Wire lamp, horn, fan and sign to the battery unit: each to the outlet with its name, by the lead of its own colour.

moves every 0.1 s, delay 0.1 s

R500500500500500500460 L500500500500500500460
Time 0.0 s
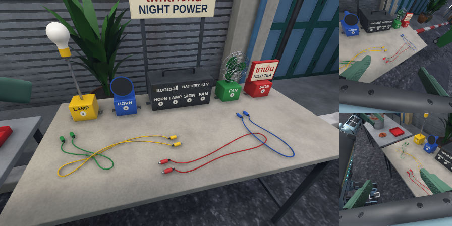C536 R551515290421557522516484597110e627551255 L454525295558552562580477444110e360542263 E509536

R504504502500502499460 L496500504501499501460
R509510505499505498460 L491500511503498504460
R516517508498509497460 L483500521507496506461
R522524511497513496470 L474501532511494508500
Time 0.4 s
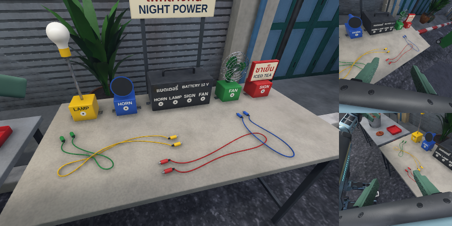C536 R553518291424559526521485597073e628551254 L452524298555552565582482445067e360542262 E509536

R524525512497516496500 L469503538514493508500
R523524511497517496500 L468506539517494506500
R522523510496517496500 L470509538518496503500
R521522510496517495500 L473511535519498501500
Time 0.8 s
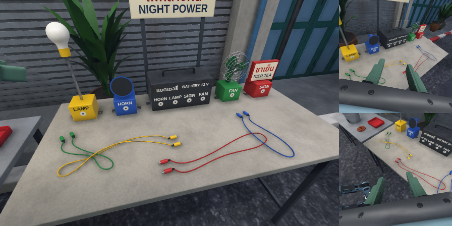C536 R564529296435565540543488589050e633555244 L439526315544540580587501451050e354544248 E509536

R520521510496517495500 L477513532519502499500e495488449
R519520510496517496500 L481515528518505497500
R518519510495516497500 L485517523517508495500
R518519509495516497500 L489520519516510495500
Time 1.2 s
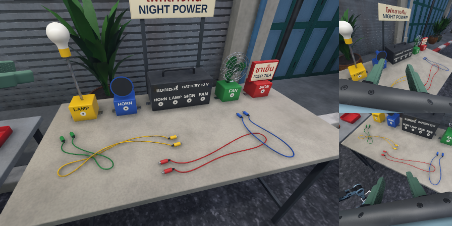C536 R572538301451571550564490576050e637555236 L430532328549516586585512449050e351539227 E509536

R518520509495517497500 L492521516514512496500
R518519509495517498500 L495521513512514497500
R518518509495517498500 L498521511511515498500
R518518509494517498500 L500522510510516499500
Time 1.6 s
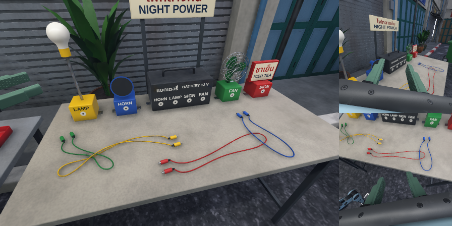C536 R580547305467577555581493559050e638555232 L427541335565496576575518437050e351542226 E509536

R518519509494517499500 L502524508509517500500
R518519509495517499500 L503525506507517501500
R518519509495517499500 L505525503505517504500
R518520509494516499500 L507526501504517506500
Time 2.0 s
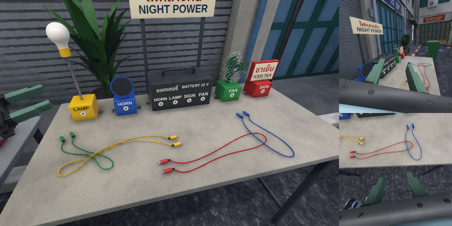C536 R588555309483582555593495537050e638556231 L427552338582489557557528423050e351545236 E509536

R519520510494516500500 L509528500502517508500
R520521510495517500500 L510529499500516510500
R521522510495517501500 L511528498498514512500
R522523510494517501500 L512527497497512514500
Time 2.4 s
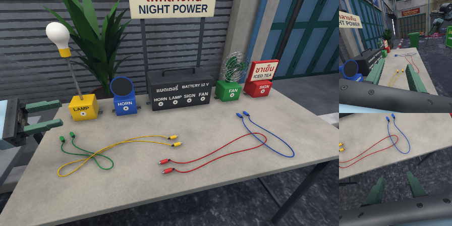C536 R597564313496586550599498512050e638557233 L431564337594499534532535412050e353550246 E509536

R524524511495516501500 L512527496496510515500
R524525513496515501500 L513527495495508516500
R521522511496512501500 L513526494495506517500
R515516507498507501500 L513524493494505517500
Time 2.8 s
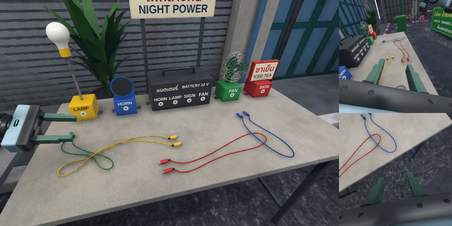C536 R607575318505590543599500489050e637560234 L437576335595523520511535407050e355553253 E509536

R508509504 L513524493493504517500
R503503501 L513523493493502517500
L513522493492501517500
L513522492492500517500
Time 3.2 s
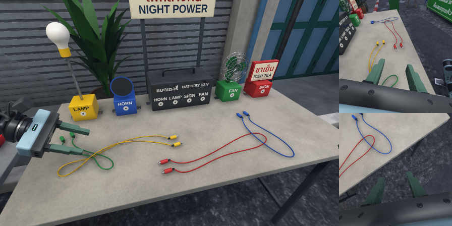C536 R610578320506591542599500485050e637562234 L442587332586549512498526403050e357554258 E509536

R500500500 L513522492492500517500
L513521492492499517500
L513520492492498517500
L513520492493497517500
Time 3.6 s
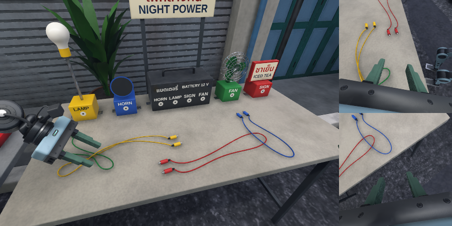C536 R610578320506591542599500485050e637562234 L448596329571571505494513401050e361555264 E509536

L513520492493497517500e513496522
L513519492493497516500
L510514494495497513500
L506510495497498509500
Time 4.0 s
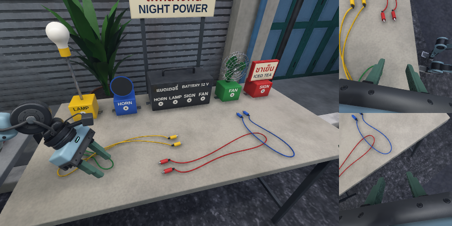C536 R610578320506591542599500485050e637561234 L453604326551586500497502400050e366554274 E509536

L503505498
L501502499499499501500
hold
hold
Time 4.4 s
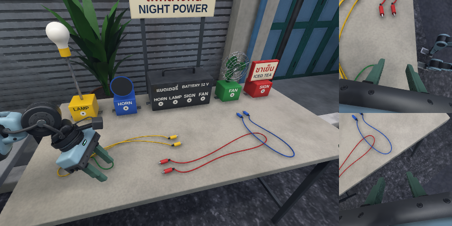C536 R610578320506591542599500485050e637561234 L454606325546589499499500400050e369554277 E509536

hold
B501499501
B503497502
B505493504
B508489506
B511486509
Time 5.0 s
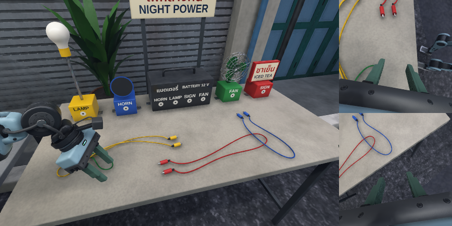C536 R610578320506591542599500485050e637562234 L454606325546589499499500400050e369554277 E509536

B513483511
B515479512
B518476514
B520474516
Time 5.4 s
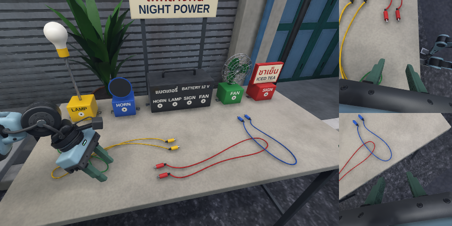C536 R610578320506591542599500485050e637562234 L454606325546589499499500400050e369554277 E509536

B522472517
B523470518
B525468520
B527466521
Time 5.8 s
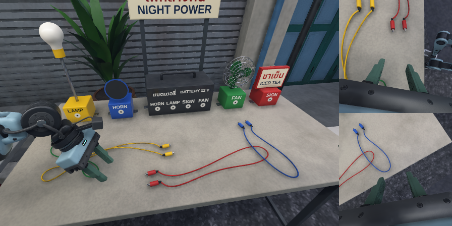C536 R610578320506591542599500485050e637562234 L454606325546589499499500400050e369554277 E509536

B528464522
B528463523
B529463523
B529462523
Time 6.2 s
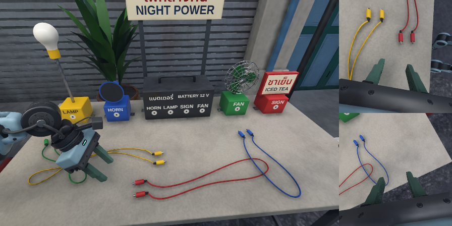C536 R610578320506591542599500485050e637561234 L454606325546589499499500400050e369554277 E509536

B530462523
B530462523
B529463523
B528464523
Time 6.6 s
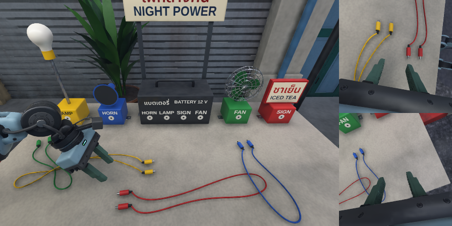C536 R610578320506591542599500485050e637562234 L454606325546589499499500400050e369554277 E509536

B527465522
B526466521
B525468520
B523470518
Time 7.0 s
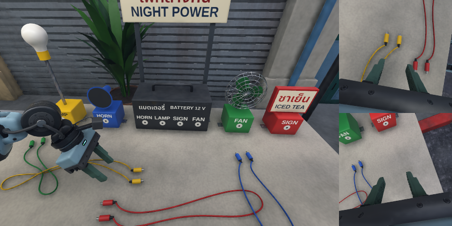C536 R610578320506591542599500485050e637561234 L454606325546589499499500400050e369554277 E509536

B521472517
B520475516
B518477514
B515480512
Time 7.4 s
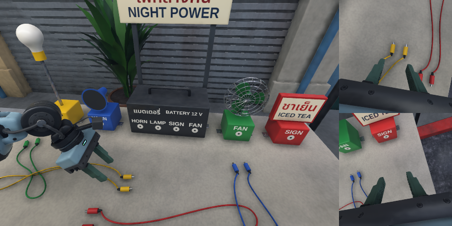C536 R610578320506591542599500485050e636562234 L454606325546589499499500400050e368554277 E509536

B512483510
B510487508
B508490506
B505493504
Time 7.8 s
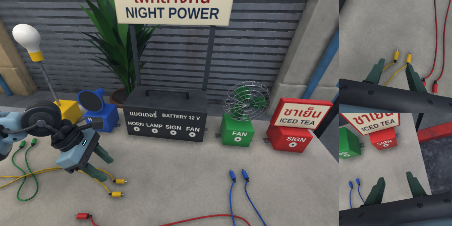C536 R610578320506591542599500485050e636562234 L454606325546589499499500400050e368554277 E509536

hold
hold
hold
hold
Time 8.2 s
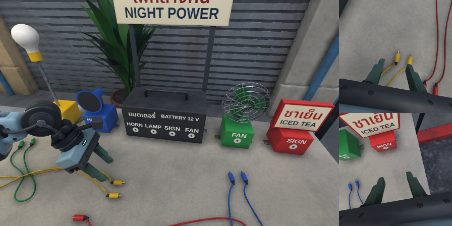C536 R610578320506591542599500485050e636562234 L454606325546589499499500400050e369554277 E509536

hold
hold
hold
L504507498500500500477
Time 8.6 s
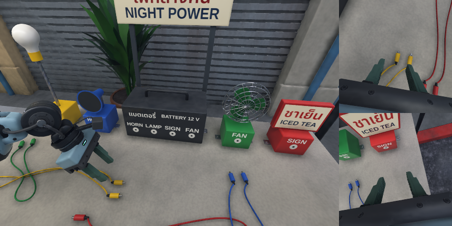C536 R610578320506591542599500485050e637561234 L454606325546589499499500400050e369554277 E509536

L509514496
L512520496500501500500
L511522497
L507520498
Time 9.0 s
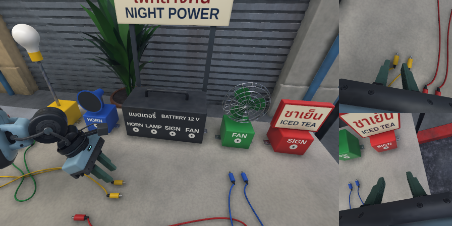C536 R610578320506591542599500485050e637562234 L457611324546589499498500400027e370556278 E509536

L503517499
L501512499
L500507500
hold
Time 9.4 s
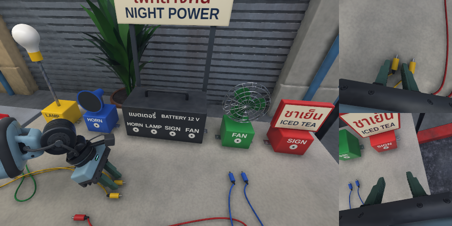C536 R610578320506591542599500485050e637561234 L459619323546589499498500400027e372559280 E509536

hold
L500500500
hold
L500500500500500500473
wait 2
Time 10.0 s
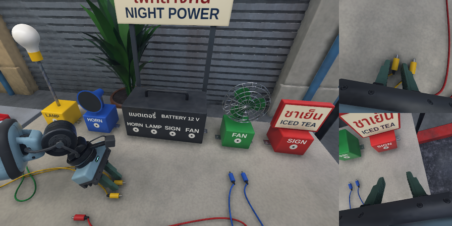C536 R610578320506591542599500485050e637561234 L459620323546589499498500400020e372559280 E509536

hold
L500499500
L500495500
L499488501
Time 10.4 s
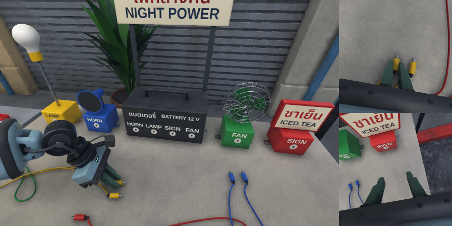C536 R610578320506591542599500485050e637561234 L459619323546589499498500400012e372559280 E509536

L495479503
L490473505
L486476506
L486483507
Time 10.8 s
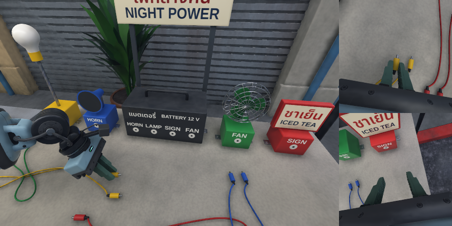C536 R610578320506591542599500485050e637562234 L456610325546589499498500400012e370556278 E509536

L491491505
hold
hold
L500500500
L499499501
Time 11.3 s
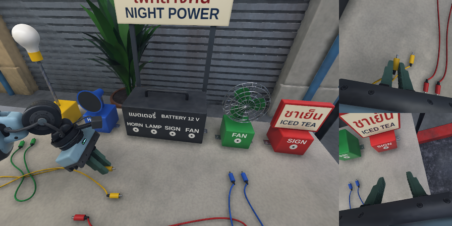C536 R610578320506591542599500485050e637561234 L453607326546589499498500400012e369555277 E509536

L492496503500497500500
L483494507500494500500e493494491
L470494512500489500500e488493484
L460495516500484500500e485494479
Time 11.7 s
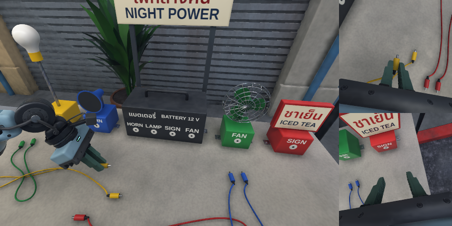C536 R610578320506591542599500485050e637562234 L448605328546589502504500400012e367554275 E509536

L458497517500482500500
L461498517500482501500
L464500516500482501500
L465501516500482500500
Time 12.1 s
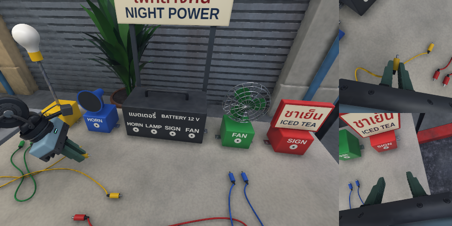C536 R610578320506591542599500485050e637561234 L431603336543589514531500405012e362552267 E509536

L466501515500482500500
L468501515500482500500
L469502515500482501500
L469502515500482501500
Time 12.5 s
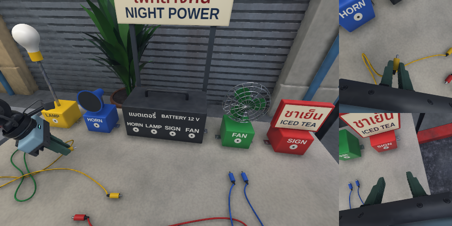C536 R610578320506591542599500485050e637561234 L416604343538589525555500417012e359551261 E509536

L469502515501482500500
L469502516501482500500
L469502516500482500500
L469503517500482500500
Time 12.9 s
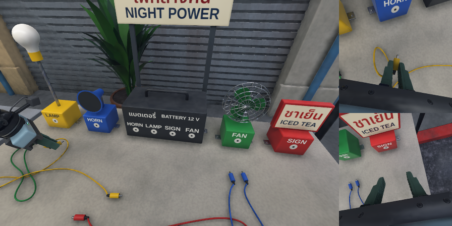C536 R610578320506591542599500485050e637561234 L403605350530589535576500435012e358551259 E509536

L468504518500482500500
L468504519500482501500e502498505
L467505521500482501500
L466505525500482500500
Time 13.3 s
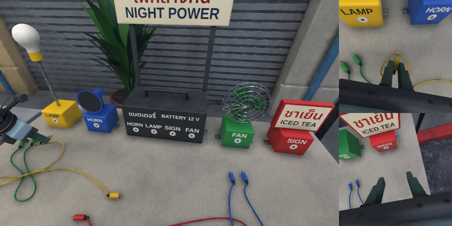C536 R610578320506591542599500485050e637561234 L389607358519589541591500458012e358551260 E509536

L467508528500483500500
L471509530500485501500
L481508525500490501500
L492506517501495500500
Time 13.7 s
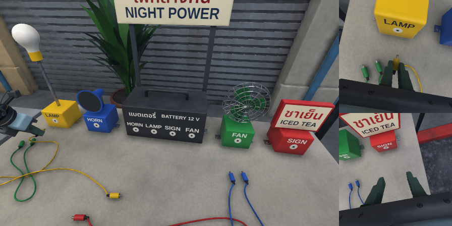C536 R610578320506591542599500485050e637561234 L375610370509590544598500481012e363553268 E509536

L498504508
hold
L500500500
hold
L501500501
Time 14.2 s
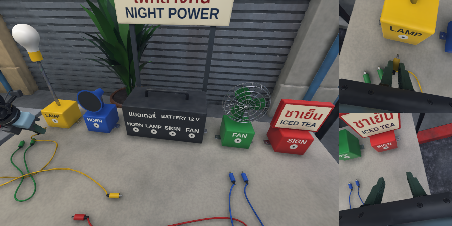C536 R610578320506591542599500485050e637561234 L374611373508589545599500484012e365554272 E509536

L502500504
L503500508
L504500511500499501500
L505500514
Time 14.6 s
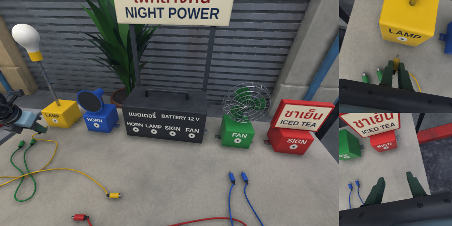C536 R610578320506591542599500485050e637561234 L375611375508589545599500484012e366554274 E509536

L504500514
L503499513
L502499511
L501500508
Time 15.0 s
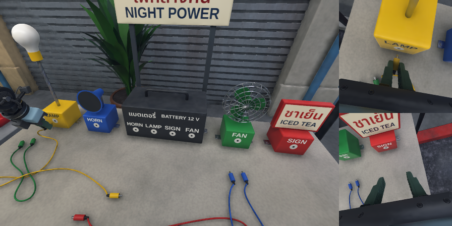C536 R610578320506591542599500485050e637561234 L377611381507589545599500485012e371555279 E509536

L501500506
L501500506
L501500506
L501500507501500500500
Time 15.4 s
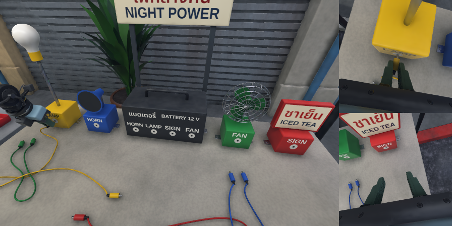C536 R610578320506591542599500485050e637561234 L377611384506589545599501485012e374555283 E509536

L501500508
L501501509502499500500
L501501511
L501501511
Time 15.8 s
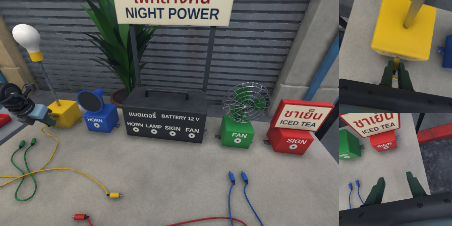C536 R610578320506591542599500485050e637562234 L377611386506589545599501485012e376556285 E509536

L501501509
hold
hold
hold
L501500506
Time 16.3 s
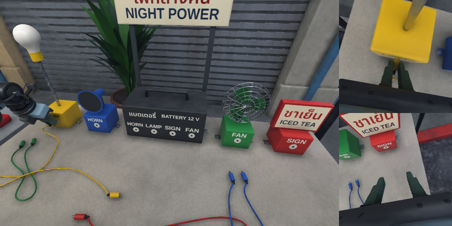C536 R610578320506590542599500485050e637562234 L377611387506589544599501485012e377556286 E509536

L500500504502500500500
L500500502
L500500500501500500500
hold
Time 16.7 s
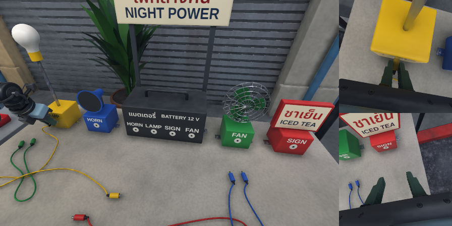C536 R610578320506591542599500485050e637561234 L377611386506589544599501485012e376556285 E509536

hold
L500500500
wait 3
L500500499
hold
L499500498
hold
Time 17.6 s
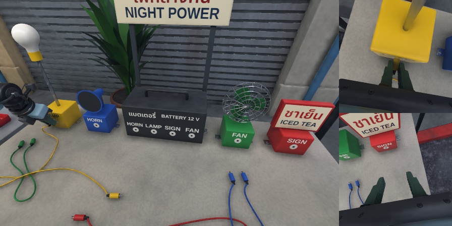C536 R610578320506591542599500485050e637561234 L377611386506589545599501485012e376556284 E509536

hold
L499500499500500500538
hold
hold
L500500499
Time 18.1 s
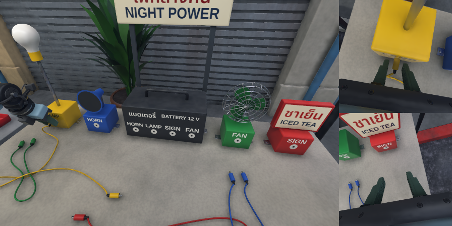C536 R610578320506591542599500485050e637561234 L377611386506589545599501485038e375556284 E509536

hold
hold
L501496497
L502491490
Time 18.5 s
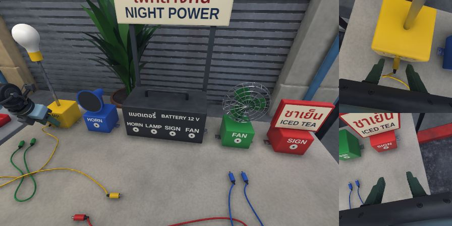C536 R610578320506591542599500485050e637561234 L377611386506589545599501485050e375556284 E509536

L508485480500502500500e482489482
L518481469500507499500
L526482463500512499500
L531486463499516500500
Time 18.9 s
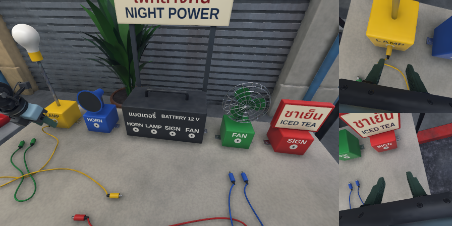C536 R610578320506591542599500485050e637561234 L382604375509589545598501478050e368552276 E509536

L534490465499518500500
L534493468500518499500
L533495470500518499500
L532496473499519500500
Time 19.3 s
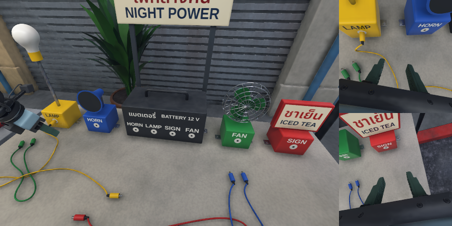C536 R610578320506591542599500485050e637562234 L396601360520589541589501454050e361551265 E509536

L532498474499519500500
L531499475499518499500
L530499476499518499500
L530499476500518500500
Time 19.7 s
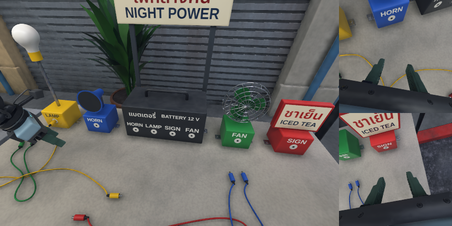C536 R610578320506591542599500485050e637561234 L410600348531589533573500431050e359550261 E509536

L530500476500518500500
L530502477500518499500
L531502477500518499500e502499504
L532502477499518500500e503496507
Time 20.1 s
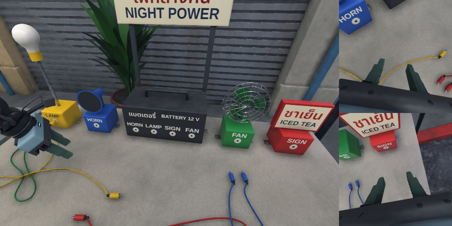C536 R610578320506591542599500485050e637562234 L423600338539589524551500414050e358551261 E509536

L532503476499518500500e504499508
L534504475500518500500
L536506475500518500500
L538507474500518500500
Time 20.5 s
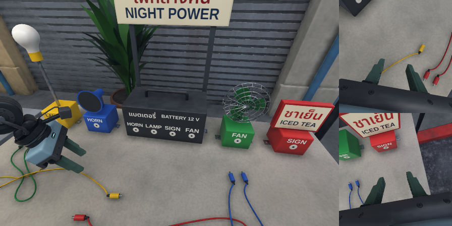C536 R610578320506591542599500485050e637562234 L438602327543589512526500403050e360551264 E509536

L539510473499517499500
L538513474499515499500
L531514480500512500500
L520513488500507500500e508502512
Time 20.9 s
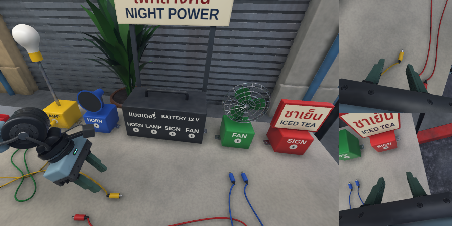C536 R610578320506591542599500485050e637562234 L454606316545589500502499400050e364553271 E509536

L509509494
L503504498
hold
hold
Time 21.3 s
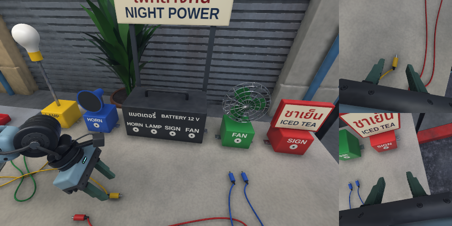C536 R610578320506591542599500485050e637561234 L458609313545589498498499400050e367554274 E509536

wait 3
L500499501
hold
L500500501
hold
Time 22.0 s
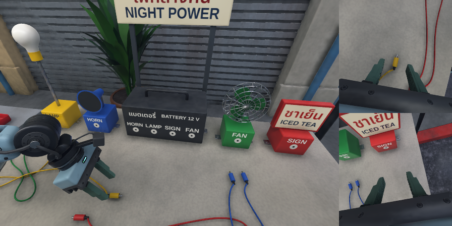C536 R610578320506591542599500485050e637561234 L458609314545589499498499400050e367554274 E509536

hold
L501506498500500500476
L502512497
L503516498
L503517498501500500500
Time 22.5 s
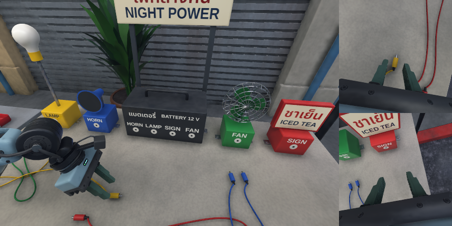C536 R610578320506591542599500485050e637561234 L458612313545589499498499400028e367555275 E509536

L502516499
L501513499
L501508500
L500505500
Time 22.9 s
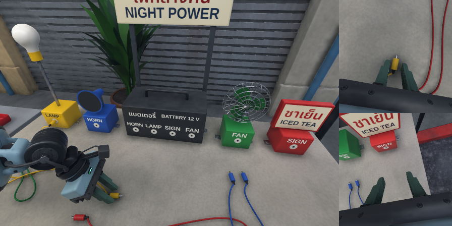C536 R610578320506591542599500485050e637561234 L459618313545589499498500400026e368557275 E509536

hold
hold
hold
L500500500500500500474
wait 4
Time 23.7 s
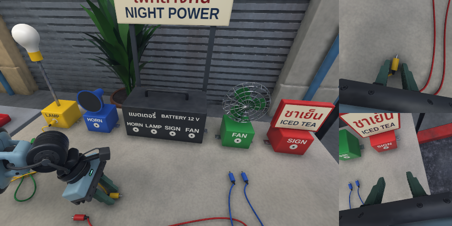C536 R610578320506591542599500485050e637561234 L459620313545589499498500400026e368558275 E509536

hold
hold
hold
L500497501
L500492501
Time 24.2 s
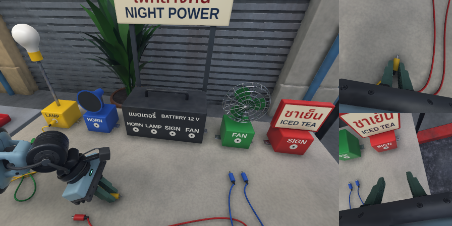C536 R610578320506591542599500485050e637561234 L459620313545589499498500400012e368558275 E509536

L502484503
L505475507
L507473512
L508479514
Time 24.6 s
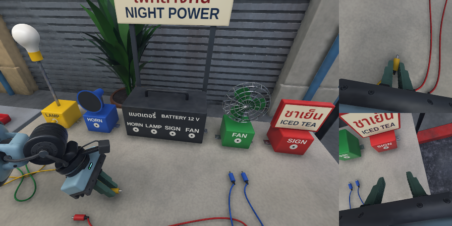C536 R610578320506591542599500485050e637561234 L460613314545589499498500400012e368556276 E509536

L507487511
L504495506
hold
L500500500
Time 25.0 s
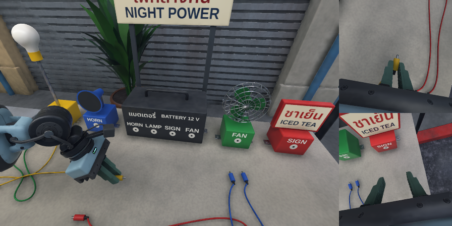C536 R610578320506591542599500485050e637561234 L463607319545589499498500400012e371555280 E509536

hold
L501498501500499500500
L502494504500496500500
L505492508500491500500e503494504
L508494513500486500500e506494507
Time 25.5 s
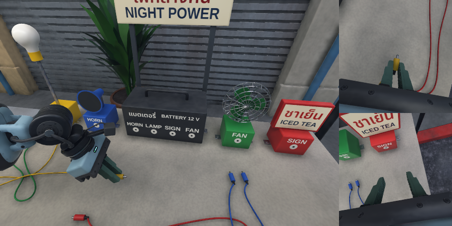C536 R610578320506591542599500485050e637561234 L463605320545589500501500400012e371554280 E509536

L510496517500483500500
L511497517500482499500
L510498516500482499500
L509499515500482500500
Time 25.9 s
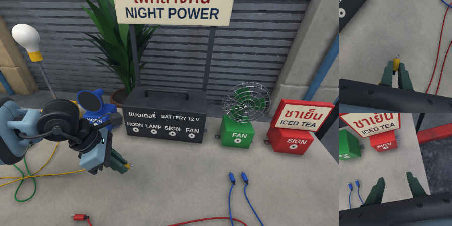C536 R610578320506591542599500485050e637561234 L467603326544589511525500403012e375553284 E509536

L508500514500482500500
L508501513500482500500
L508502514500482500500
L508502514500482500500e513497511
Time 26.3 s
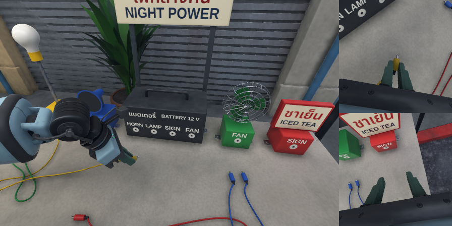C536 R610578320506591542599500485050e637561234 L471603332540589523550500413012e379553288 E509536

L508501513500482500500
L508501513500482500500
L507503513499482500500
L507503514500482500500
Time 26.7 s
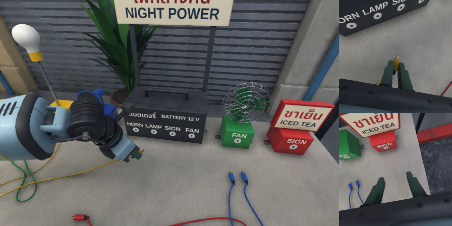C536 R610578320506591542599500485050e637562234 L474604339532589533572500430012e385553293 E509536

L507503514500482500500
L508503514500482500500
L508503516500483500500
L508504517500483500500
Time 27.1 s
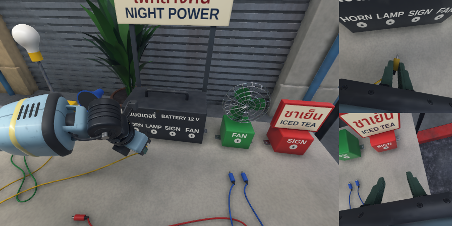C536 R610578320506591542599500485050e637562234 L478606345522589540588500452012e392554298 E509536

L507505517500483500500e522500511
L507506518500483500500
L506506517500487500500
L504505514500492500500
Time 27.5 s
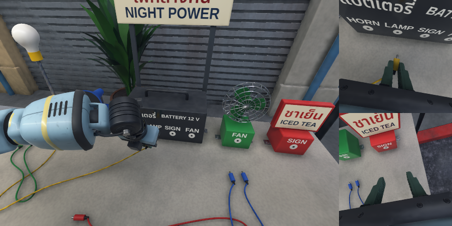C536 R610578320506591542599500485050e637561234 L481607353511589544597500477012e402555302 E509536

L502504510
hold
hold
hold
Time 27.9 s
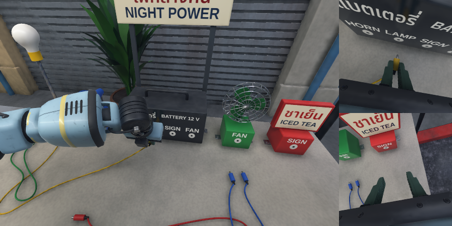C536 R610578320506591542599500485050e637561234 L482609357508589545599500484012e406556304 E509536

L499501504
L499503508
L500504510500499500500
L500504512500499501500
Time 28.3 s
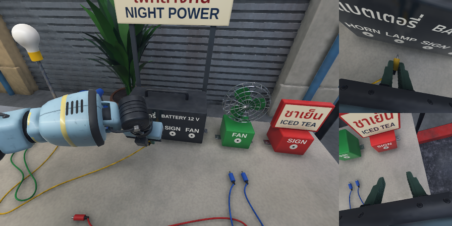C536 R610578320506591542599500485050e637561234 L482610359508589545599500483012e407556304 E509536

L501502513
L501501512
L501500509
L501500507
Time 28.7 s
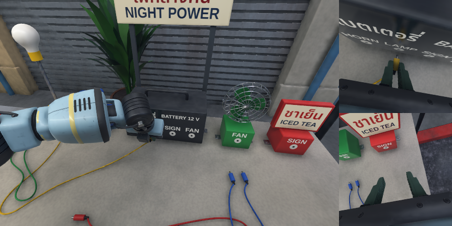C536 R610578320506591542599500485050e637561234 L482611364507589545599501484012e410557305 E509536

L501500506
L501500506
L501500506
L500501507501499500500
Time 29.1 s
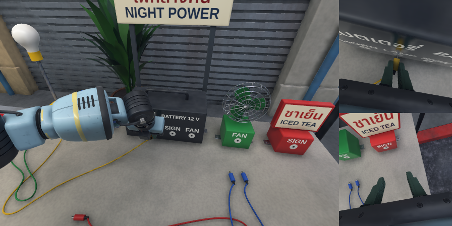C536 R610578320506591542599500485050e637561234 L483611367507589545599500484012e411557305 E509536

L500501508
L500501509
L501501511502500500500
L501501512
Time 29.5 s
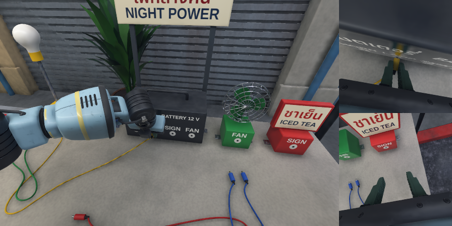C536 R610578320506591542599500485050e637562234 L483611368507589544599500485012e413557306 E509536

L500500510
hold
hold
L500499507
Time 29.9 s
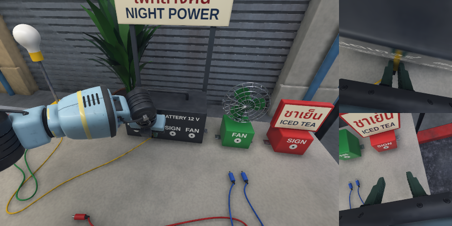C536 R610578320506590542599500485050e637562234 L483611370506590544599501484012e414557306 E509536

L499499504502500499500
L499499502
L499499499501500500500
hold
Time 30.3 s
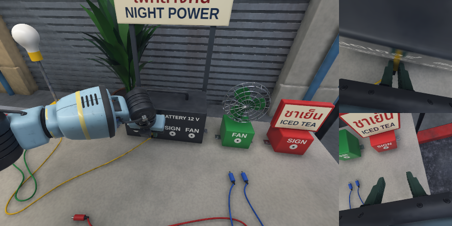C536 R610578320506591542599500485050e637561234 L483611369507589544599500484012e413557306 E509536

hold
hold
L499499499500500500538
hold
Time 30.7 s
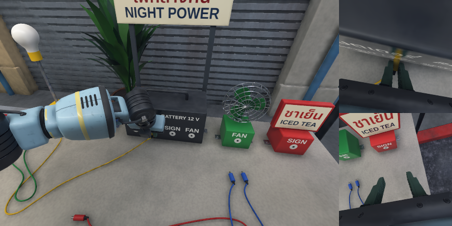C536 R610578320506591542599500485050e637561234 L483611369507589545599500484012e413557305 E509536

hold
hold
hold
hold
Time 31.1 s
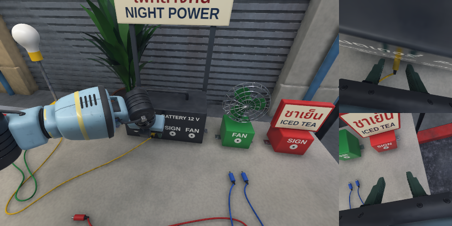C536 R610578320506591542599500485050e637561234 L483611369507589545599500484050e412557305 E509536

L501496497
L501490491
L507484482500499500500e497488500
L516479472500498500500
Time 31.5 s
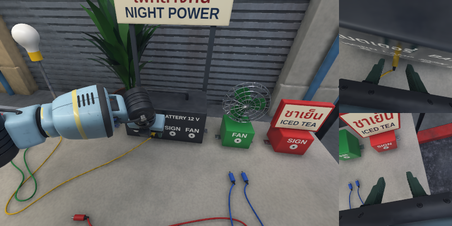C536 R610578320506591542599500485050e637561234 L483608366507589545599500485050e411556305 E509536

L526478467500497500500
L534483468499497500500
L539488470499496500500
L541492472500495500500
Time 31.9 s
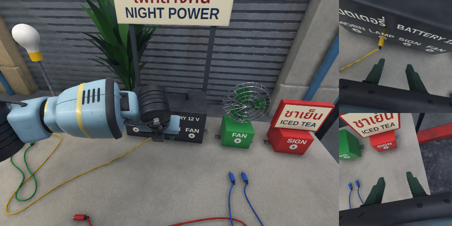C536 R610578320506591542599500485050e637561234 L495600352505589545599500489050e416551307 E509536

L542494473500495500500
L543497474500495500500
L544500476500495500500e546497500
L545503477499495500500
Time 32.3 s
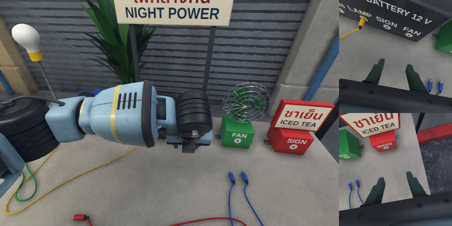C536 R610578320506591542599500485050e637561234 L514598340501589546600500497050e434551309 E509536

L544505478499496500500
L541509480500497500500
L532511485501497500500
L520511491
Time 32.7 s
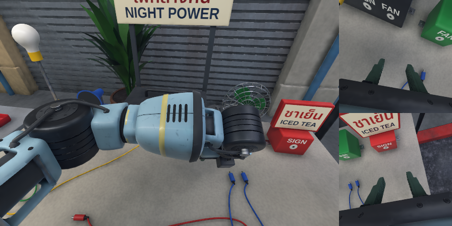C536 R610578320506591542599500485050e637561234 L532601331498589545600501503050e454551306 E509536

L510509496
hold
hold
hold
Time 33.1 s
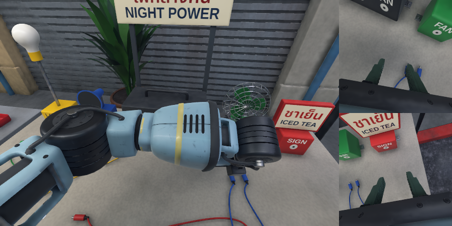C536 R610578320506591542599500485050e637561234 L536604330498589546600500504050e460553305 E509536

hold
B500498500
B500493500
B500485500
B499477499
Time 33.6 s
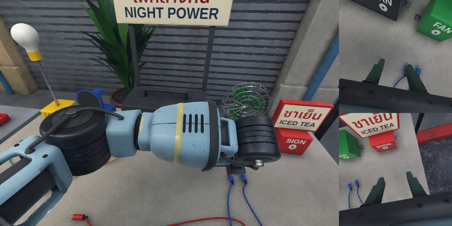C536 R610578320506591542599500485050e637561234 L536603330498589546600500504050e460553305 E509536

B499471499
B499469499
B499470499
B499472499
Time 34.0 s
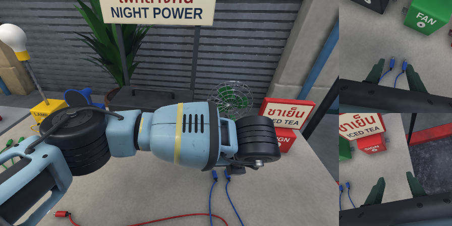C536 R610578320506591542599500485050e635561234 L536604330498589546600500504050e458553305 E509536

B500476500
B500483500
B500491500
L498500500
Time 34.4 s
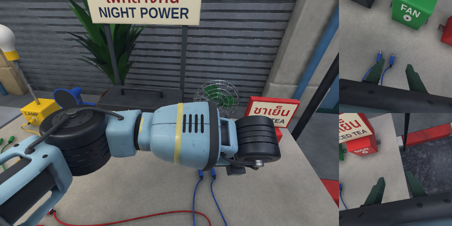C536 R610578320506591542599501485050e635561234 L536604330498589546600501504050e459553305 E509536

hold
hold
hold
hold
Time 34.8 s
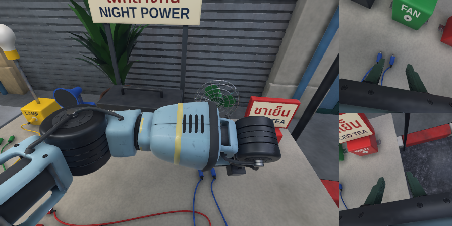C536 R610578320506591542599500485050e637561234 L536604330498589546600500504050e460553305 E509536

hold
hold
L498509501500500500477
L496518503
L495524504
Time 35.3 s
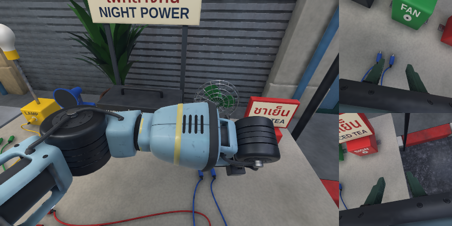C536 R610578320506591542599500485050e637561234 L536605330498589546600500504046e460554305 E509536

L496526505
L497523504
L499519502
L499513501
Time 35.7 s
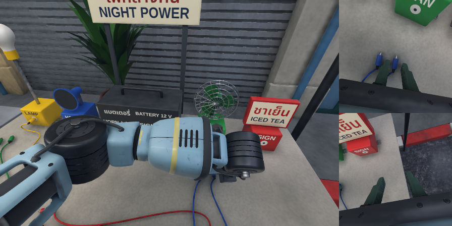C536 R610578320506591542599500485050e637561234 L534615332498589546600500504027e458560305 E509536

L500508500
hold
hold
hold
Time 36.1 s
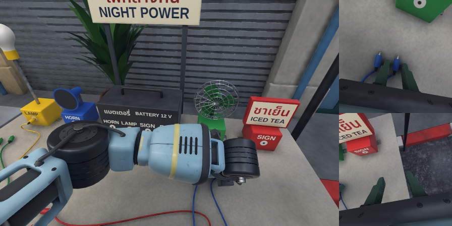C536 R610578320506591542599500485050e637561234 L534619332498589546600500504027e458562304 E509536

L500500500500500500473
hold
hold
hold
hold
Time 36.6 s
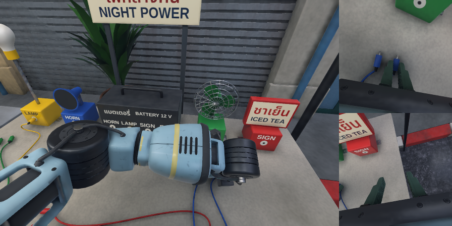C536 R610578320506591542599500485050e637561234 L534619332498589546600500504012e458562304 E509536

hold
L500497500
L500492500
L497484501
L492475502
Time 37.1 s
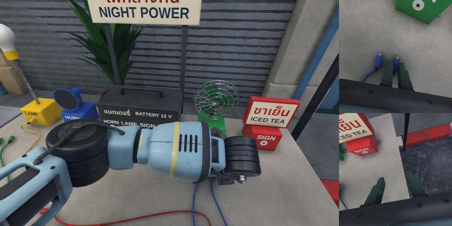C536 R610578320506591542599500485050e637561234 L534617332498589546600500504012e458561304 E509536

L487473503
L484478505
L486488504
L493495502
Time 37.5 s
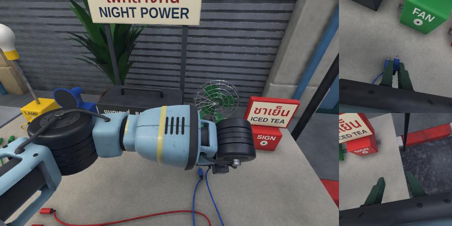C536 R610578320506591542599500485050e637561234 L528607334498589546600500504012e453556307 E509536

L499499500
hold
hold
hold
L492496501
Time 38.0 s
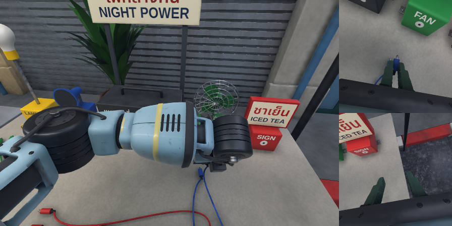C536 R610578320506591542599500485050e637561234 L527606334498589546600500504012e451555307 E509536

L483493503500501500500
L468492506500502499500
L456494508499502500500
L450496510499502500500e450493502
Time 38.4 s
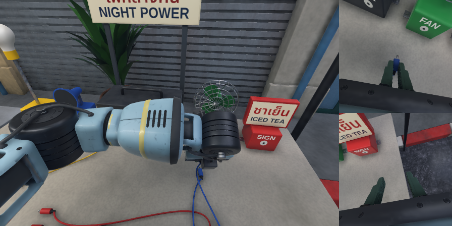C536 R610578320506591542599500485050e636561234 L520604335499589546600500502012e443554308 E509536

L450498510500503500500
L450499511500503500500
L450500511500503500500
L449501511500503501500
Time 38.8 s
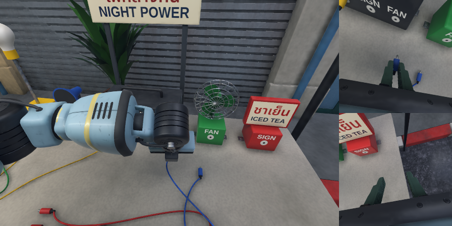C536 R610577320506591542599500485050e637561234 L498602339501589545600499498012e420552308 E509536

L449501512500504501500
L450501513500504500500e455496482
L451502514500503500500
L451503515500503500500
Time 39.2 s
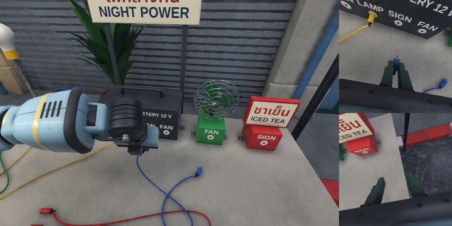C536 R610577320506591542599500485050e637561234 L476603344504589545600500492012e399552301 E509536

L451505515500503500500
L452504517500503500500
L453505519500503500500
L457507522500502500500e481499484
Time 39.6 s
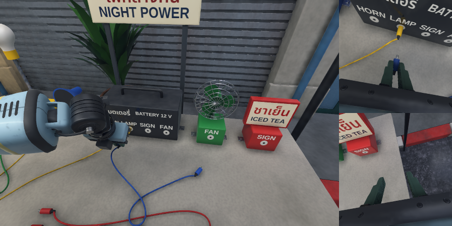C536 R610578320506591542599500485050e637561234 L455605351506589544599500488012e383552291 E509536

L464509524500502501500e490499491
L478507521
L491506515
L498503509501500500500
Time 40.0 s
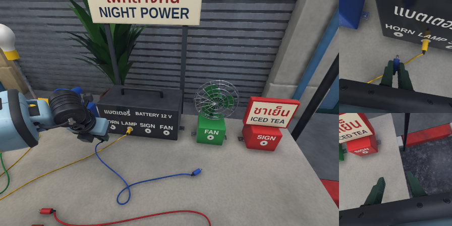C536 R610578320506591542599500485050e637561234 L440608361507590544599500484012e378553287 E509536

hold
L500500500
hold
hold
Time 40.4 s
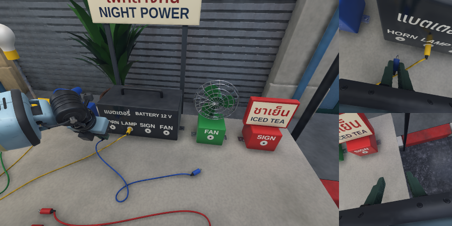C536 R610578320506591542599500485050e637561234 L439609363507589544599500484012e378553287 E509536

L501502504
L501503508
L502504511
L502504513
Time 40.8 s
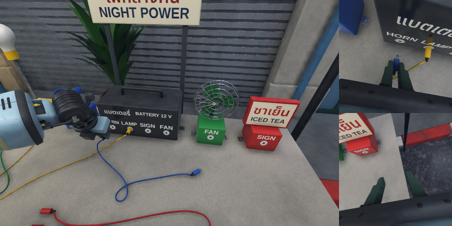C536 R610578320506591542599500485050e637561234 L439610366507589544599500485012e379554288 E509536

L502503513
L501502513
L501501510
L501500507
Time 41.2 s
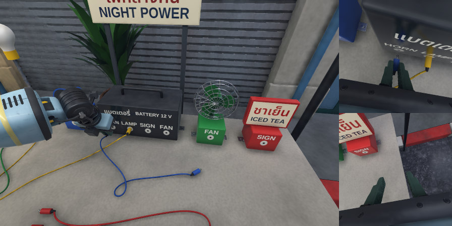C536 R610578320506591542599500485050e637561234 L440611371507589544599500484012e383555291 E509536

L501500506
L501500506
L501500507
L501500507
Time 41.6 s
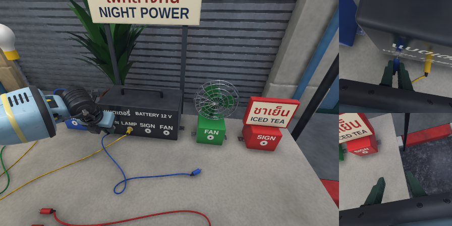C536 R610578320506591542599500485050e637561234 L441611374507589544599500484012e385555292 E509536

L500500507
L500500508
L501500510502499500500
L501501511
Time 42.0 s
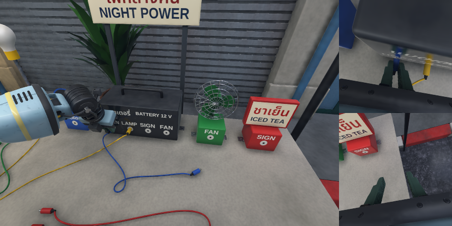C536 R610578320506591542599500485050e637562234 L441611376507590544599500484012e387555294 E509536

hold
hold
hold
L500500506
L499500504
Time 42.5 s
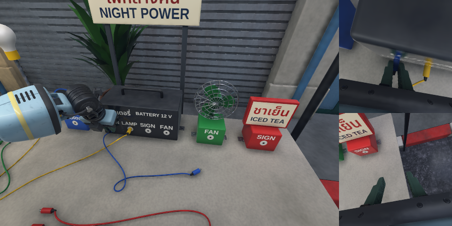C536 R610578320506591542599500485050e637562234 L441611377506590543599500485012e388555295 E509536

L499500501501500500500
L499500499
hold
hold
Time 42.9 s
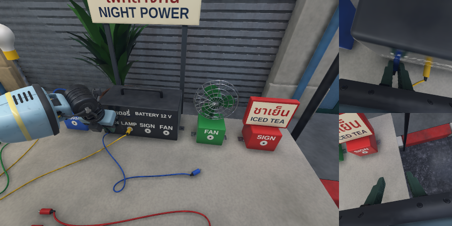C536 R610578320506591542599500485050e637561234 L441611376506589544599500485012e387555293 E509536

hold
L499500499499500500538
hold
L500499499
hold
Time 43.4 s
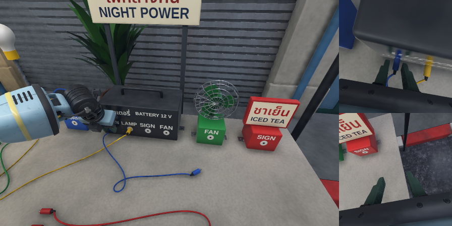C536 R610578320506591542599500485050e637561234 L441611376507590544599500485035e386555294 E509536

hold
hold
L501497497
L502491491
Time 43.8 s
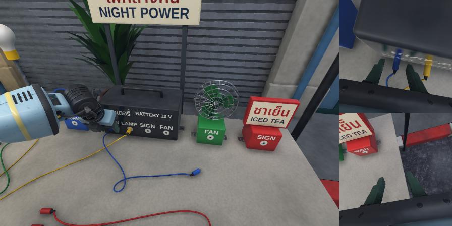C536 R610578320506591542599500485050e637561234 L441611375507590543599500485050e386555294 E509536

L509484482501502500500e492490495
L520480473501505499500
L531481469500509499500
L538486470500512500500
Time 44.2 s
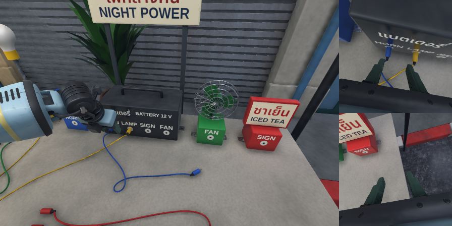C536 R610578320506591542599500485050e637561234 L447604366509589544598500480050e383552292 E509536

L542490472500514500500
L545493474501515499500e511497508
L546495475501517499500e514496510
L546497476501517499500
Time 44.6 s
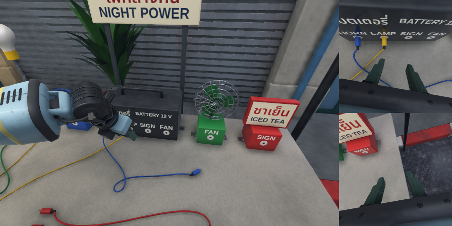C536 R610578320506591542599500485050e637562234 L465600354519589542591500459050e386551294 E509536

L545499477501517499500
L545501479501517499500
L546503480500518499500
L548504480500518499500e526500513
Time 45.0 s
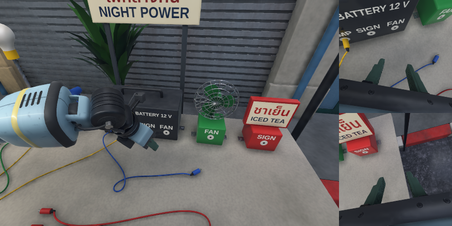C536 R610577320506591542599500485050e637561234 L485600344530588537577500437050e394551298 E509536

L548505480501517499500
L548507481501515499500
L546511482501514499500
L543514485501512499500
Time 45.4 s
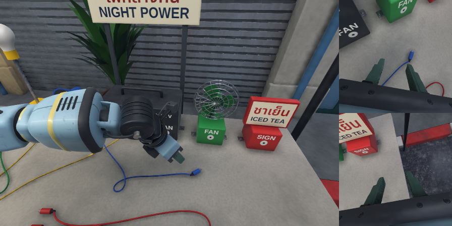C536 R610578320506591542599500485050e637561234 L506602335539587529559500420050e407552304 E509536

L534515489500508499500
L520514494500504499500
L509509498500502500500
L503504499
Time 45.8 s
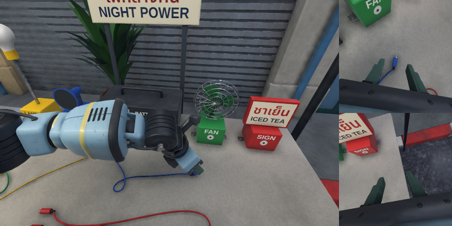C536 R610578320506591542599500485050e637561234 L518609331543587525550500414050e418557307 E509536

hold
hold
L500506501500499499477
L500512502
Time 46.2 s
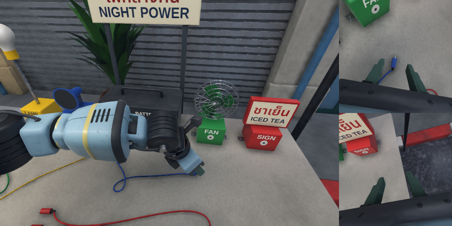C536 R610578320506591542599500485050e637561234 L519609331543587525550500413049e419558307 E509536

L501516502e503504500
L502517501501500500500e503505500
L502516501
L501513500
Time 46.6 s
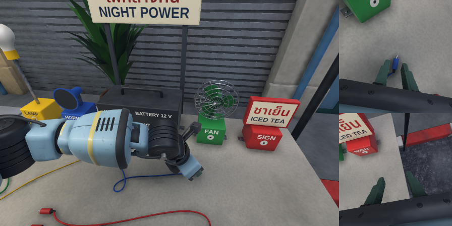C536 R610578320506591542599500485050e637561234 L520616332543587525551500414027e420560307 E509536

L500508500
L500505500
hold
hold
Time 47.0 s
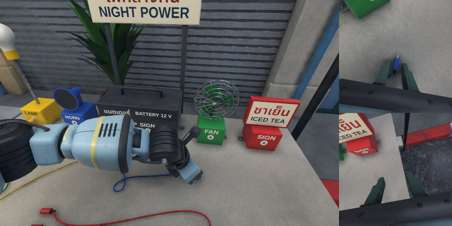C536 R610577320506591542599500485050e637561234 L520619332543587525551500414027e420562306 E509536

L500500500
hold
L500500500500500500473
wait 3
L500499500
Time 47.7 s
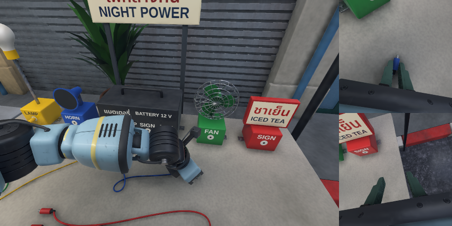C536 R610578320506591542599500485050e637561234 L520619332543587525551500414013e420563306 E509536

L500495500
L498488501
L494479502
L489473503
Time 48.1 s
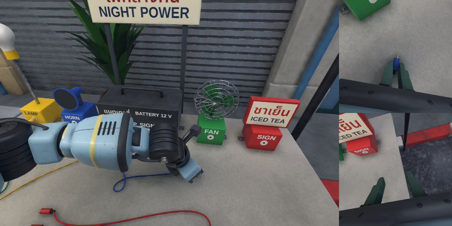C536 R610578320506591542599500485050e637561234 L519617332543586526551500414012e420561307 E509536

L486475504
L485483504
L490491502
hold
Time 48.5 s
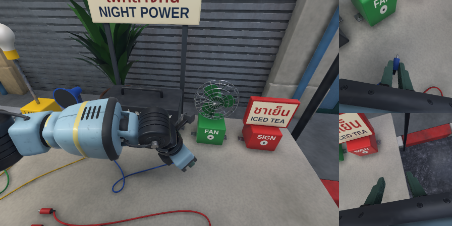C536 R610577320506591542599500485050e637561234 L514607334543587525551500414012e414556306 E509536

hold
hold
hold
L491497502500498500500
L481493504500497500500
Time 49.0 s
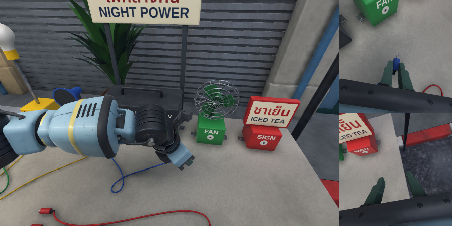C536 R610578320506591542599500485050e637561234 L513606334543587525551500414012e413556306 E509536

L466492506500495500500e471492491
L454495508500492500500e462493486
L449497510500490500500e460495483
L448498510500490500500e460497480
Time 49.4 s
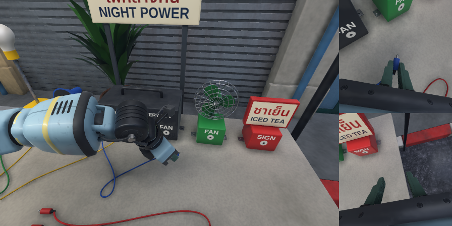C536 R610578320506591542599500485050e637561234 L499604336541586529558500418012e401554302 E509536

L448498510500489500500e464499479
L448499511500488501500e466498478
L447500511499488501500e467497476
L447500511500487500500e471497476
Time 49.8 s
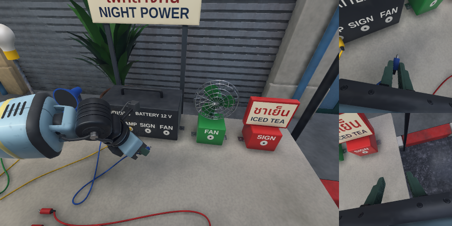C536 R610578320506591542599500485050e637561234 L477603341536586536571500429012e385553293 E509536

L447501512500487500500
L447502512500487500500
L448501513500486500500
L447502513500486501500
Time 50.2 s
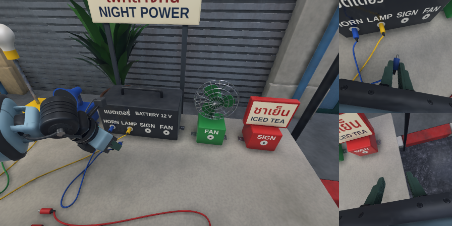C536 R610578320506591542599500485050e637561234 L453603346529586542583500444012e373552282 E509536

L448502514500487501500e484495480
L448502514500487501500
L448502515500488500500
L448504516500488500500
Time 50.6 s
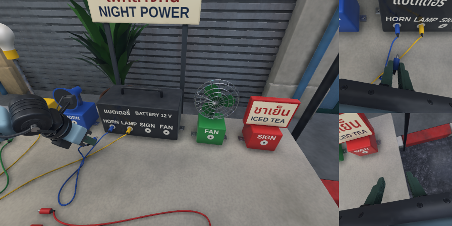C536 R610577320506591542599500485050e637561234 L431603352519586547593500462012e365551272 E509536

L449504518500489500500
L451505519500490500500
L455507521501491501500
L461508523501493501500
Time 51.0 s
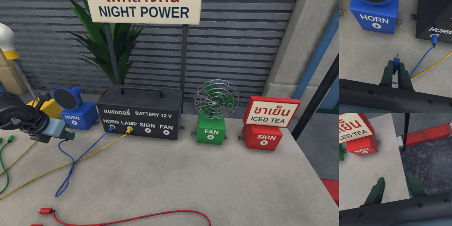C536 R610577320506591542599500485050e637561234 L409605360512587549598499478012e362551267 E509536

L476507521500495500500
L489505515e506497510
L497503508e504497506
hold
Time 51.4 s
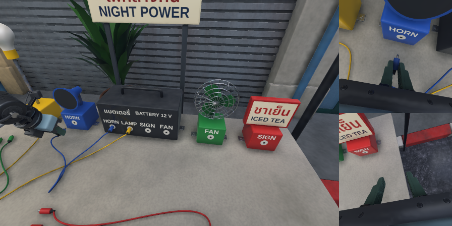C536 R610577320506591542599500485050e637561234 L397609368508587549599499486012e364552270 E509536

hold
hold
L502501504
L503503508
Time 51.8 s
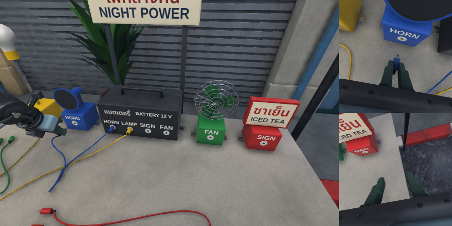C536 R610578320506591542599500485050e637562234 L397609369507587550599500486012e364553271 E509536

L504504511500500501500
L504504513
L504503514
L502502514
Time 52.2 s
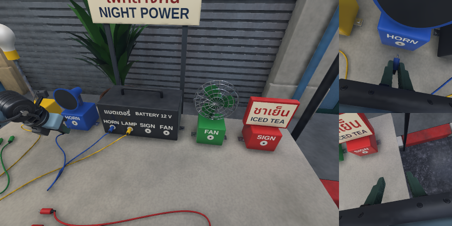C536 R610578320506591542599500485050e637562234 L398611374507587550599500486012e367553275 E509536

L502501511
L501500508
L501500506
L501500506
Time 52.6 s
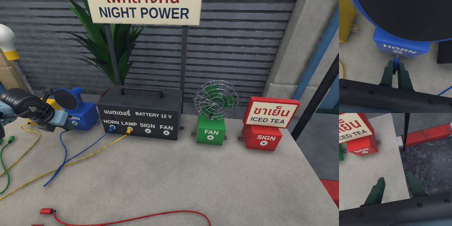C536 R610578320506591542599500485050e637562234 L399611379507587550599500486012e370554279 E509536

L501500506
L501500507501500500500
L501500508
L501500509
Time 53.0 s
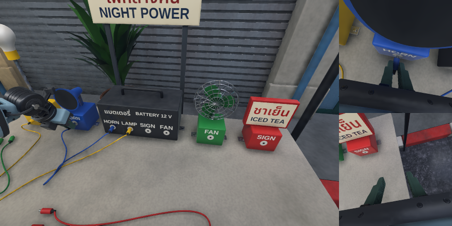C536 R610578320506591542599500485050e637562234 L400611381507587549599500486012e372555281 E509536

L502500511502500500500
L502501513
hold
hold
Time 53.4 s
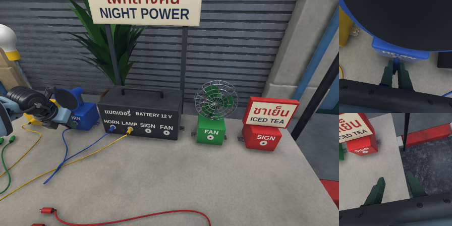C536 R610578320506590542599500485050e637562234 L400611383507587549599501486012e374555283 E509536

hold
L501500506
L500500504
L500500501501500500500
L500499499
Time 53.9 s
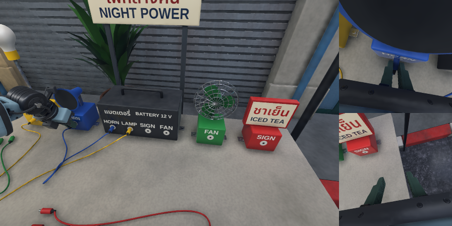C536 R610578320506591542599500485050e637562234 L400611383507587549599501486012e373555282 E509536

hold
hold
hold
L500499499500500500538
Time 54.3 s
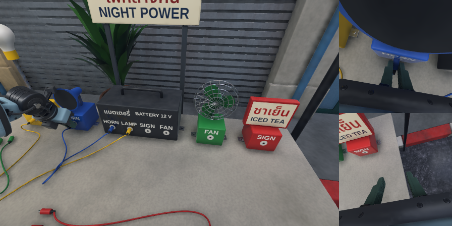C536 R610578320506591542599500485050e637562234 L400611382506587550599501486012e373555282 E509536

hold
hold
hold
hold
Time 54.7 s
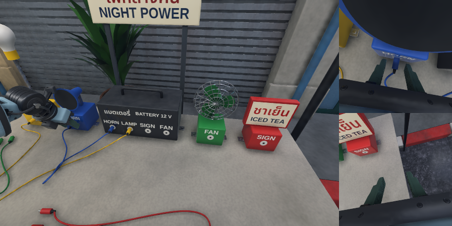C536 R610578320506591542599500485050e637562234 L400611382506587550599501486049e373555282 E509536

hold
L499497497
L496490491
L487482484500498499500
L473477477499495499500
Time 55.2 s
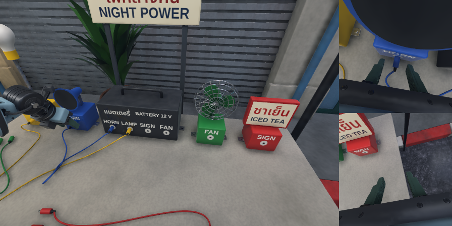C536 R610578320506591542599500485050e637561234 L399609380506587550599501486050e371554280 E509536

L461478476499491500500
L452484480499488500500
L447491485498486500500
L445497488498484499500
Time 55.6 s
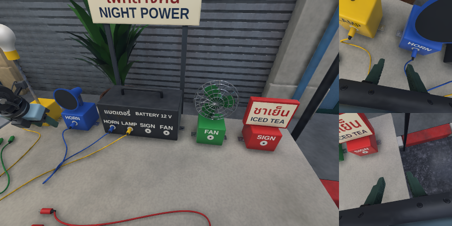C536 R610578320506591542599500485050e637562234 L383601371501587549600500498050e363551269 E509536

L445502491498484499500
L445506493498484500500e497496495
L447511496498485500500e501499501
L451515499499488500500e503504505
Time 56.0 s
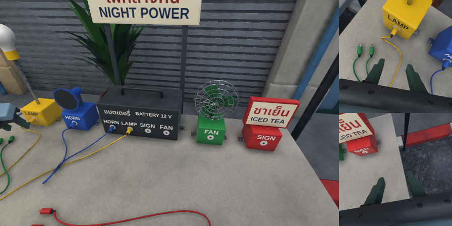C536 R610578320506591542599500485050e637561234 L359601367490589545598499522050e361550265 E509536

L463519500499492500500
L478517501500495501500
L491511502
hold
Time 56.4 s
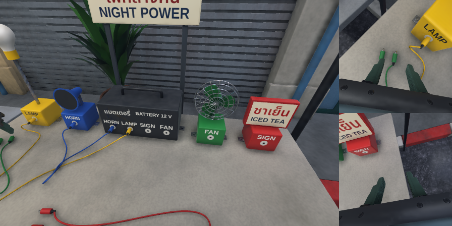C536 R610578320506591542599500485050e637562234 L343608367485589543594499535050e362552267 E509536

L500501501500500500500
hold
hold
L500505503500500500476
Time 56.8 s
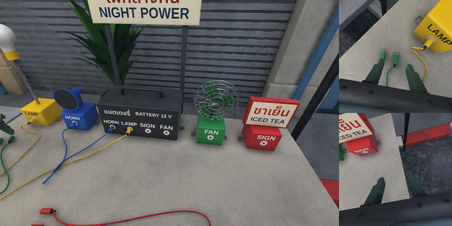C536 R610578320506591542599500485050e637561234 L342609367484589543593499536050e362552268 E509536

L499511506
L499516508500499500500
L499517507
L499516504
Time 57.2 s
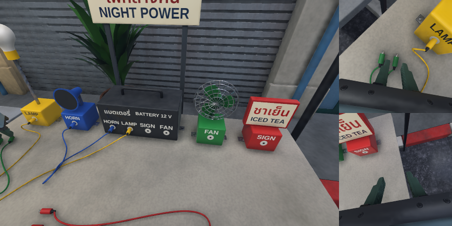C536 R610578320506591542599500485050e637561234 L342614369484589543593499536026e364554271 E509536

L499513502
L500509500
L500505500
hold
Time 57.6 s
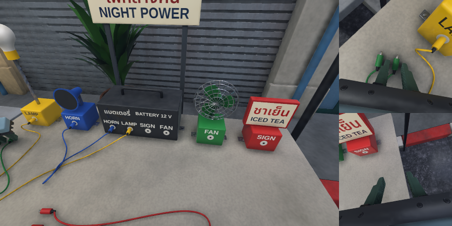C536 R610578320506591542599500485050e637562234 L342619371484589542593499536026e366556273 E509536

hold
hold
L500500500499500500474
hold
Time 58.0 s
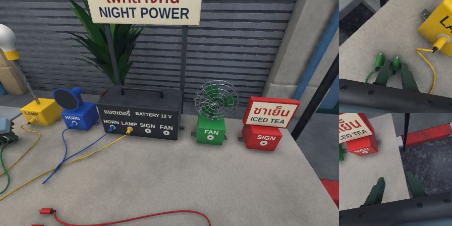C536 R610578320506591542599500485050e637561234 L342620371484589542593499536025e366556273 E509536

hold
hold
L500497500
L501492500
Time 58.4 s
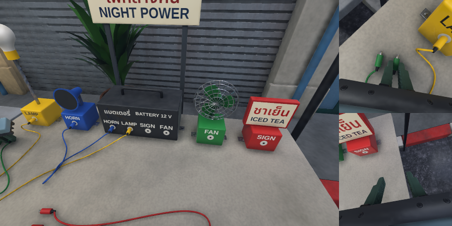C536 R610578320506591542599500485050e637562234 L342620371484589542593500536012e366556273 E509536

L504484500
L509475499
L513474498
L516479498
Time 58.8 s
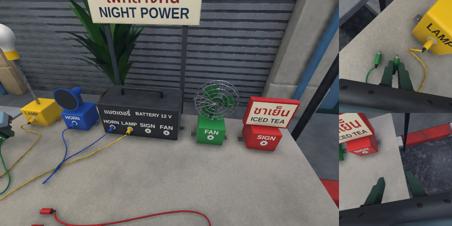C536 R610578320506591542599500485050e637562234 L344611370484589542593500536012e365554272 E509536

L514487499
L506495499500500500500
hold
hold
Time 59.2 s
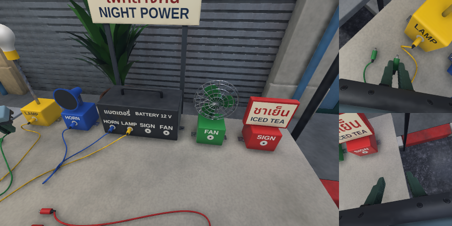C536 R610578320506591542599500485050e637561234 L349607370484589542593500536012e364552270 E509536

hold
L509497499
L520494497500501500500
L534493493500503500500
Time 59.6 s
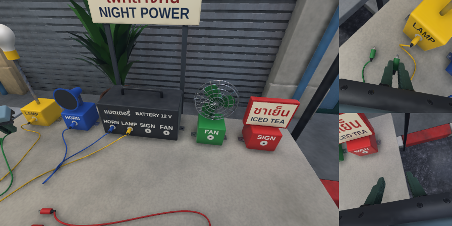C536 R610578320506591542599500485050e637562234 L351606369484589542593500536012e363552269 E509536

L546494491500504500500
L552496491500505500500e497496495
L554498491500505499500e499494499
L554498491499505499500e501498501
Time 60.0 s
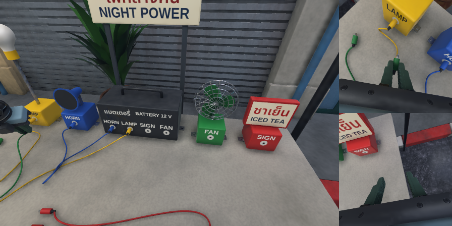C536 R610578320506591542599500485050e637561234 L371604365486589544595500530012e361550266 E509536

L553499490499506499500e503501505
L554500491499506500500e505501508
L554500491500506500500e507498512
L554500492500507499500
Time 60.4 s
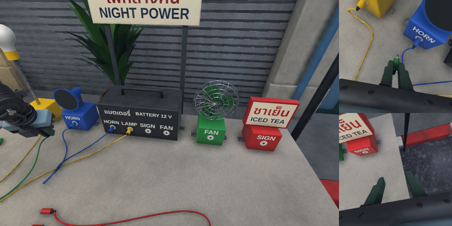C536 R610578320506591542599500485050e637562234 L395603361490589544597500522012e363550268 E509536

L554500492500507499500
L553501492499507500500
L553501492499507500500
L554501492500506500500
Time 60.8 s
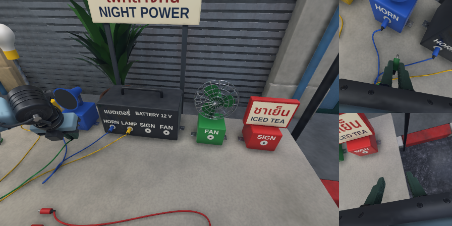C536 R610578320506591542599500485050e637561234 L418603357494589545599500512012e367550275 E509536

L554501492500506499500e519500522
L554502493500507499500e523499524
L554502493500507500500e525500524
L554502494500506500500e529502525
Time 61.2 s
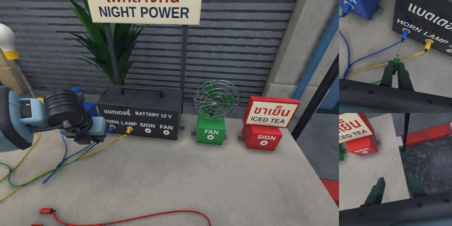C536 R610578320506591542599500485050e637561234 L441604354499589545600500502012e376550285 E509536

L554502494500506500500e532502525
L554503495500506500500e534501524
L554503496500506499500
L554504498500505499500
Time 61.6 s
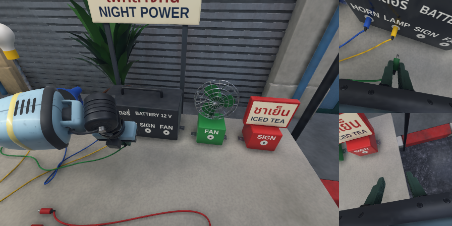C536 R610578320506591542599500485050e637561234 L465605351503589545600500493012e390551296 E509536

L553505499500505500500
L550506502500504500500
L545507506500504500500
L531507509
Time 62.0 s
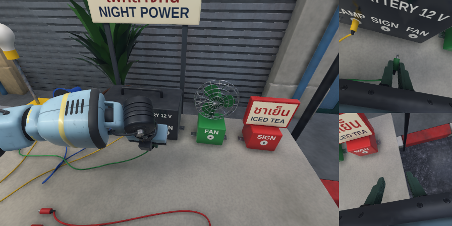C536 R610578320506591542599500485050e637561234 L488607351506589544599500486012e408553304 E509536

L517505510e517500504
L506503506
hold
L500500500
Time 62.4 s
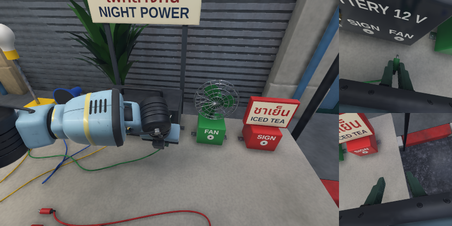C536 R610578320506591542599500485050e637561234 L494609355507589544599500485012e417554307 E509536

hold
L500500501
L499501504
L499503507
L500504511
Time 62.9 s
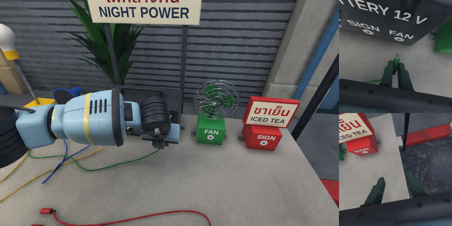C536 R610578320506591542599500485050e637561234 L494609355507589544599500485012e417554307 E509536

L500504513
L500502513
L501501513
L501500510
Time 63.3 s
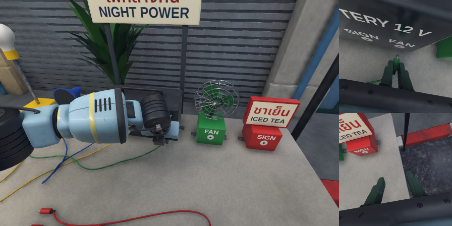C536 R610578320506591542599500485050e637561234 L494611361507589544599500485012e419555307 E509536

L501500507
L501500506
L501500506
L501500506
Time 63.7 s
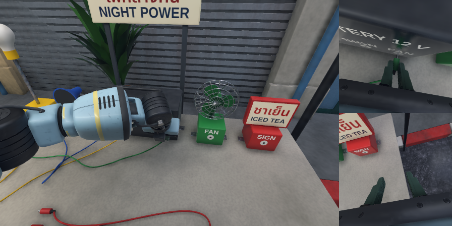C536 R610578320506591542599500485050e637561234 L495611364507589544599500485012e421556308 E509536

L500500507
L500500508501500500500
L500500510
L500500511
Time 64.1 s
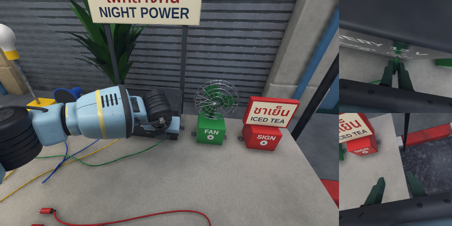C536 R610578320506591542599500485050e637561234 L495611366507590543599500484012e423556308 E509536

L500501512
L500500510503500499500
hold
hold
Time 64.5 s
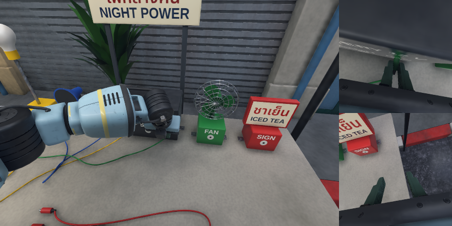C536 R610577320506590542599500485050e637562235 L496611368507590543599500484012e424556309 E509536

L500500507502499500500
L499500505
L499500502501500500500
L499499500
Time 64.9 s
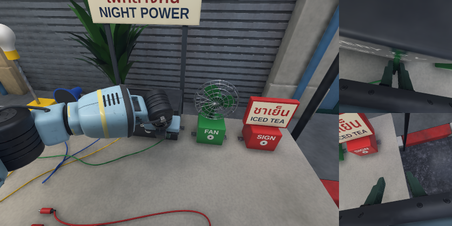C536 R610578320506591542599500485050e637561234 L495611367507590544599500485012e423556308 E509536

L499499499
hold
hold
L499499499500500500538
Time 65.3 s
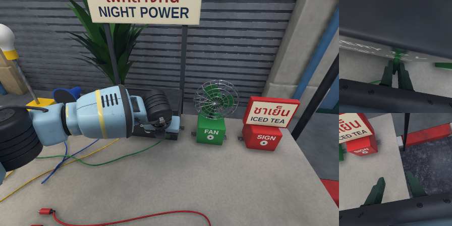C536 R610578320506591542599500485050e637561234 L495611367507589544599500484012e422556308 E509536

hold
hold
L500500500
hold
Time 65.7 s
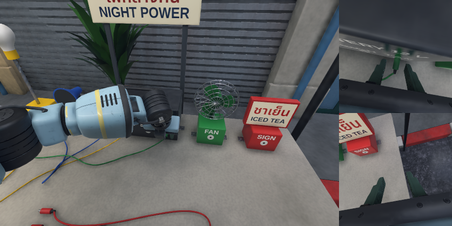C536 R610578320506591542599500485050e637561234 L495611367507589544599500484049e422556308 E509536

hold
L498496497
L496489491
L488479486500499500500
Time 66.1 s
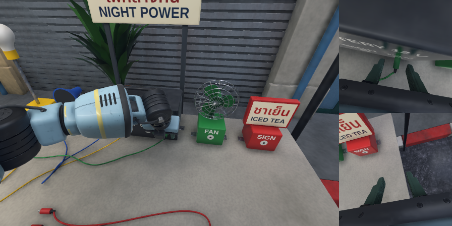C536 R610578320506591542599500485050e637561234 L495609366507589544599500484050e422556308 E509536

L476471483499497500500e472482495
L466467483499495500500
L459469485500493500500
L455472488499492500500
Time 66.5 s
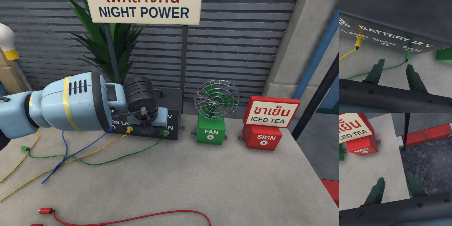C536 R610577320506591542599500485050e637561234 L483597359505589544599500490050e411549306 E509536

L452476490499492500500
L450479492499491500500
L448481493499491501500e465489480
L448483494499491501500e466490478
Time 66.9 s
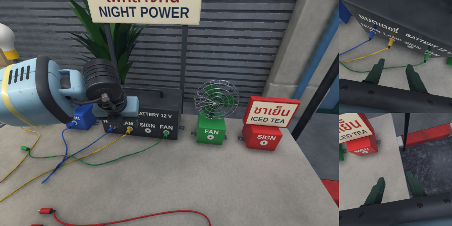C536 R610577320506591542599500485050e637561234 L462587354499590544600499502050e394544299 E509536

L447484495500490500500e468495477
L446487496499489500500e468497475
L446489496499489500500e473498476
L446492496499490500500e474499475
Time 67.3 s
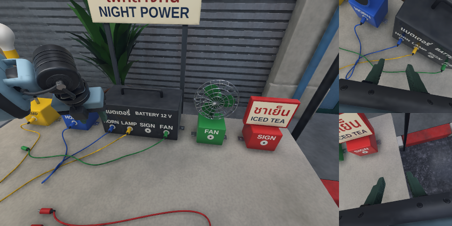C536 R610577320506591542599500485050e637561234 L438580352493590543598499518050e380541288 E509536

L445493497500490500500
L445495498500489501500
L445497498500489501500
L445499498499490500500
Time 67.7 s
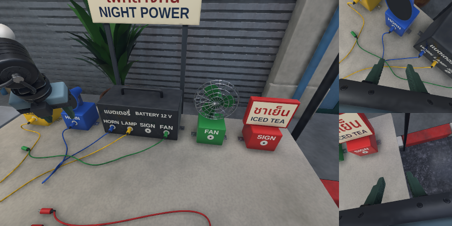C536 R610578320506591542599500485050e637561234 L415578351486590541594500533050e369542277 E509536

L444500498499490500500
L445502498500490500500
L445505498500491501500
L445507498500492501500
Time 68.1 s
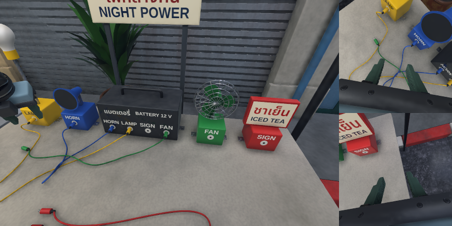C536 R610578320506591542599500485050e637561234 L390578350481591538588499547050e362544267 E509536

L445508498500492500500
L448509499500492500500
L450511499500493501500
L460510499500496501500
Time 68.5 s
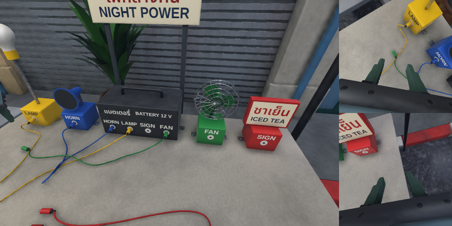C536 R610578320506591542599500485050e637561234 L367582350476591535582500557050e358546259 E509536

L473508499500498500500
L486504499
L495501500
L499500500
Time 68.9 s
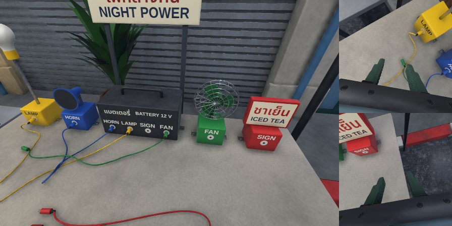C536 R610578320506591542599500485050e637561234 L357585349475591534581500559050e356547256 E509536

hold
hold
L505505502500496500500e501497504
L510510505501493501500e502498508
L513515507502489502500e505501512
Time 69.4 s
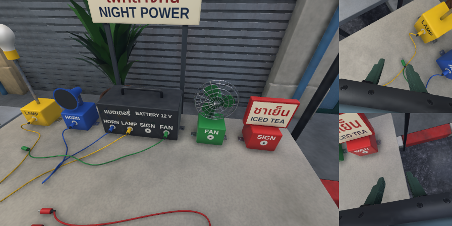C536 R610578320506591542599500485050e637562234 L357586350474591533579500561050e357547256 E509536

L514518508502484502500e507502517
L515519508501482502500
L513519507501482502500
L511520506502483502500
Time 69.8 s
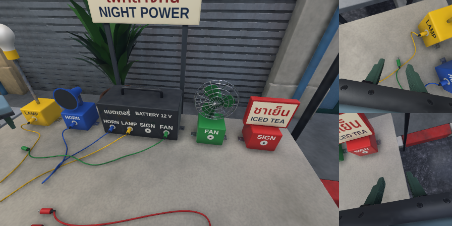C536 R610578320506591542599500485050e637561234 L363593353465589529564500577050e360547263 E509536

L510521506502483502500
L508523506501483502500
L506524505501485502500
L503521504500490501500
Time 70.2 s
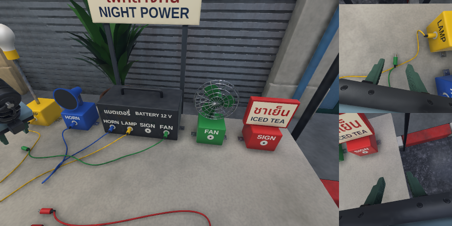C536 R610578320506591542599500485050e637561234 L367602356456587520542500591050e365550272 E509536

L500516502500495500500
L499508501
L500503500
hold
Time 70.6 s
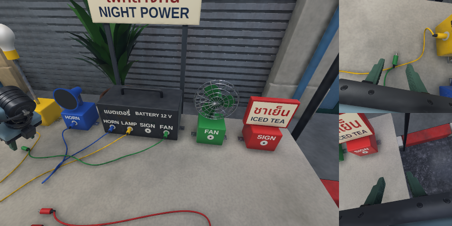C536 R610578320506591542599500485050e637561234 L368609357453587516532500595050e368552276 E509536

hold
L496502501500500501471
L492504503
L490508504
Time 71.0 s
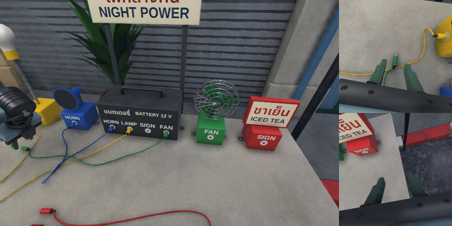C536 R610578320506591542599500485050e637561234 L367610357452586516532500595033e368552276 E509536

L490510503500501500500
L491512502
L493513502
L497514501
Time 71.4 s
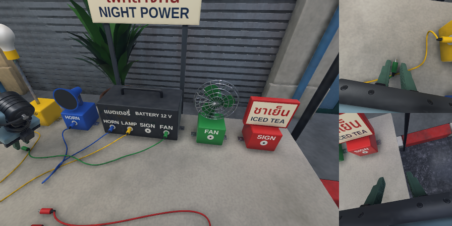C536 R610578320506591542599500485050e637561234 L363615359452586516533500594021e368554276 E509536

L501513500
L505508498
L508503498
L506500498
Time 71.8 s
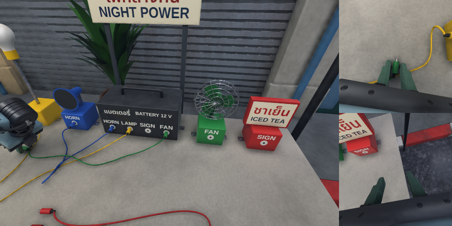C536 R610578320506591542599500485050e637561234 L364619358452586516533500594021e369555277 E509536

hold
hold
hold
L500500500500500500479
hold
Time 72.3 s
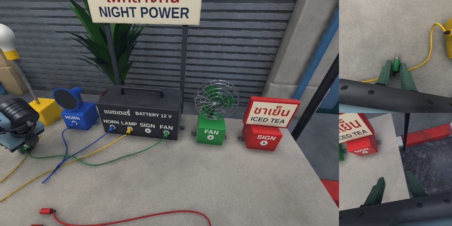C536 R610578320506591542599500485050e637561234 L365619358452586517533500594021e369555277 E509536

hold
hold
L500498500
L500493500
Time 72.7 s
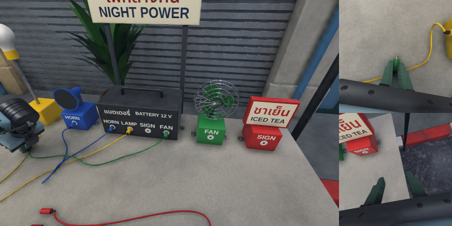C536 R610578320506591542599500485050e637561234 L365619358452586517533500594012e369555277 E509536

L503484500
L509475500e499489499
L514473499e500488501
L516478499
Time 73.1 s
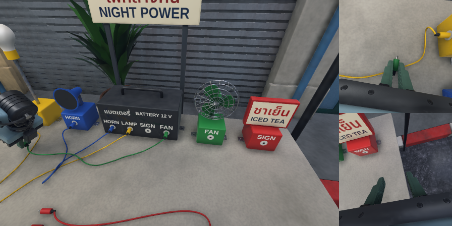C536 R610578320506591542599500485050e637562234 L368611358452586517533500594012e368553276 E509536

L514488499
L507495500
hold
hold
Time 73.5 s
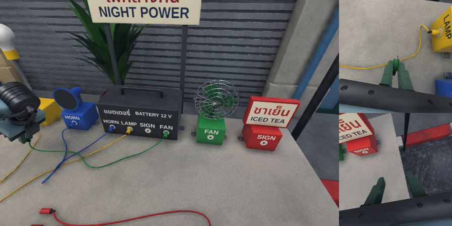C536 R610578320506591542599500485050e637561234 L372606357452586517533500594012e369551277 E509536

L500500500 B500498500
B500492500
B500484500
B500476500
B500472500
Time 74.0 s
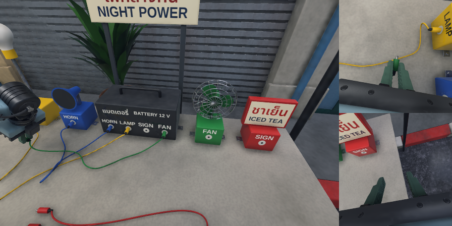C536 R610577320506591542599500485050e637561234 L372606357452586517533500594012e369551277 E509536

B499471500
B499473500
B500478500
B500485500
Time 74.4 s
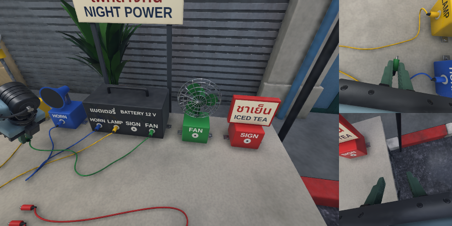C536 R610578320506591542599500485050e636561234 L372606357452586517533500594012e369551277 E509536

hold
L498501500500500499500
hold
hold
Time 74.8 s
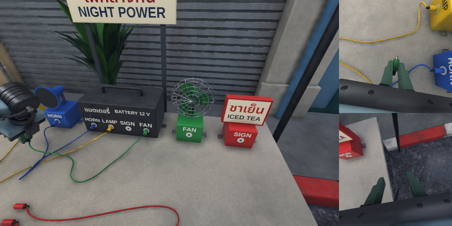C536 R610578320506591542599500485050e636561234 L372606357452586517533500594012e369551277 E509536

hold
hold
hold
hold
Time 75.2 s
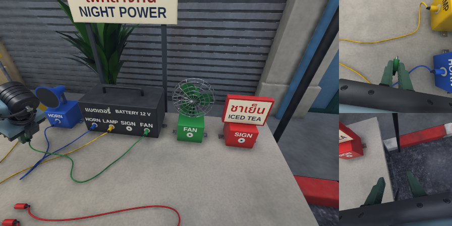C536 R610578320506591542599500485050e637561234 L372606357453586517533500594012e368551277 E509536

L509497499500502500500
L519493498500504500500
L534493496500507500500
L545495494500509500500
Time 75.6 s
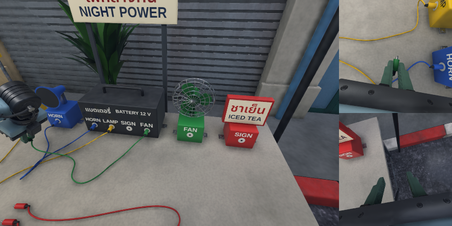C536 R610578320506591542599500485050e637561234 L376605357453586518536500593012e369550277 E509536

L551496494500511500500
L553497494500512500500
L553499494499514499500e510498511
L553499494499515499500e513496514
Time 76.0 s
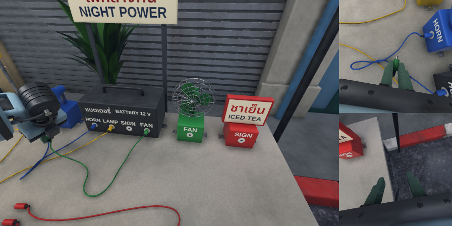C536 R610578320506591542599500485050e637561234 L397603354456586526551500586012e372551280 E509536

L552499494500515500500
L552500494500516500500
L553500495500516500500
L554500495500517499500
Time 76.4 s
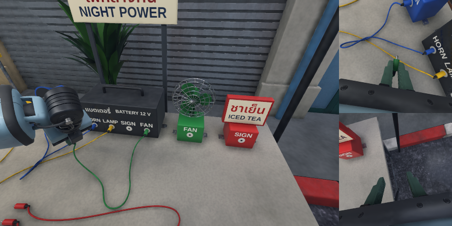C536 R610578320506591542599500485050e637561234 L420602351463586535569500572012e377550287 E509536

L554500495500517499500e521498517
L553501495500517500500e523498517
L553501496500518500500e525500517
L554502496500518499500e526501516
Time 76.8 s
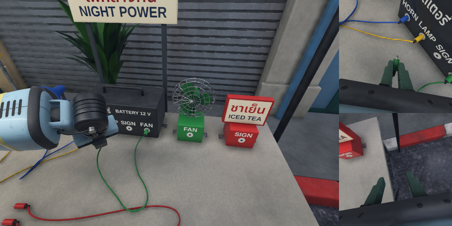C536 R610578320506591542599500485050e637561234 L443602349474586543585500552012e387550294 E509536

L554502496500517499500e529501516
L554501496500517500500e530502515
L554502497500517500500e531503514
L553502498501516500500e533501513
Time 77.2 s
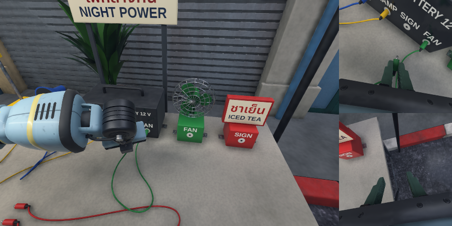C536 R610578320506591542599500485050e637561234 L467603347486586548596500527012e400551301 E509536

L553503498501515499500e536500512
L554503499500515499500
L554503501500514500500
L553504503500513500500
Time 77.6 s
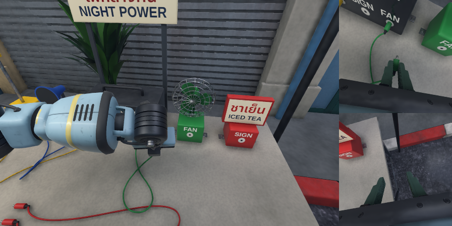C536 R610577320506591542599500485050e637561234 L490604346498586550600500504012e416551307 E509536

L549506506500511499500
L543507509500509499500
L529507511501506499500
L516506510501503500500
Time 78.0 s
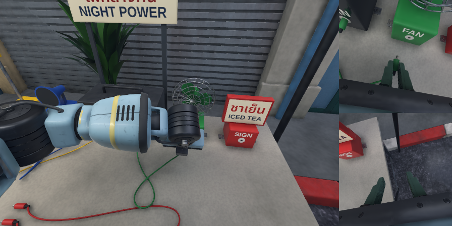C536 R610577320506591542599500485050e637561234 L512607349506587550599500487012e432554309 E509536

L505503507
L501501502
hold
hold
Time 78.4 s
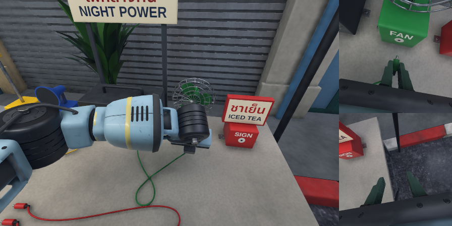C536 R610577320506591542599500485050e637561234 L516608352508586550599500484012e437555309 E509536

L500502504
L500503508
L500504511
L500503513
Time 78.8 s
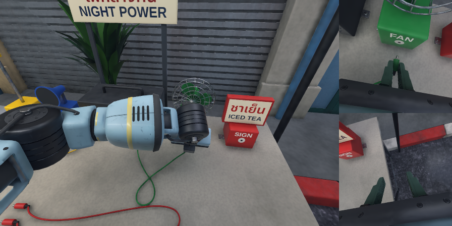C536 R610577320506591542599500485050e637561234 L516609354508586550599500484012e437555309 E509536

L501502514
L502501513
L502501510
L501500508
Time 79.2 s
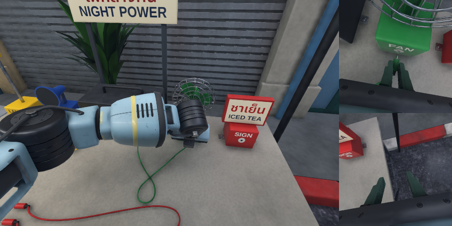C536 R610577320506591542599500485050e637561234 L517610360508586550599500485012e439556308 E509536

L501500507
L501500506
L501500506
L500500507501500500500
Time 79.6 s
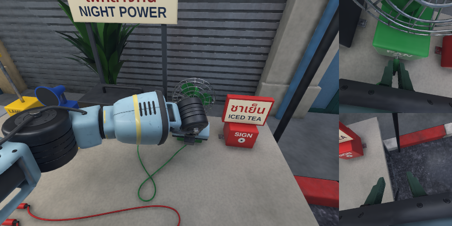C536 R610577320506591542599500485050e637561234 L518610362508586550599500484012e441556308 E509536

L500500508e503496500
L500500510
L500500512502500499500
L500501513
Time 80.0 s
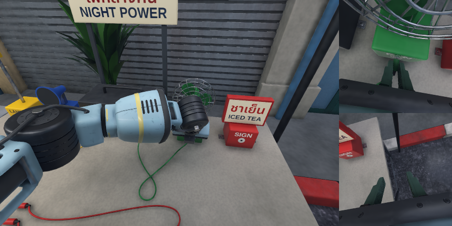C536 R610577320506591542599500485050e637561234 L518610364508587549599500484012e442556309 E509536

hold
hold
hold
L499500507
L499500504
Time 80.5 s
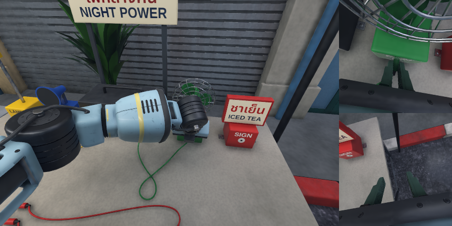C536 R610577320506591542599500485050e637561234 L518611365508587549599500484012e443556309 E509536

L499500502501499500500
L498499499
hold
hold
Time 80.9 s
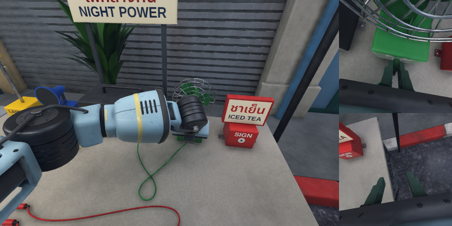C536 R610578320506591542599500485050e636561234 L518610364509586550599499484012e441556308 E509536

hold
E508502
E532509
E564519
E591527
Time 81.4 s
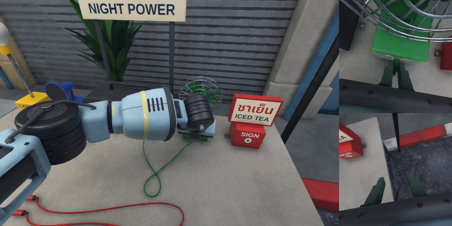C537 R616577312509591541598500478050e636561224 L527610362512586549597499477012e447555312 E513537

E601530
E591527
E562518
hold
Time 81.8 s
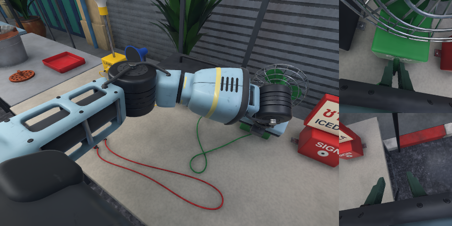C544 R638575260524591535581500442050e623559171 L577608342531586541581499441012e483553327 E536544

hold
hold
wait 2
L498499500
L498499500500500501538
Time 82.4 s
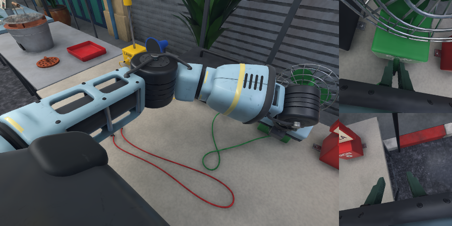C545 R640575250527591533577500436050e618558163 L584607336534586538576499435012e490553328 E540545

hold
hold
hold
hold
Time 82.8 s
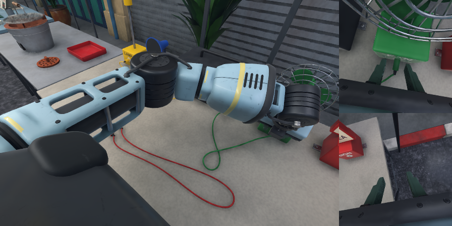C545 R640575250527591533577500436050e618558163 L584607336533586538576500435050e490552328 E540545

L495496497
L488489493
L475484492500496500500
L460482493499491500500
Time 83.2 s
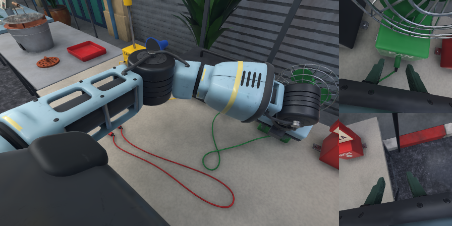C545 R640575250527591533577500436050e618558163 L582605334533586538576500435050e488551329 E540545

L452484495499487500500
L449488498499484501500
L450492501499482501500
L452494502499482501500e474494511
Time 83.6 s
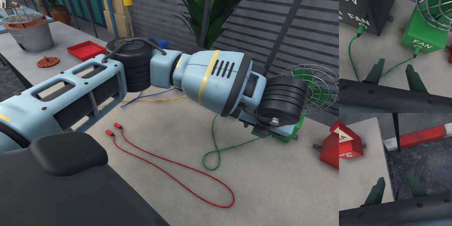C545 R640575250527591533577500436050e618558163 L562598332526586543586499450050e476548337 E540545

L455496503499482501500
L456497503499481502500
L458499503499481502500
L459499504499481501500
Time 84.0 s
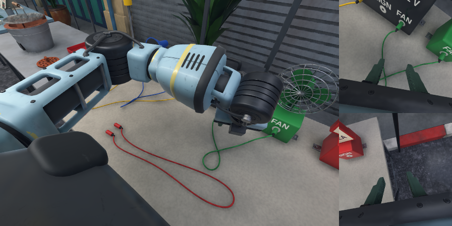C545 R640575250527591533577500436050e618558163 L542596333513587548597499475050e465546341 E540545

L460500504499481501500e480497505
L461500504499482501500e478488505
L462500504499482500500e480482503
L462500505499481500500e477483503
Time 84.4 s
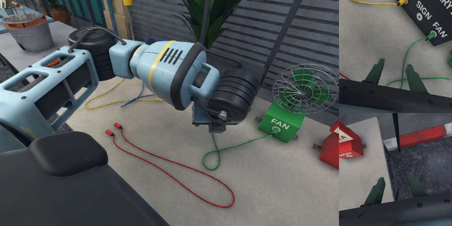C545 R640574250527591533577500436050e618558163 L524596335499587548600500502050e456544343 E540545

L462500505499482501500e477485502
L462500505499482501500e477488501
L462502506499482500500e473494501
L462502506499482500500
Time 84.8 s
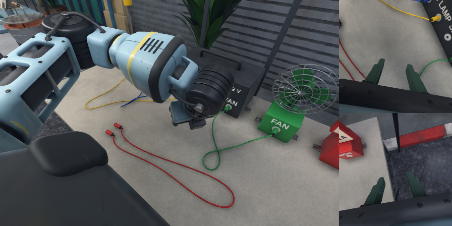C545 R640575250527591533577500436050e618558163 L508596337486588545595500530050e446538344 E540545

L460503506499482500500
L460503506499482500500
L458504507499482501500
L457504508499482500500
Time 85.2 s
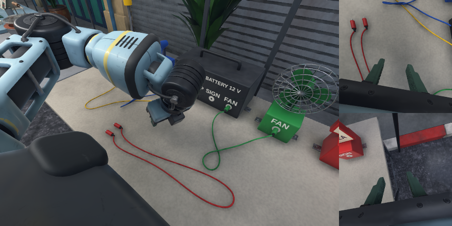C545 R640575250527591533577500436050e618558163 L490597340475589539584500555050e432539344 E540545

L454506508499482500500e459503491
L452508508500482500500
L452510509500483500500
L455513509500486500500
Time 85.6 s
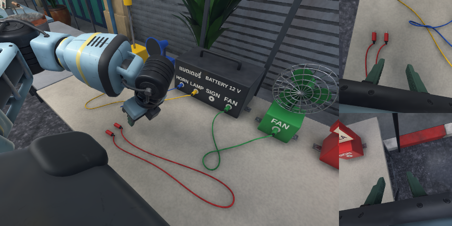C545 R640574250527591533577500436050e618558163 L470600343466589530566500575050e414541340 E540545

L467513507500491500500
L481511504500495501500
L492507502
L498503501
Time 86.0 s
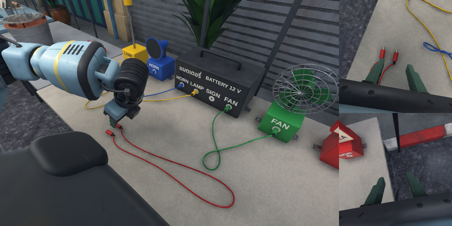C545 R640574250527591533577500436050e618558163 L456605346462589524553500585050e401545334 E540545

hold
hold
L497505503500500500476
L494510505
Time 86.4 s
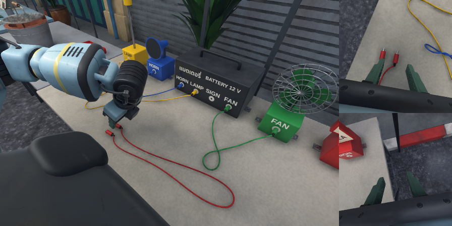C545 R640574250527591533577500436050e618558163 L455606346461589524553500585050e400545334 E540545

L492514505
L493516505
L496516503500501500500
L499513501
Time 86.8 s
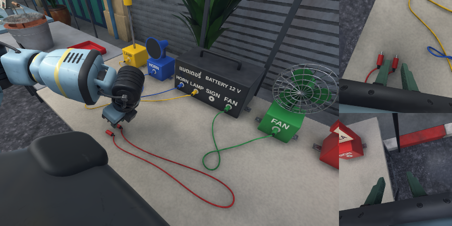C545 R640574250527591533577500436050e618558163 L452612349461589523553501585026e398546333 E540545

L500509500
L500505500
L500502500
L500501500
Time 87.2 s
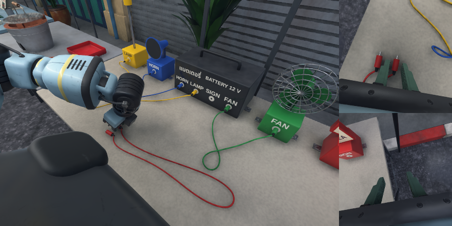C545 R640574250527591533577500436050e618558163 L452616349462589524554501584026e398548333 E540545

hold
hold
L500500500500500500474
hold
hold
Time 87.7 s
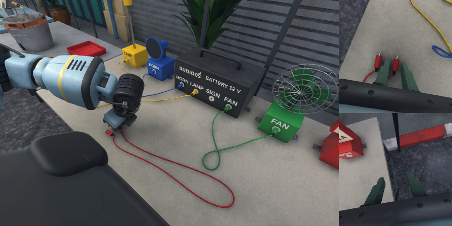C545 R640574250527591533577500436050e618558163 L452616349462589524554501584024e398548333 E540545

hold
L500499500
L500494500
L502488500
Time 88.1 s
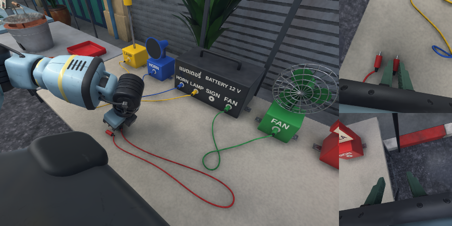C545 R640574250527591533577500436050e618558163 L452616349462589524554501584012e398548333 E540545

L507480501e504491503
L511473502
L515475502
L516483502
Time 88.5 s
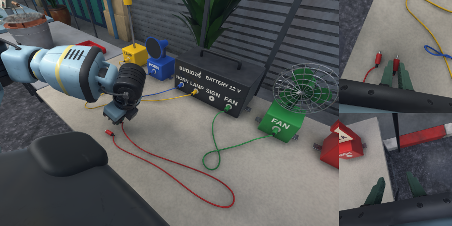C545 R640574250527591533577500436050e618558163 L454607349462589524554500584012e400544334 E540545

L511491502
hold
hold
L499501500500500499500
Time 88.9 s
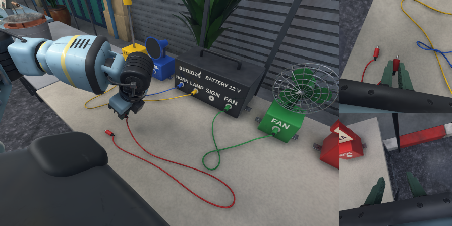C545 R640574250527591533577500436050e618558163 L459602350461589524554501584012e404543336 E540545

hold
L500500500
L501499500
L506496501500503500500
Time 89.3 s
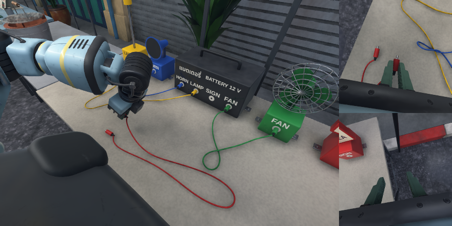C545 R640574250527591533577500436050e618558163 L459603350462589524554500584012e403543335 E540545

L512493501500507500500
L521492501500512500500
L528494502500516500500
L530496503501517500500
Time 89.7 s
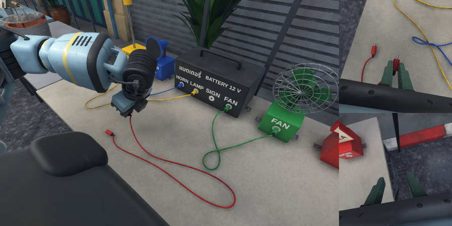C545 R640574250527591533577500436050e618558163 L464600350465589528562500578012e407542337 E540545

L528498503501518500500
L526499502500518500500
L525499502500518499500
L525500503500518499500
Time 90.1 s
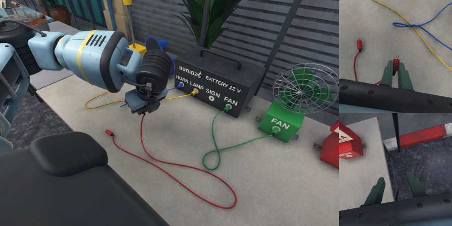C545 R640574250527591533577500436050e618558163 L476599351473589536581500559012e415541340 E540545

L524500503500518500500e512496503
L523500503500518500500e510494503
Re500499499 L522500503500518499500
L521501502500518500500
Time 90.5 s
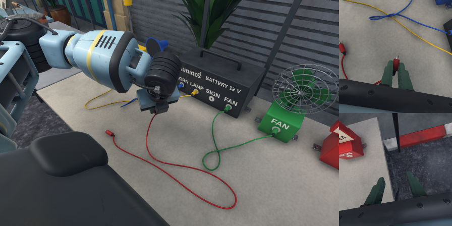C545 R640574250527591533577500436050e618558163 L487599353484589542594500535012e420539342 E540545

L522500503500518500500
L522502503500518500500
L522501504500518499500
L522501504500517499500
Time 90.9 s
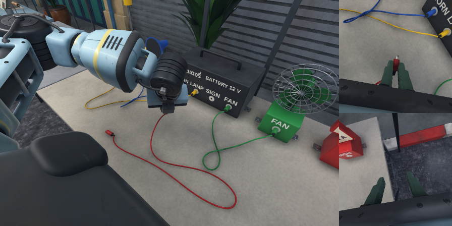C545 R640574250527591533577500436050e618558163 L497600354496589545600501508012e424539342 E540545

L522501504500517499500
L523501505500518500500
L523502506501518500500
L523503505501518499500
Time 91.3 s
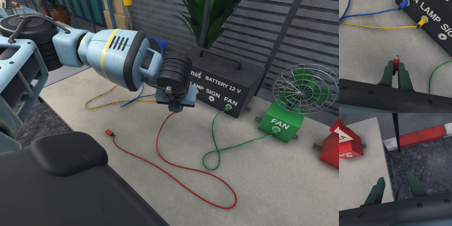C545 R640574250527591533577500436050e618558163 L507600356508590544598500481012e426539343 E540545

L524503506500518499500
L525503508500518500500
L527504509500518500500
L528506510500517500500
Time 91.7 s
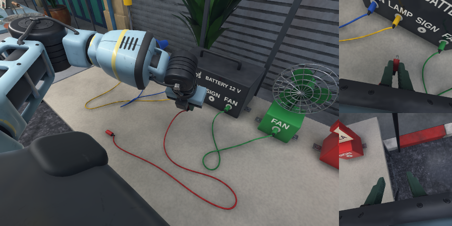C545 R640574250527591533577500436050e618558163 L517602359520589540589500455012e430541344 E540545

L526507512500515500500e516501501
L520506512500510499500
L513505510500505499500
L505504505
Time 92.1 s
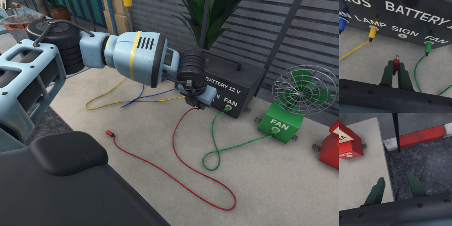C545 R640575250527591533577500436050e618558163 L528605364528590534578500437012e437542344 E540545

hold
hold
hold
L503502503
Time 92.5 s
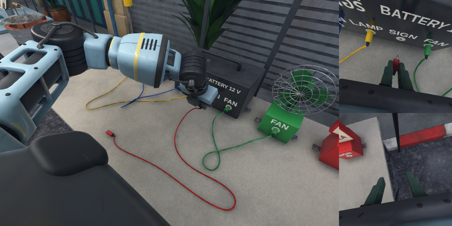C545 R640575250527591533577500436050e618558163 L530606365529590534577500436012e438543345 E540545

L506504506
L508505508500501501500
L508505510
L509503511
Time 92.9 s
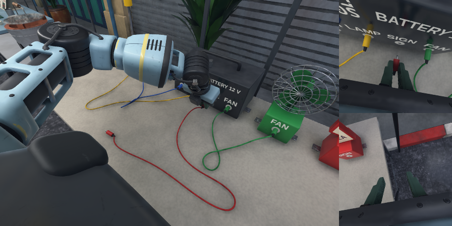C545 R640575250527591533577500436050e618558163 L533608368528590534576500435012e441544345 E540545

L509502511
L507501509
L505500506
L504499505
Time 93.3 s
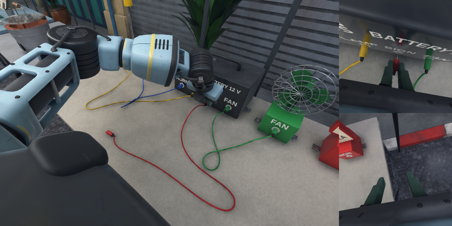C545 R640575250527591533577500436050e618558163 L536609372528590534576500435012e445545344 E540545

L504500504
L504500505
L504500505501500499500
L505501506
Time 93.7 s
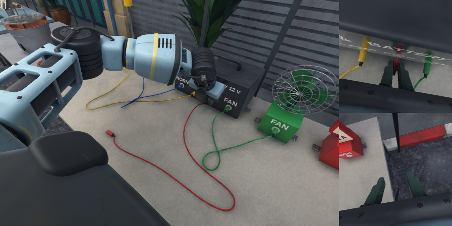C545 R640575250527591533577500436050e618558163 L538609374528590533576500435012e447545344 E540545

L505501507
L506501508
L506501508502500499500
hold
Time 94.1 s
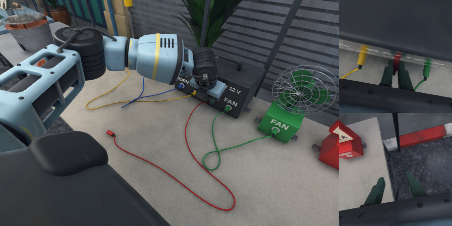C545 R640575250527591533577500436050e618558163 L539609375528590533576500435012e449546345 E540545

hold
hold
L504500506501500499500
L502500503
L500500501500500500500
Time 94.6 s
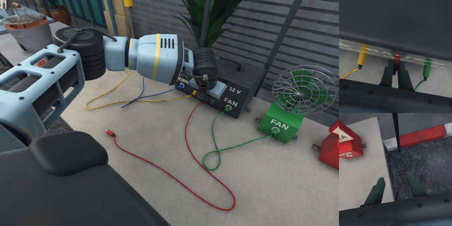C545 R640575250527591533577500436050e618558163 L539609375528590534576501435012e449546345 E540545

L499500499
hold
hold
hold
hold
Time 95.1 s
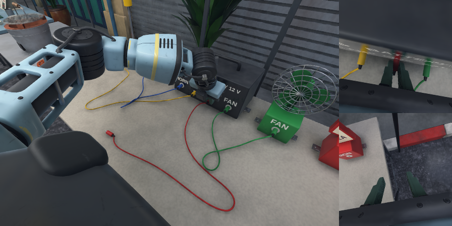C545 R640575250527591533577500436050e618558163 L538609375528590534576501435012e448546344 E540545

L499500499500500500538
hold
hold
hold
hold
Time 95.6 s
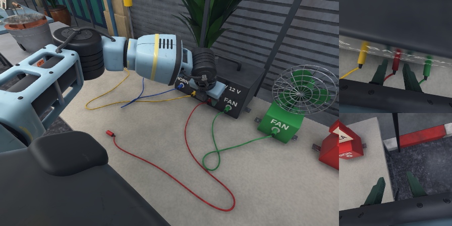C545 R640575250527591533577500436050e618558163 L538609375529590534576501435042e447546344 E540545

hold
R495501502500499500500 L498496498e497493500
R487502505500497500500 L494490494e494492501
R474503509500494500500 L486481491e485491501
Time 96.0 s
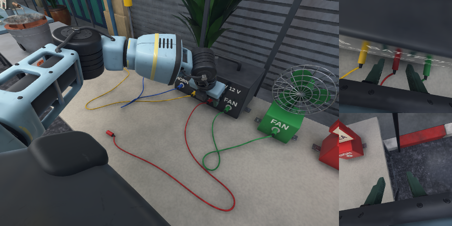C545 R639575251527591533577500436050e618558163 L538608374529590534576500435050e447544344 E540545

R460504514500490500500 L476472489499500500500e473487500
R451506517500487500500 L469466491e465483498
R448508517500485500500e501509515 L464469493
R449508518500484500500 L463470498499499501500
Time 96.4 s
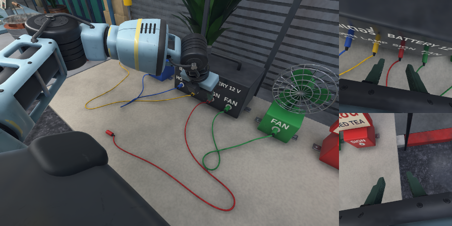C545 R623577256522590536585500448050e618561167 L528597370529590534576500435050e436539344 E540545

R449509518500483500500 L461472501
R450506518501482500500 L461471504
R450507517500482501500 L459474505e463494489
R452507517500482501500 L459476507499500501500e466494488
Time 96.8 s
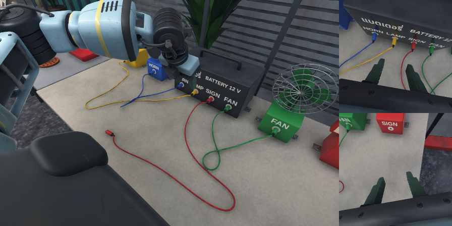C545 R601580264513590541596500471050e618565176 L511583370528590533577500436050e419535341 E540545

R454506517501482500500 L461478509
R454507517501482500500 L469482508
R455507516500481500500 L478488506
R456507516500481500500 L488495504
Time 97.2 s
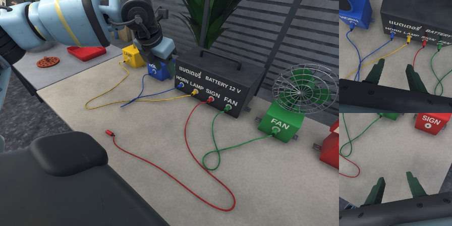C545 R580583271501590544600500498050e617569189 L495574373527591533576500436050e406534336 E540545

R456507516500482501500 L496498502
R455507516500482501500
R455507515501482500500
R455508516501482500500
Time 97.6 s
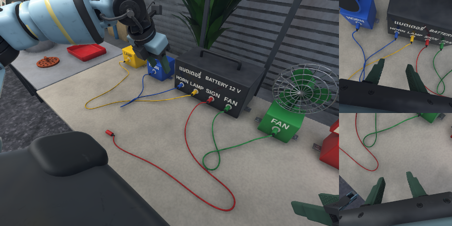C545 R560586278488590542596500526050e613573204 L492572374527591532576500436050e403535335 E540545

R454508516500482501500
R453508517500482501500
R452508517501482500500
R451508517501482500500
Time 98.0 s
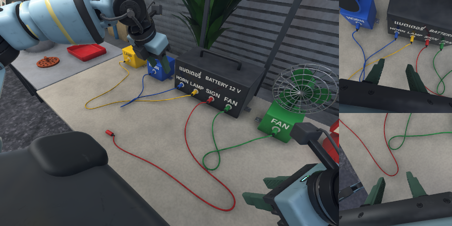C545 R540589285477590538586500552050e605576219 L492572374527591532577500436050e404535335 E540545

R450509517500482501500
R450510518500483501500
R450511517501485501500
R452511517501487500500
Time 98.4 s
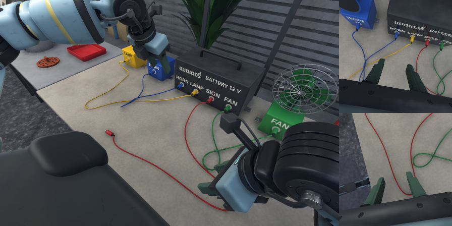C545 R518593292467589530569500573050e592577234 L492572374527591532577500436050e404535335 E540545

R455512516500488500500
R464512513500491501500
R477511508
R489507504501499500500
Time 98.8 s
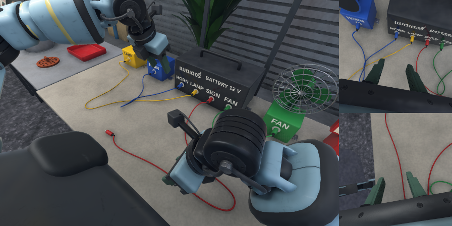C545 R498599299462589524554500584050e579578245 L492572374527591532577500436050e404535335 E540545

R496503501501499500500
hold
hold
hold
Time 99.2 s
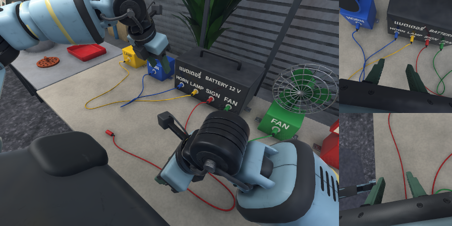C545 R495601300462589524553500585050e577579246 L492572374527591532576500436050e404535335 E540545

B500501500
B500505500
B500509500
B500514500
B500519500
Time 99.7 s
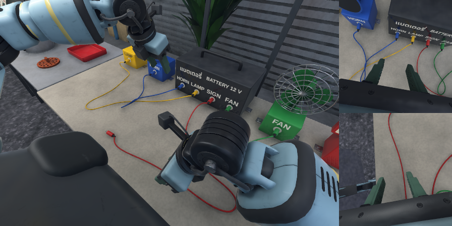C545 R495601300461589525553500585050e577579246 L492572374527591533577500436050e403535335 E540545

B501523500
B501527500
B500530500
B500533500
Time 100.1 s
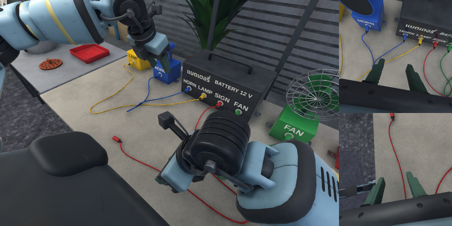C545 R495601300461589524553500585050e577579246 L492572374527591532577500436050e403535335 E540545

B500535500
B501536500
B501536500
L500500500 B501536500
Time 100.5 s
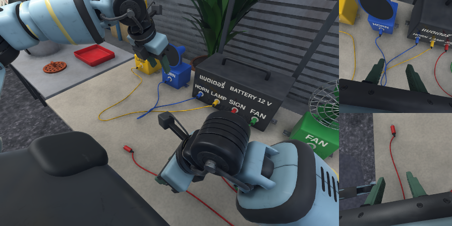C545 R495601300462589524553500585050e577579246 L492572374527591532577500436050e404535335 E540545

B500536500
B500535500
B500533500
B501530500
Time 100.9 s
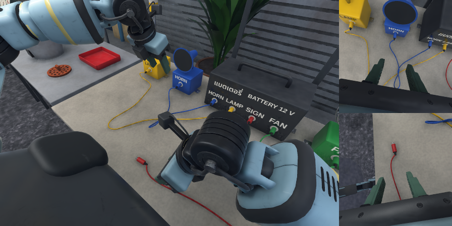C545 R495601300462589524553500585050e577579246 L492572374527591532577500436050e404535335 E540545

B501527500
B500524500
B500520500
B500515500
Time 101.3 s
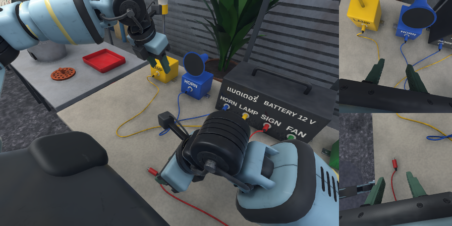C545 R495601300462589524553500585050e577579245 L492572374527591532576500436050e404535335 E540545

B500511500
B500506500
hold
hold
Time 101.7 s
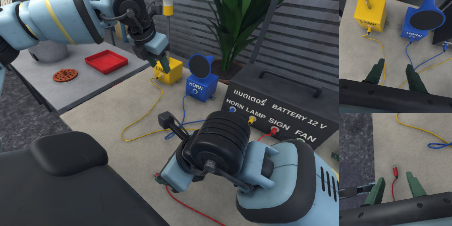C545 R495601300462589524553500585050e577579245 L492572374527591532576500436050e404535335 E540545

hold
hold
hold
R497509502500500500477
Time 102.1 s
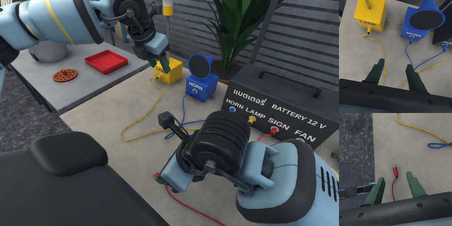C545 R495601300462589524553500585050e577579246 L492572374527591532577500436050e403535335 E540545

R494518503
R492524503
R492525503
R494523503
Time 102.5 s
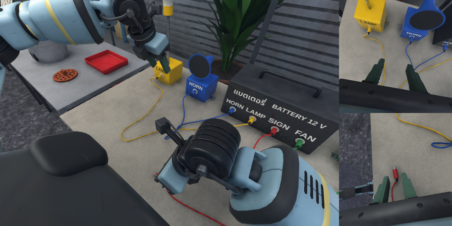C545 R493607301462589524553500585027e575582245 L492572374527591532577500436050e404535335 E540545

R496519502
R499513501
R500508500
hold
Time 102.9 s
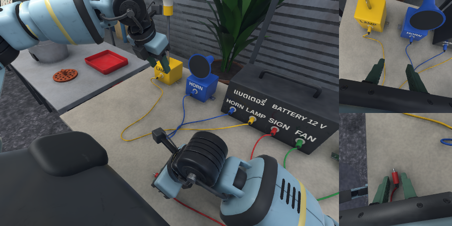C545 R491615302462589524553500585027e573585244 L492572374527591532577500436050e404535335 E540545

R500501500
R500500500
hold
R500500500499500500473
hold
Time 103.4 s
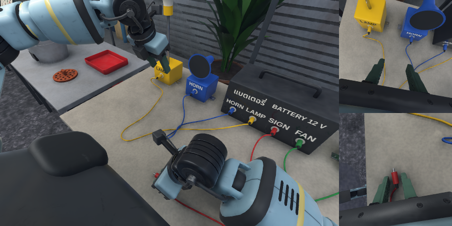C545 R491616302462589525553500585027e573586244 L492572374527591532576500436050e404535335 E540545

hold
hold
R500499500
R500495500
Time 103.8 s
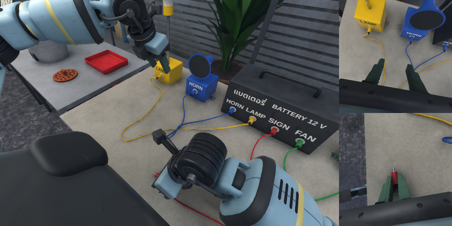C545 R491616302462589524553500585012e573586244 L492572374527591532577500436050e404535335 E540545

R501488499
R506479498
R511473497
R515476496
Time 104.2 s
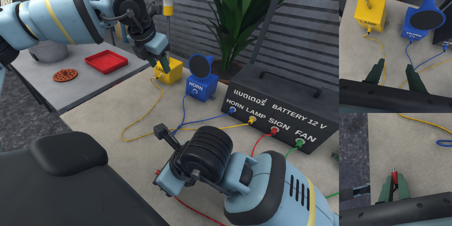C545 R493610301462589524553500585012e574583245 L492572374527591532577500436050e404535335 E540545

R515483495500500500500
R510491497
hold
hold
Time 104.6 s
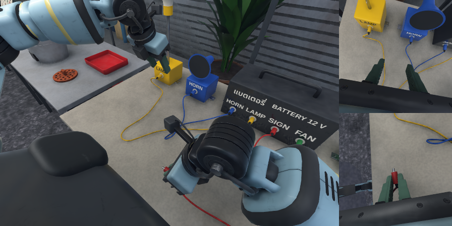C545 R498603300461589524553500585012e579580244 L492572374527591532577500436050e403535335 E540545

hold
R508497497500502500500
R518494493500504500500
R532494489500507500500
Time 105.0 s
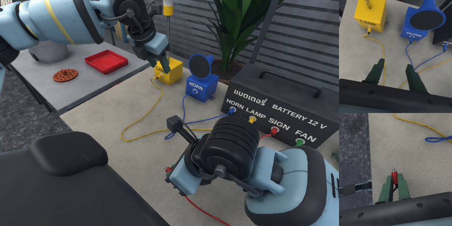C545 R501602299462589525555500583012e580580243 L492572374527591532577500436050e404535335 E540545

R543495485500510500500
R549496482500512500500
R550497482500513500500
R549498483500514500500
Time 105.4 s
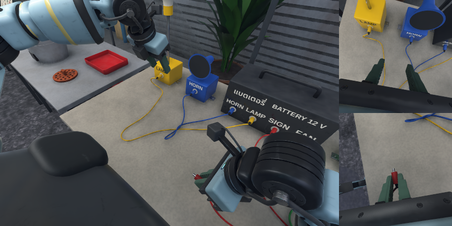C545 R519600292466589531568500574012e592580232 L492572374527591532576500436050e403535335 E540545

R549499483499515500500
R550499483499516499500
R550500483500516499500
R550500483500517500500
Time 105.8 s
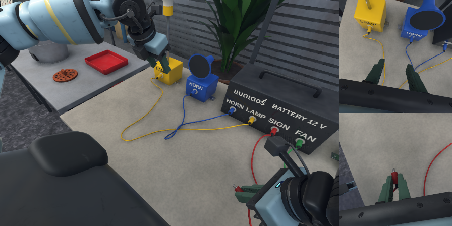C545 R541600285475589538583500556012e605580215 L492572374527591532576500436050e403535335 E540545

R550500483500517500500
R550500483500517500500
R549500484500518500500
R549501484499518500500
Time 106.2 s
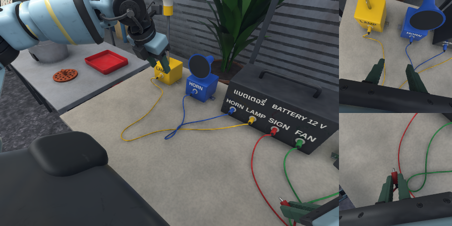C545 R563600278485589543595500533012e612578196 L492572374527591532576500436050e403535335 E540545

R549501485499518499500
R549501485500518499500
R549501485500518499500
R549501485500518500500
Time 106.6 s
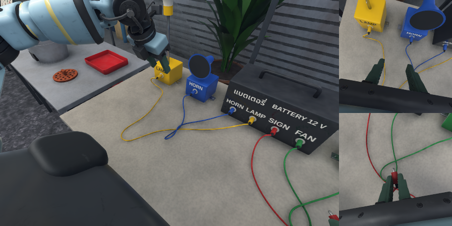C545 R585600271498589545600500506012e615575180 L492572374527591532576500436050e403535335 E540545

R550501485500518500500
R550502485500518500500
R551502485500517499500
R552502486500517499500
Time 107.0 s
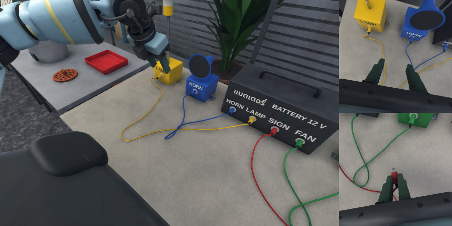C545 R607601264509589544598500478012e616571168 L492572374527591532576500436050e404535335 E540545

R552502486500517500500e500490485
R552502487500516500500e500490488
R552503488500515499500
R552504489500514499500
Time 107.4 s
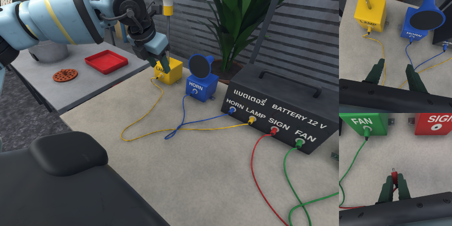C545 R630602259520589540589500455012e616567161 L492572374527591532577500436050e404535335 E540545

R551505490500513500500
R549505494500511500500
R545506498500510499500
R533506502500506499500
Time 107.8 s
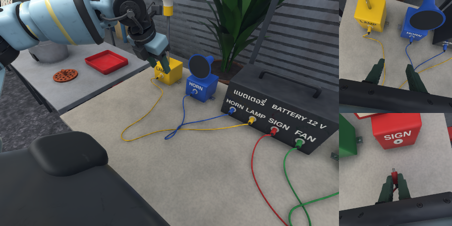C545 R652604255527589536579500439012e616567161 L492573374527591532577500436050e404535335 E540545

R519505505500503500500
R508502504
hold
hold
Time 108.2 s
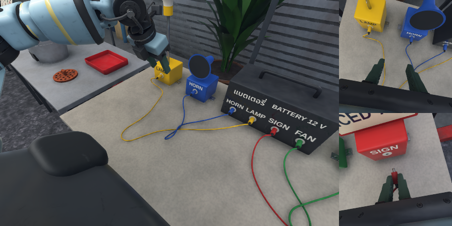C545 R660606257529589534577500436012e616569166 L492573374527591532577500436050e404535335 E540545

hold
R500502503
R502504507
R503505511
R504505513500499499500
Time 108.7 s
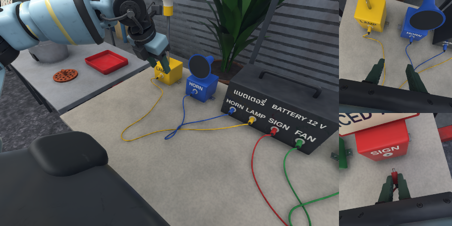C545 R660607258529589534577500436012e616569168 L492572374527591532577500436050e404535335 E540545

R506503512
R507501511500500500500
R506500508
R505500506
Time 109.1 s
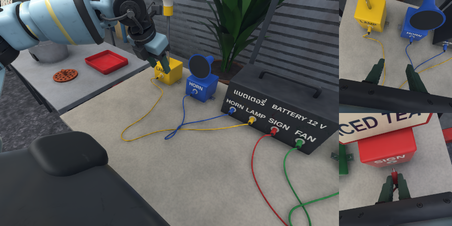C545 R663608263529589535577500436012e617571174 L492573374527591532577500436050e404535335 E540545

R504500505
R504501505
R504500505
R504500505
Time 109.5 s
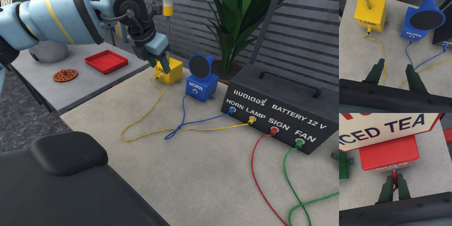C545 R665608266529589535577500436012e617571177 L492573374527591532577500436050e404535335 E540545

R505501506501500499500
R506501507
R507501508
R507501508
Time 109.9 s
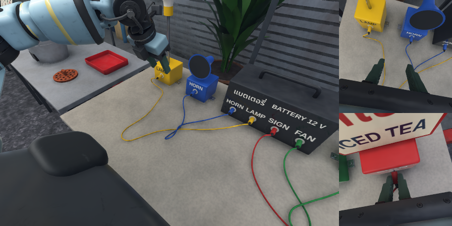C545 R666609267529589534577500436012e617571180 L492572374527591533577500436050e404535335 E540545

R506500507502500498500
hold
hold
R504499504502500498500
R502499502
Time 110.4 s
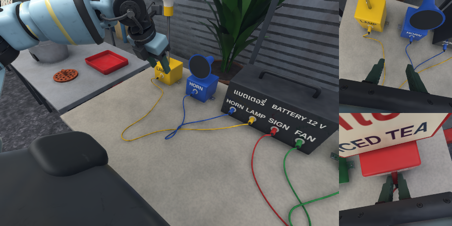C545 R666609268528590534577500436012e617571181 L492572374527591533577500436050e404535335 E540545

R500499501501500499500
R499499499
hold
hold
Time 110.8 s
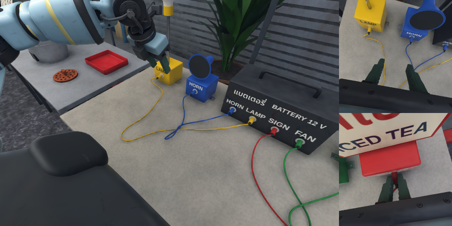C545 R666609267529589534577499436012e617571179 L492573374527591532577500436050e403535335 E540545

hold
R499499499500500500538
hold
R499499499
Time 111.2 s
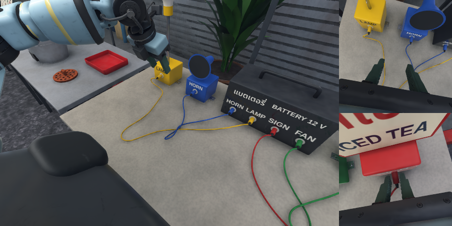C545 R666609267529589534577499436027e617571179 L492573374527591532577500436050e404535335 E540545

hold
hold
hold
R498497497
R495490494
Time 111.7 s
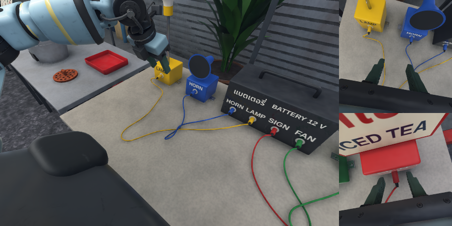C545 R665608267529589534577499436050e617571179 L492573374527591532577500436050e404535335 E540545

R489481489
R482472484500500501500
R477466481
R475464481499500501500
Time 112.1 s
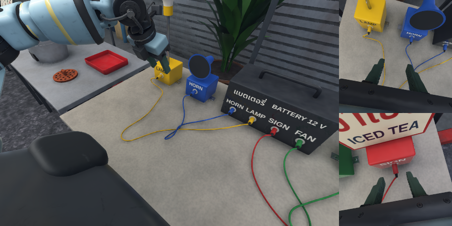C545 R661601262529589534577500436050e617568173 L492573374527591532576500436050e403535335 E540545

R473464483
R472464485499500502500
R473465486499500502500
R474466488
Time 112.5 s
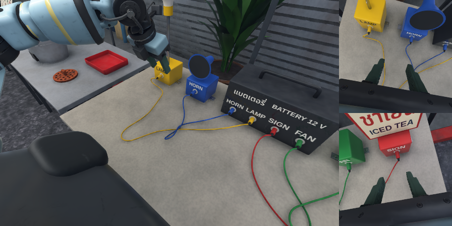C545 R649585255528590534577500436050e618562165 L492573374527591532576500436050e404535335 E540545

R477472491499500501500
R484481494
R491490497
hold
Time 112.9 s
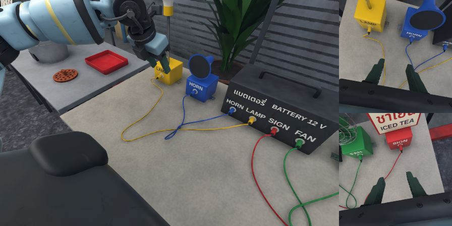C545 R640573250527590533577500436050e618558163 L492573374527591532577500436050e404535335 E540545

hold
hold
hold
hold
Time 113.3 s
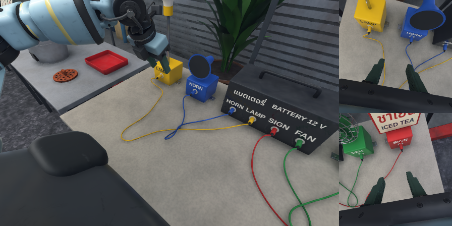C545 R639572250527591533577500436050e618558164 L492573374527591532577500436050e404535335 E540545

hold
hold
hold
hold
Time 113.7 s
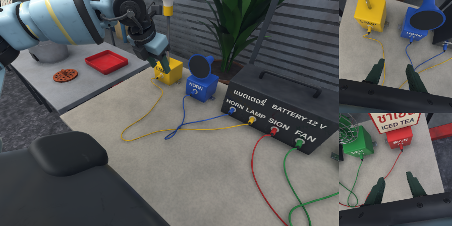C545 R639572250527591533577500436050e618558164 L492573374527591532577500436050e404535335 E540545

done
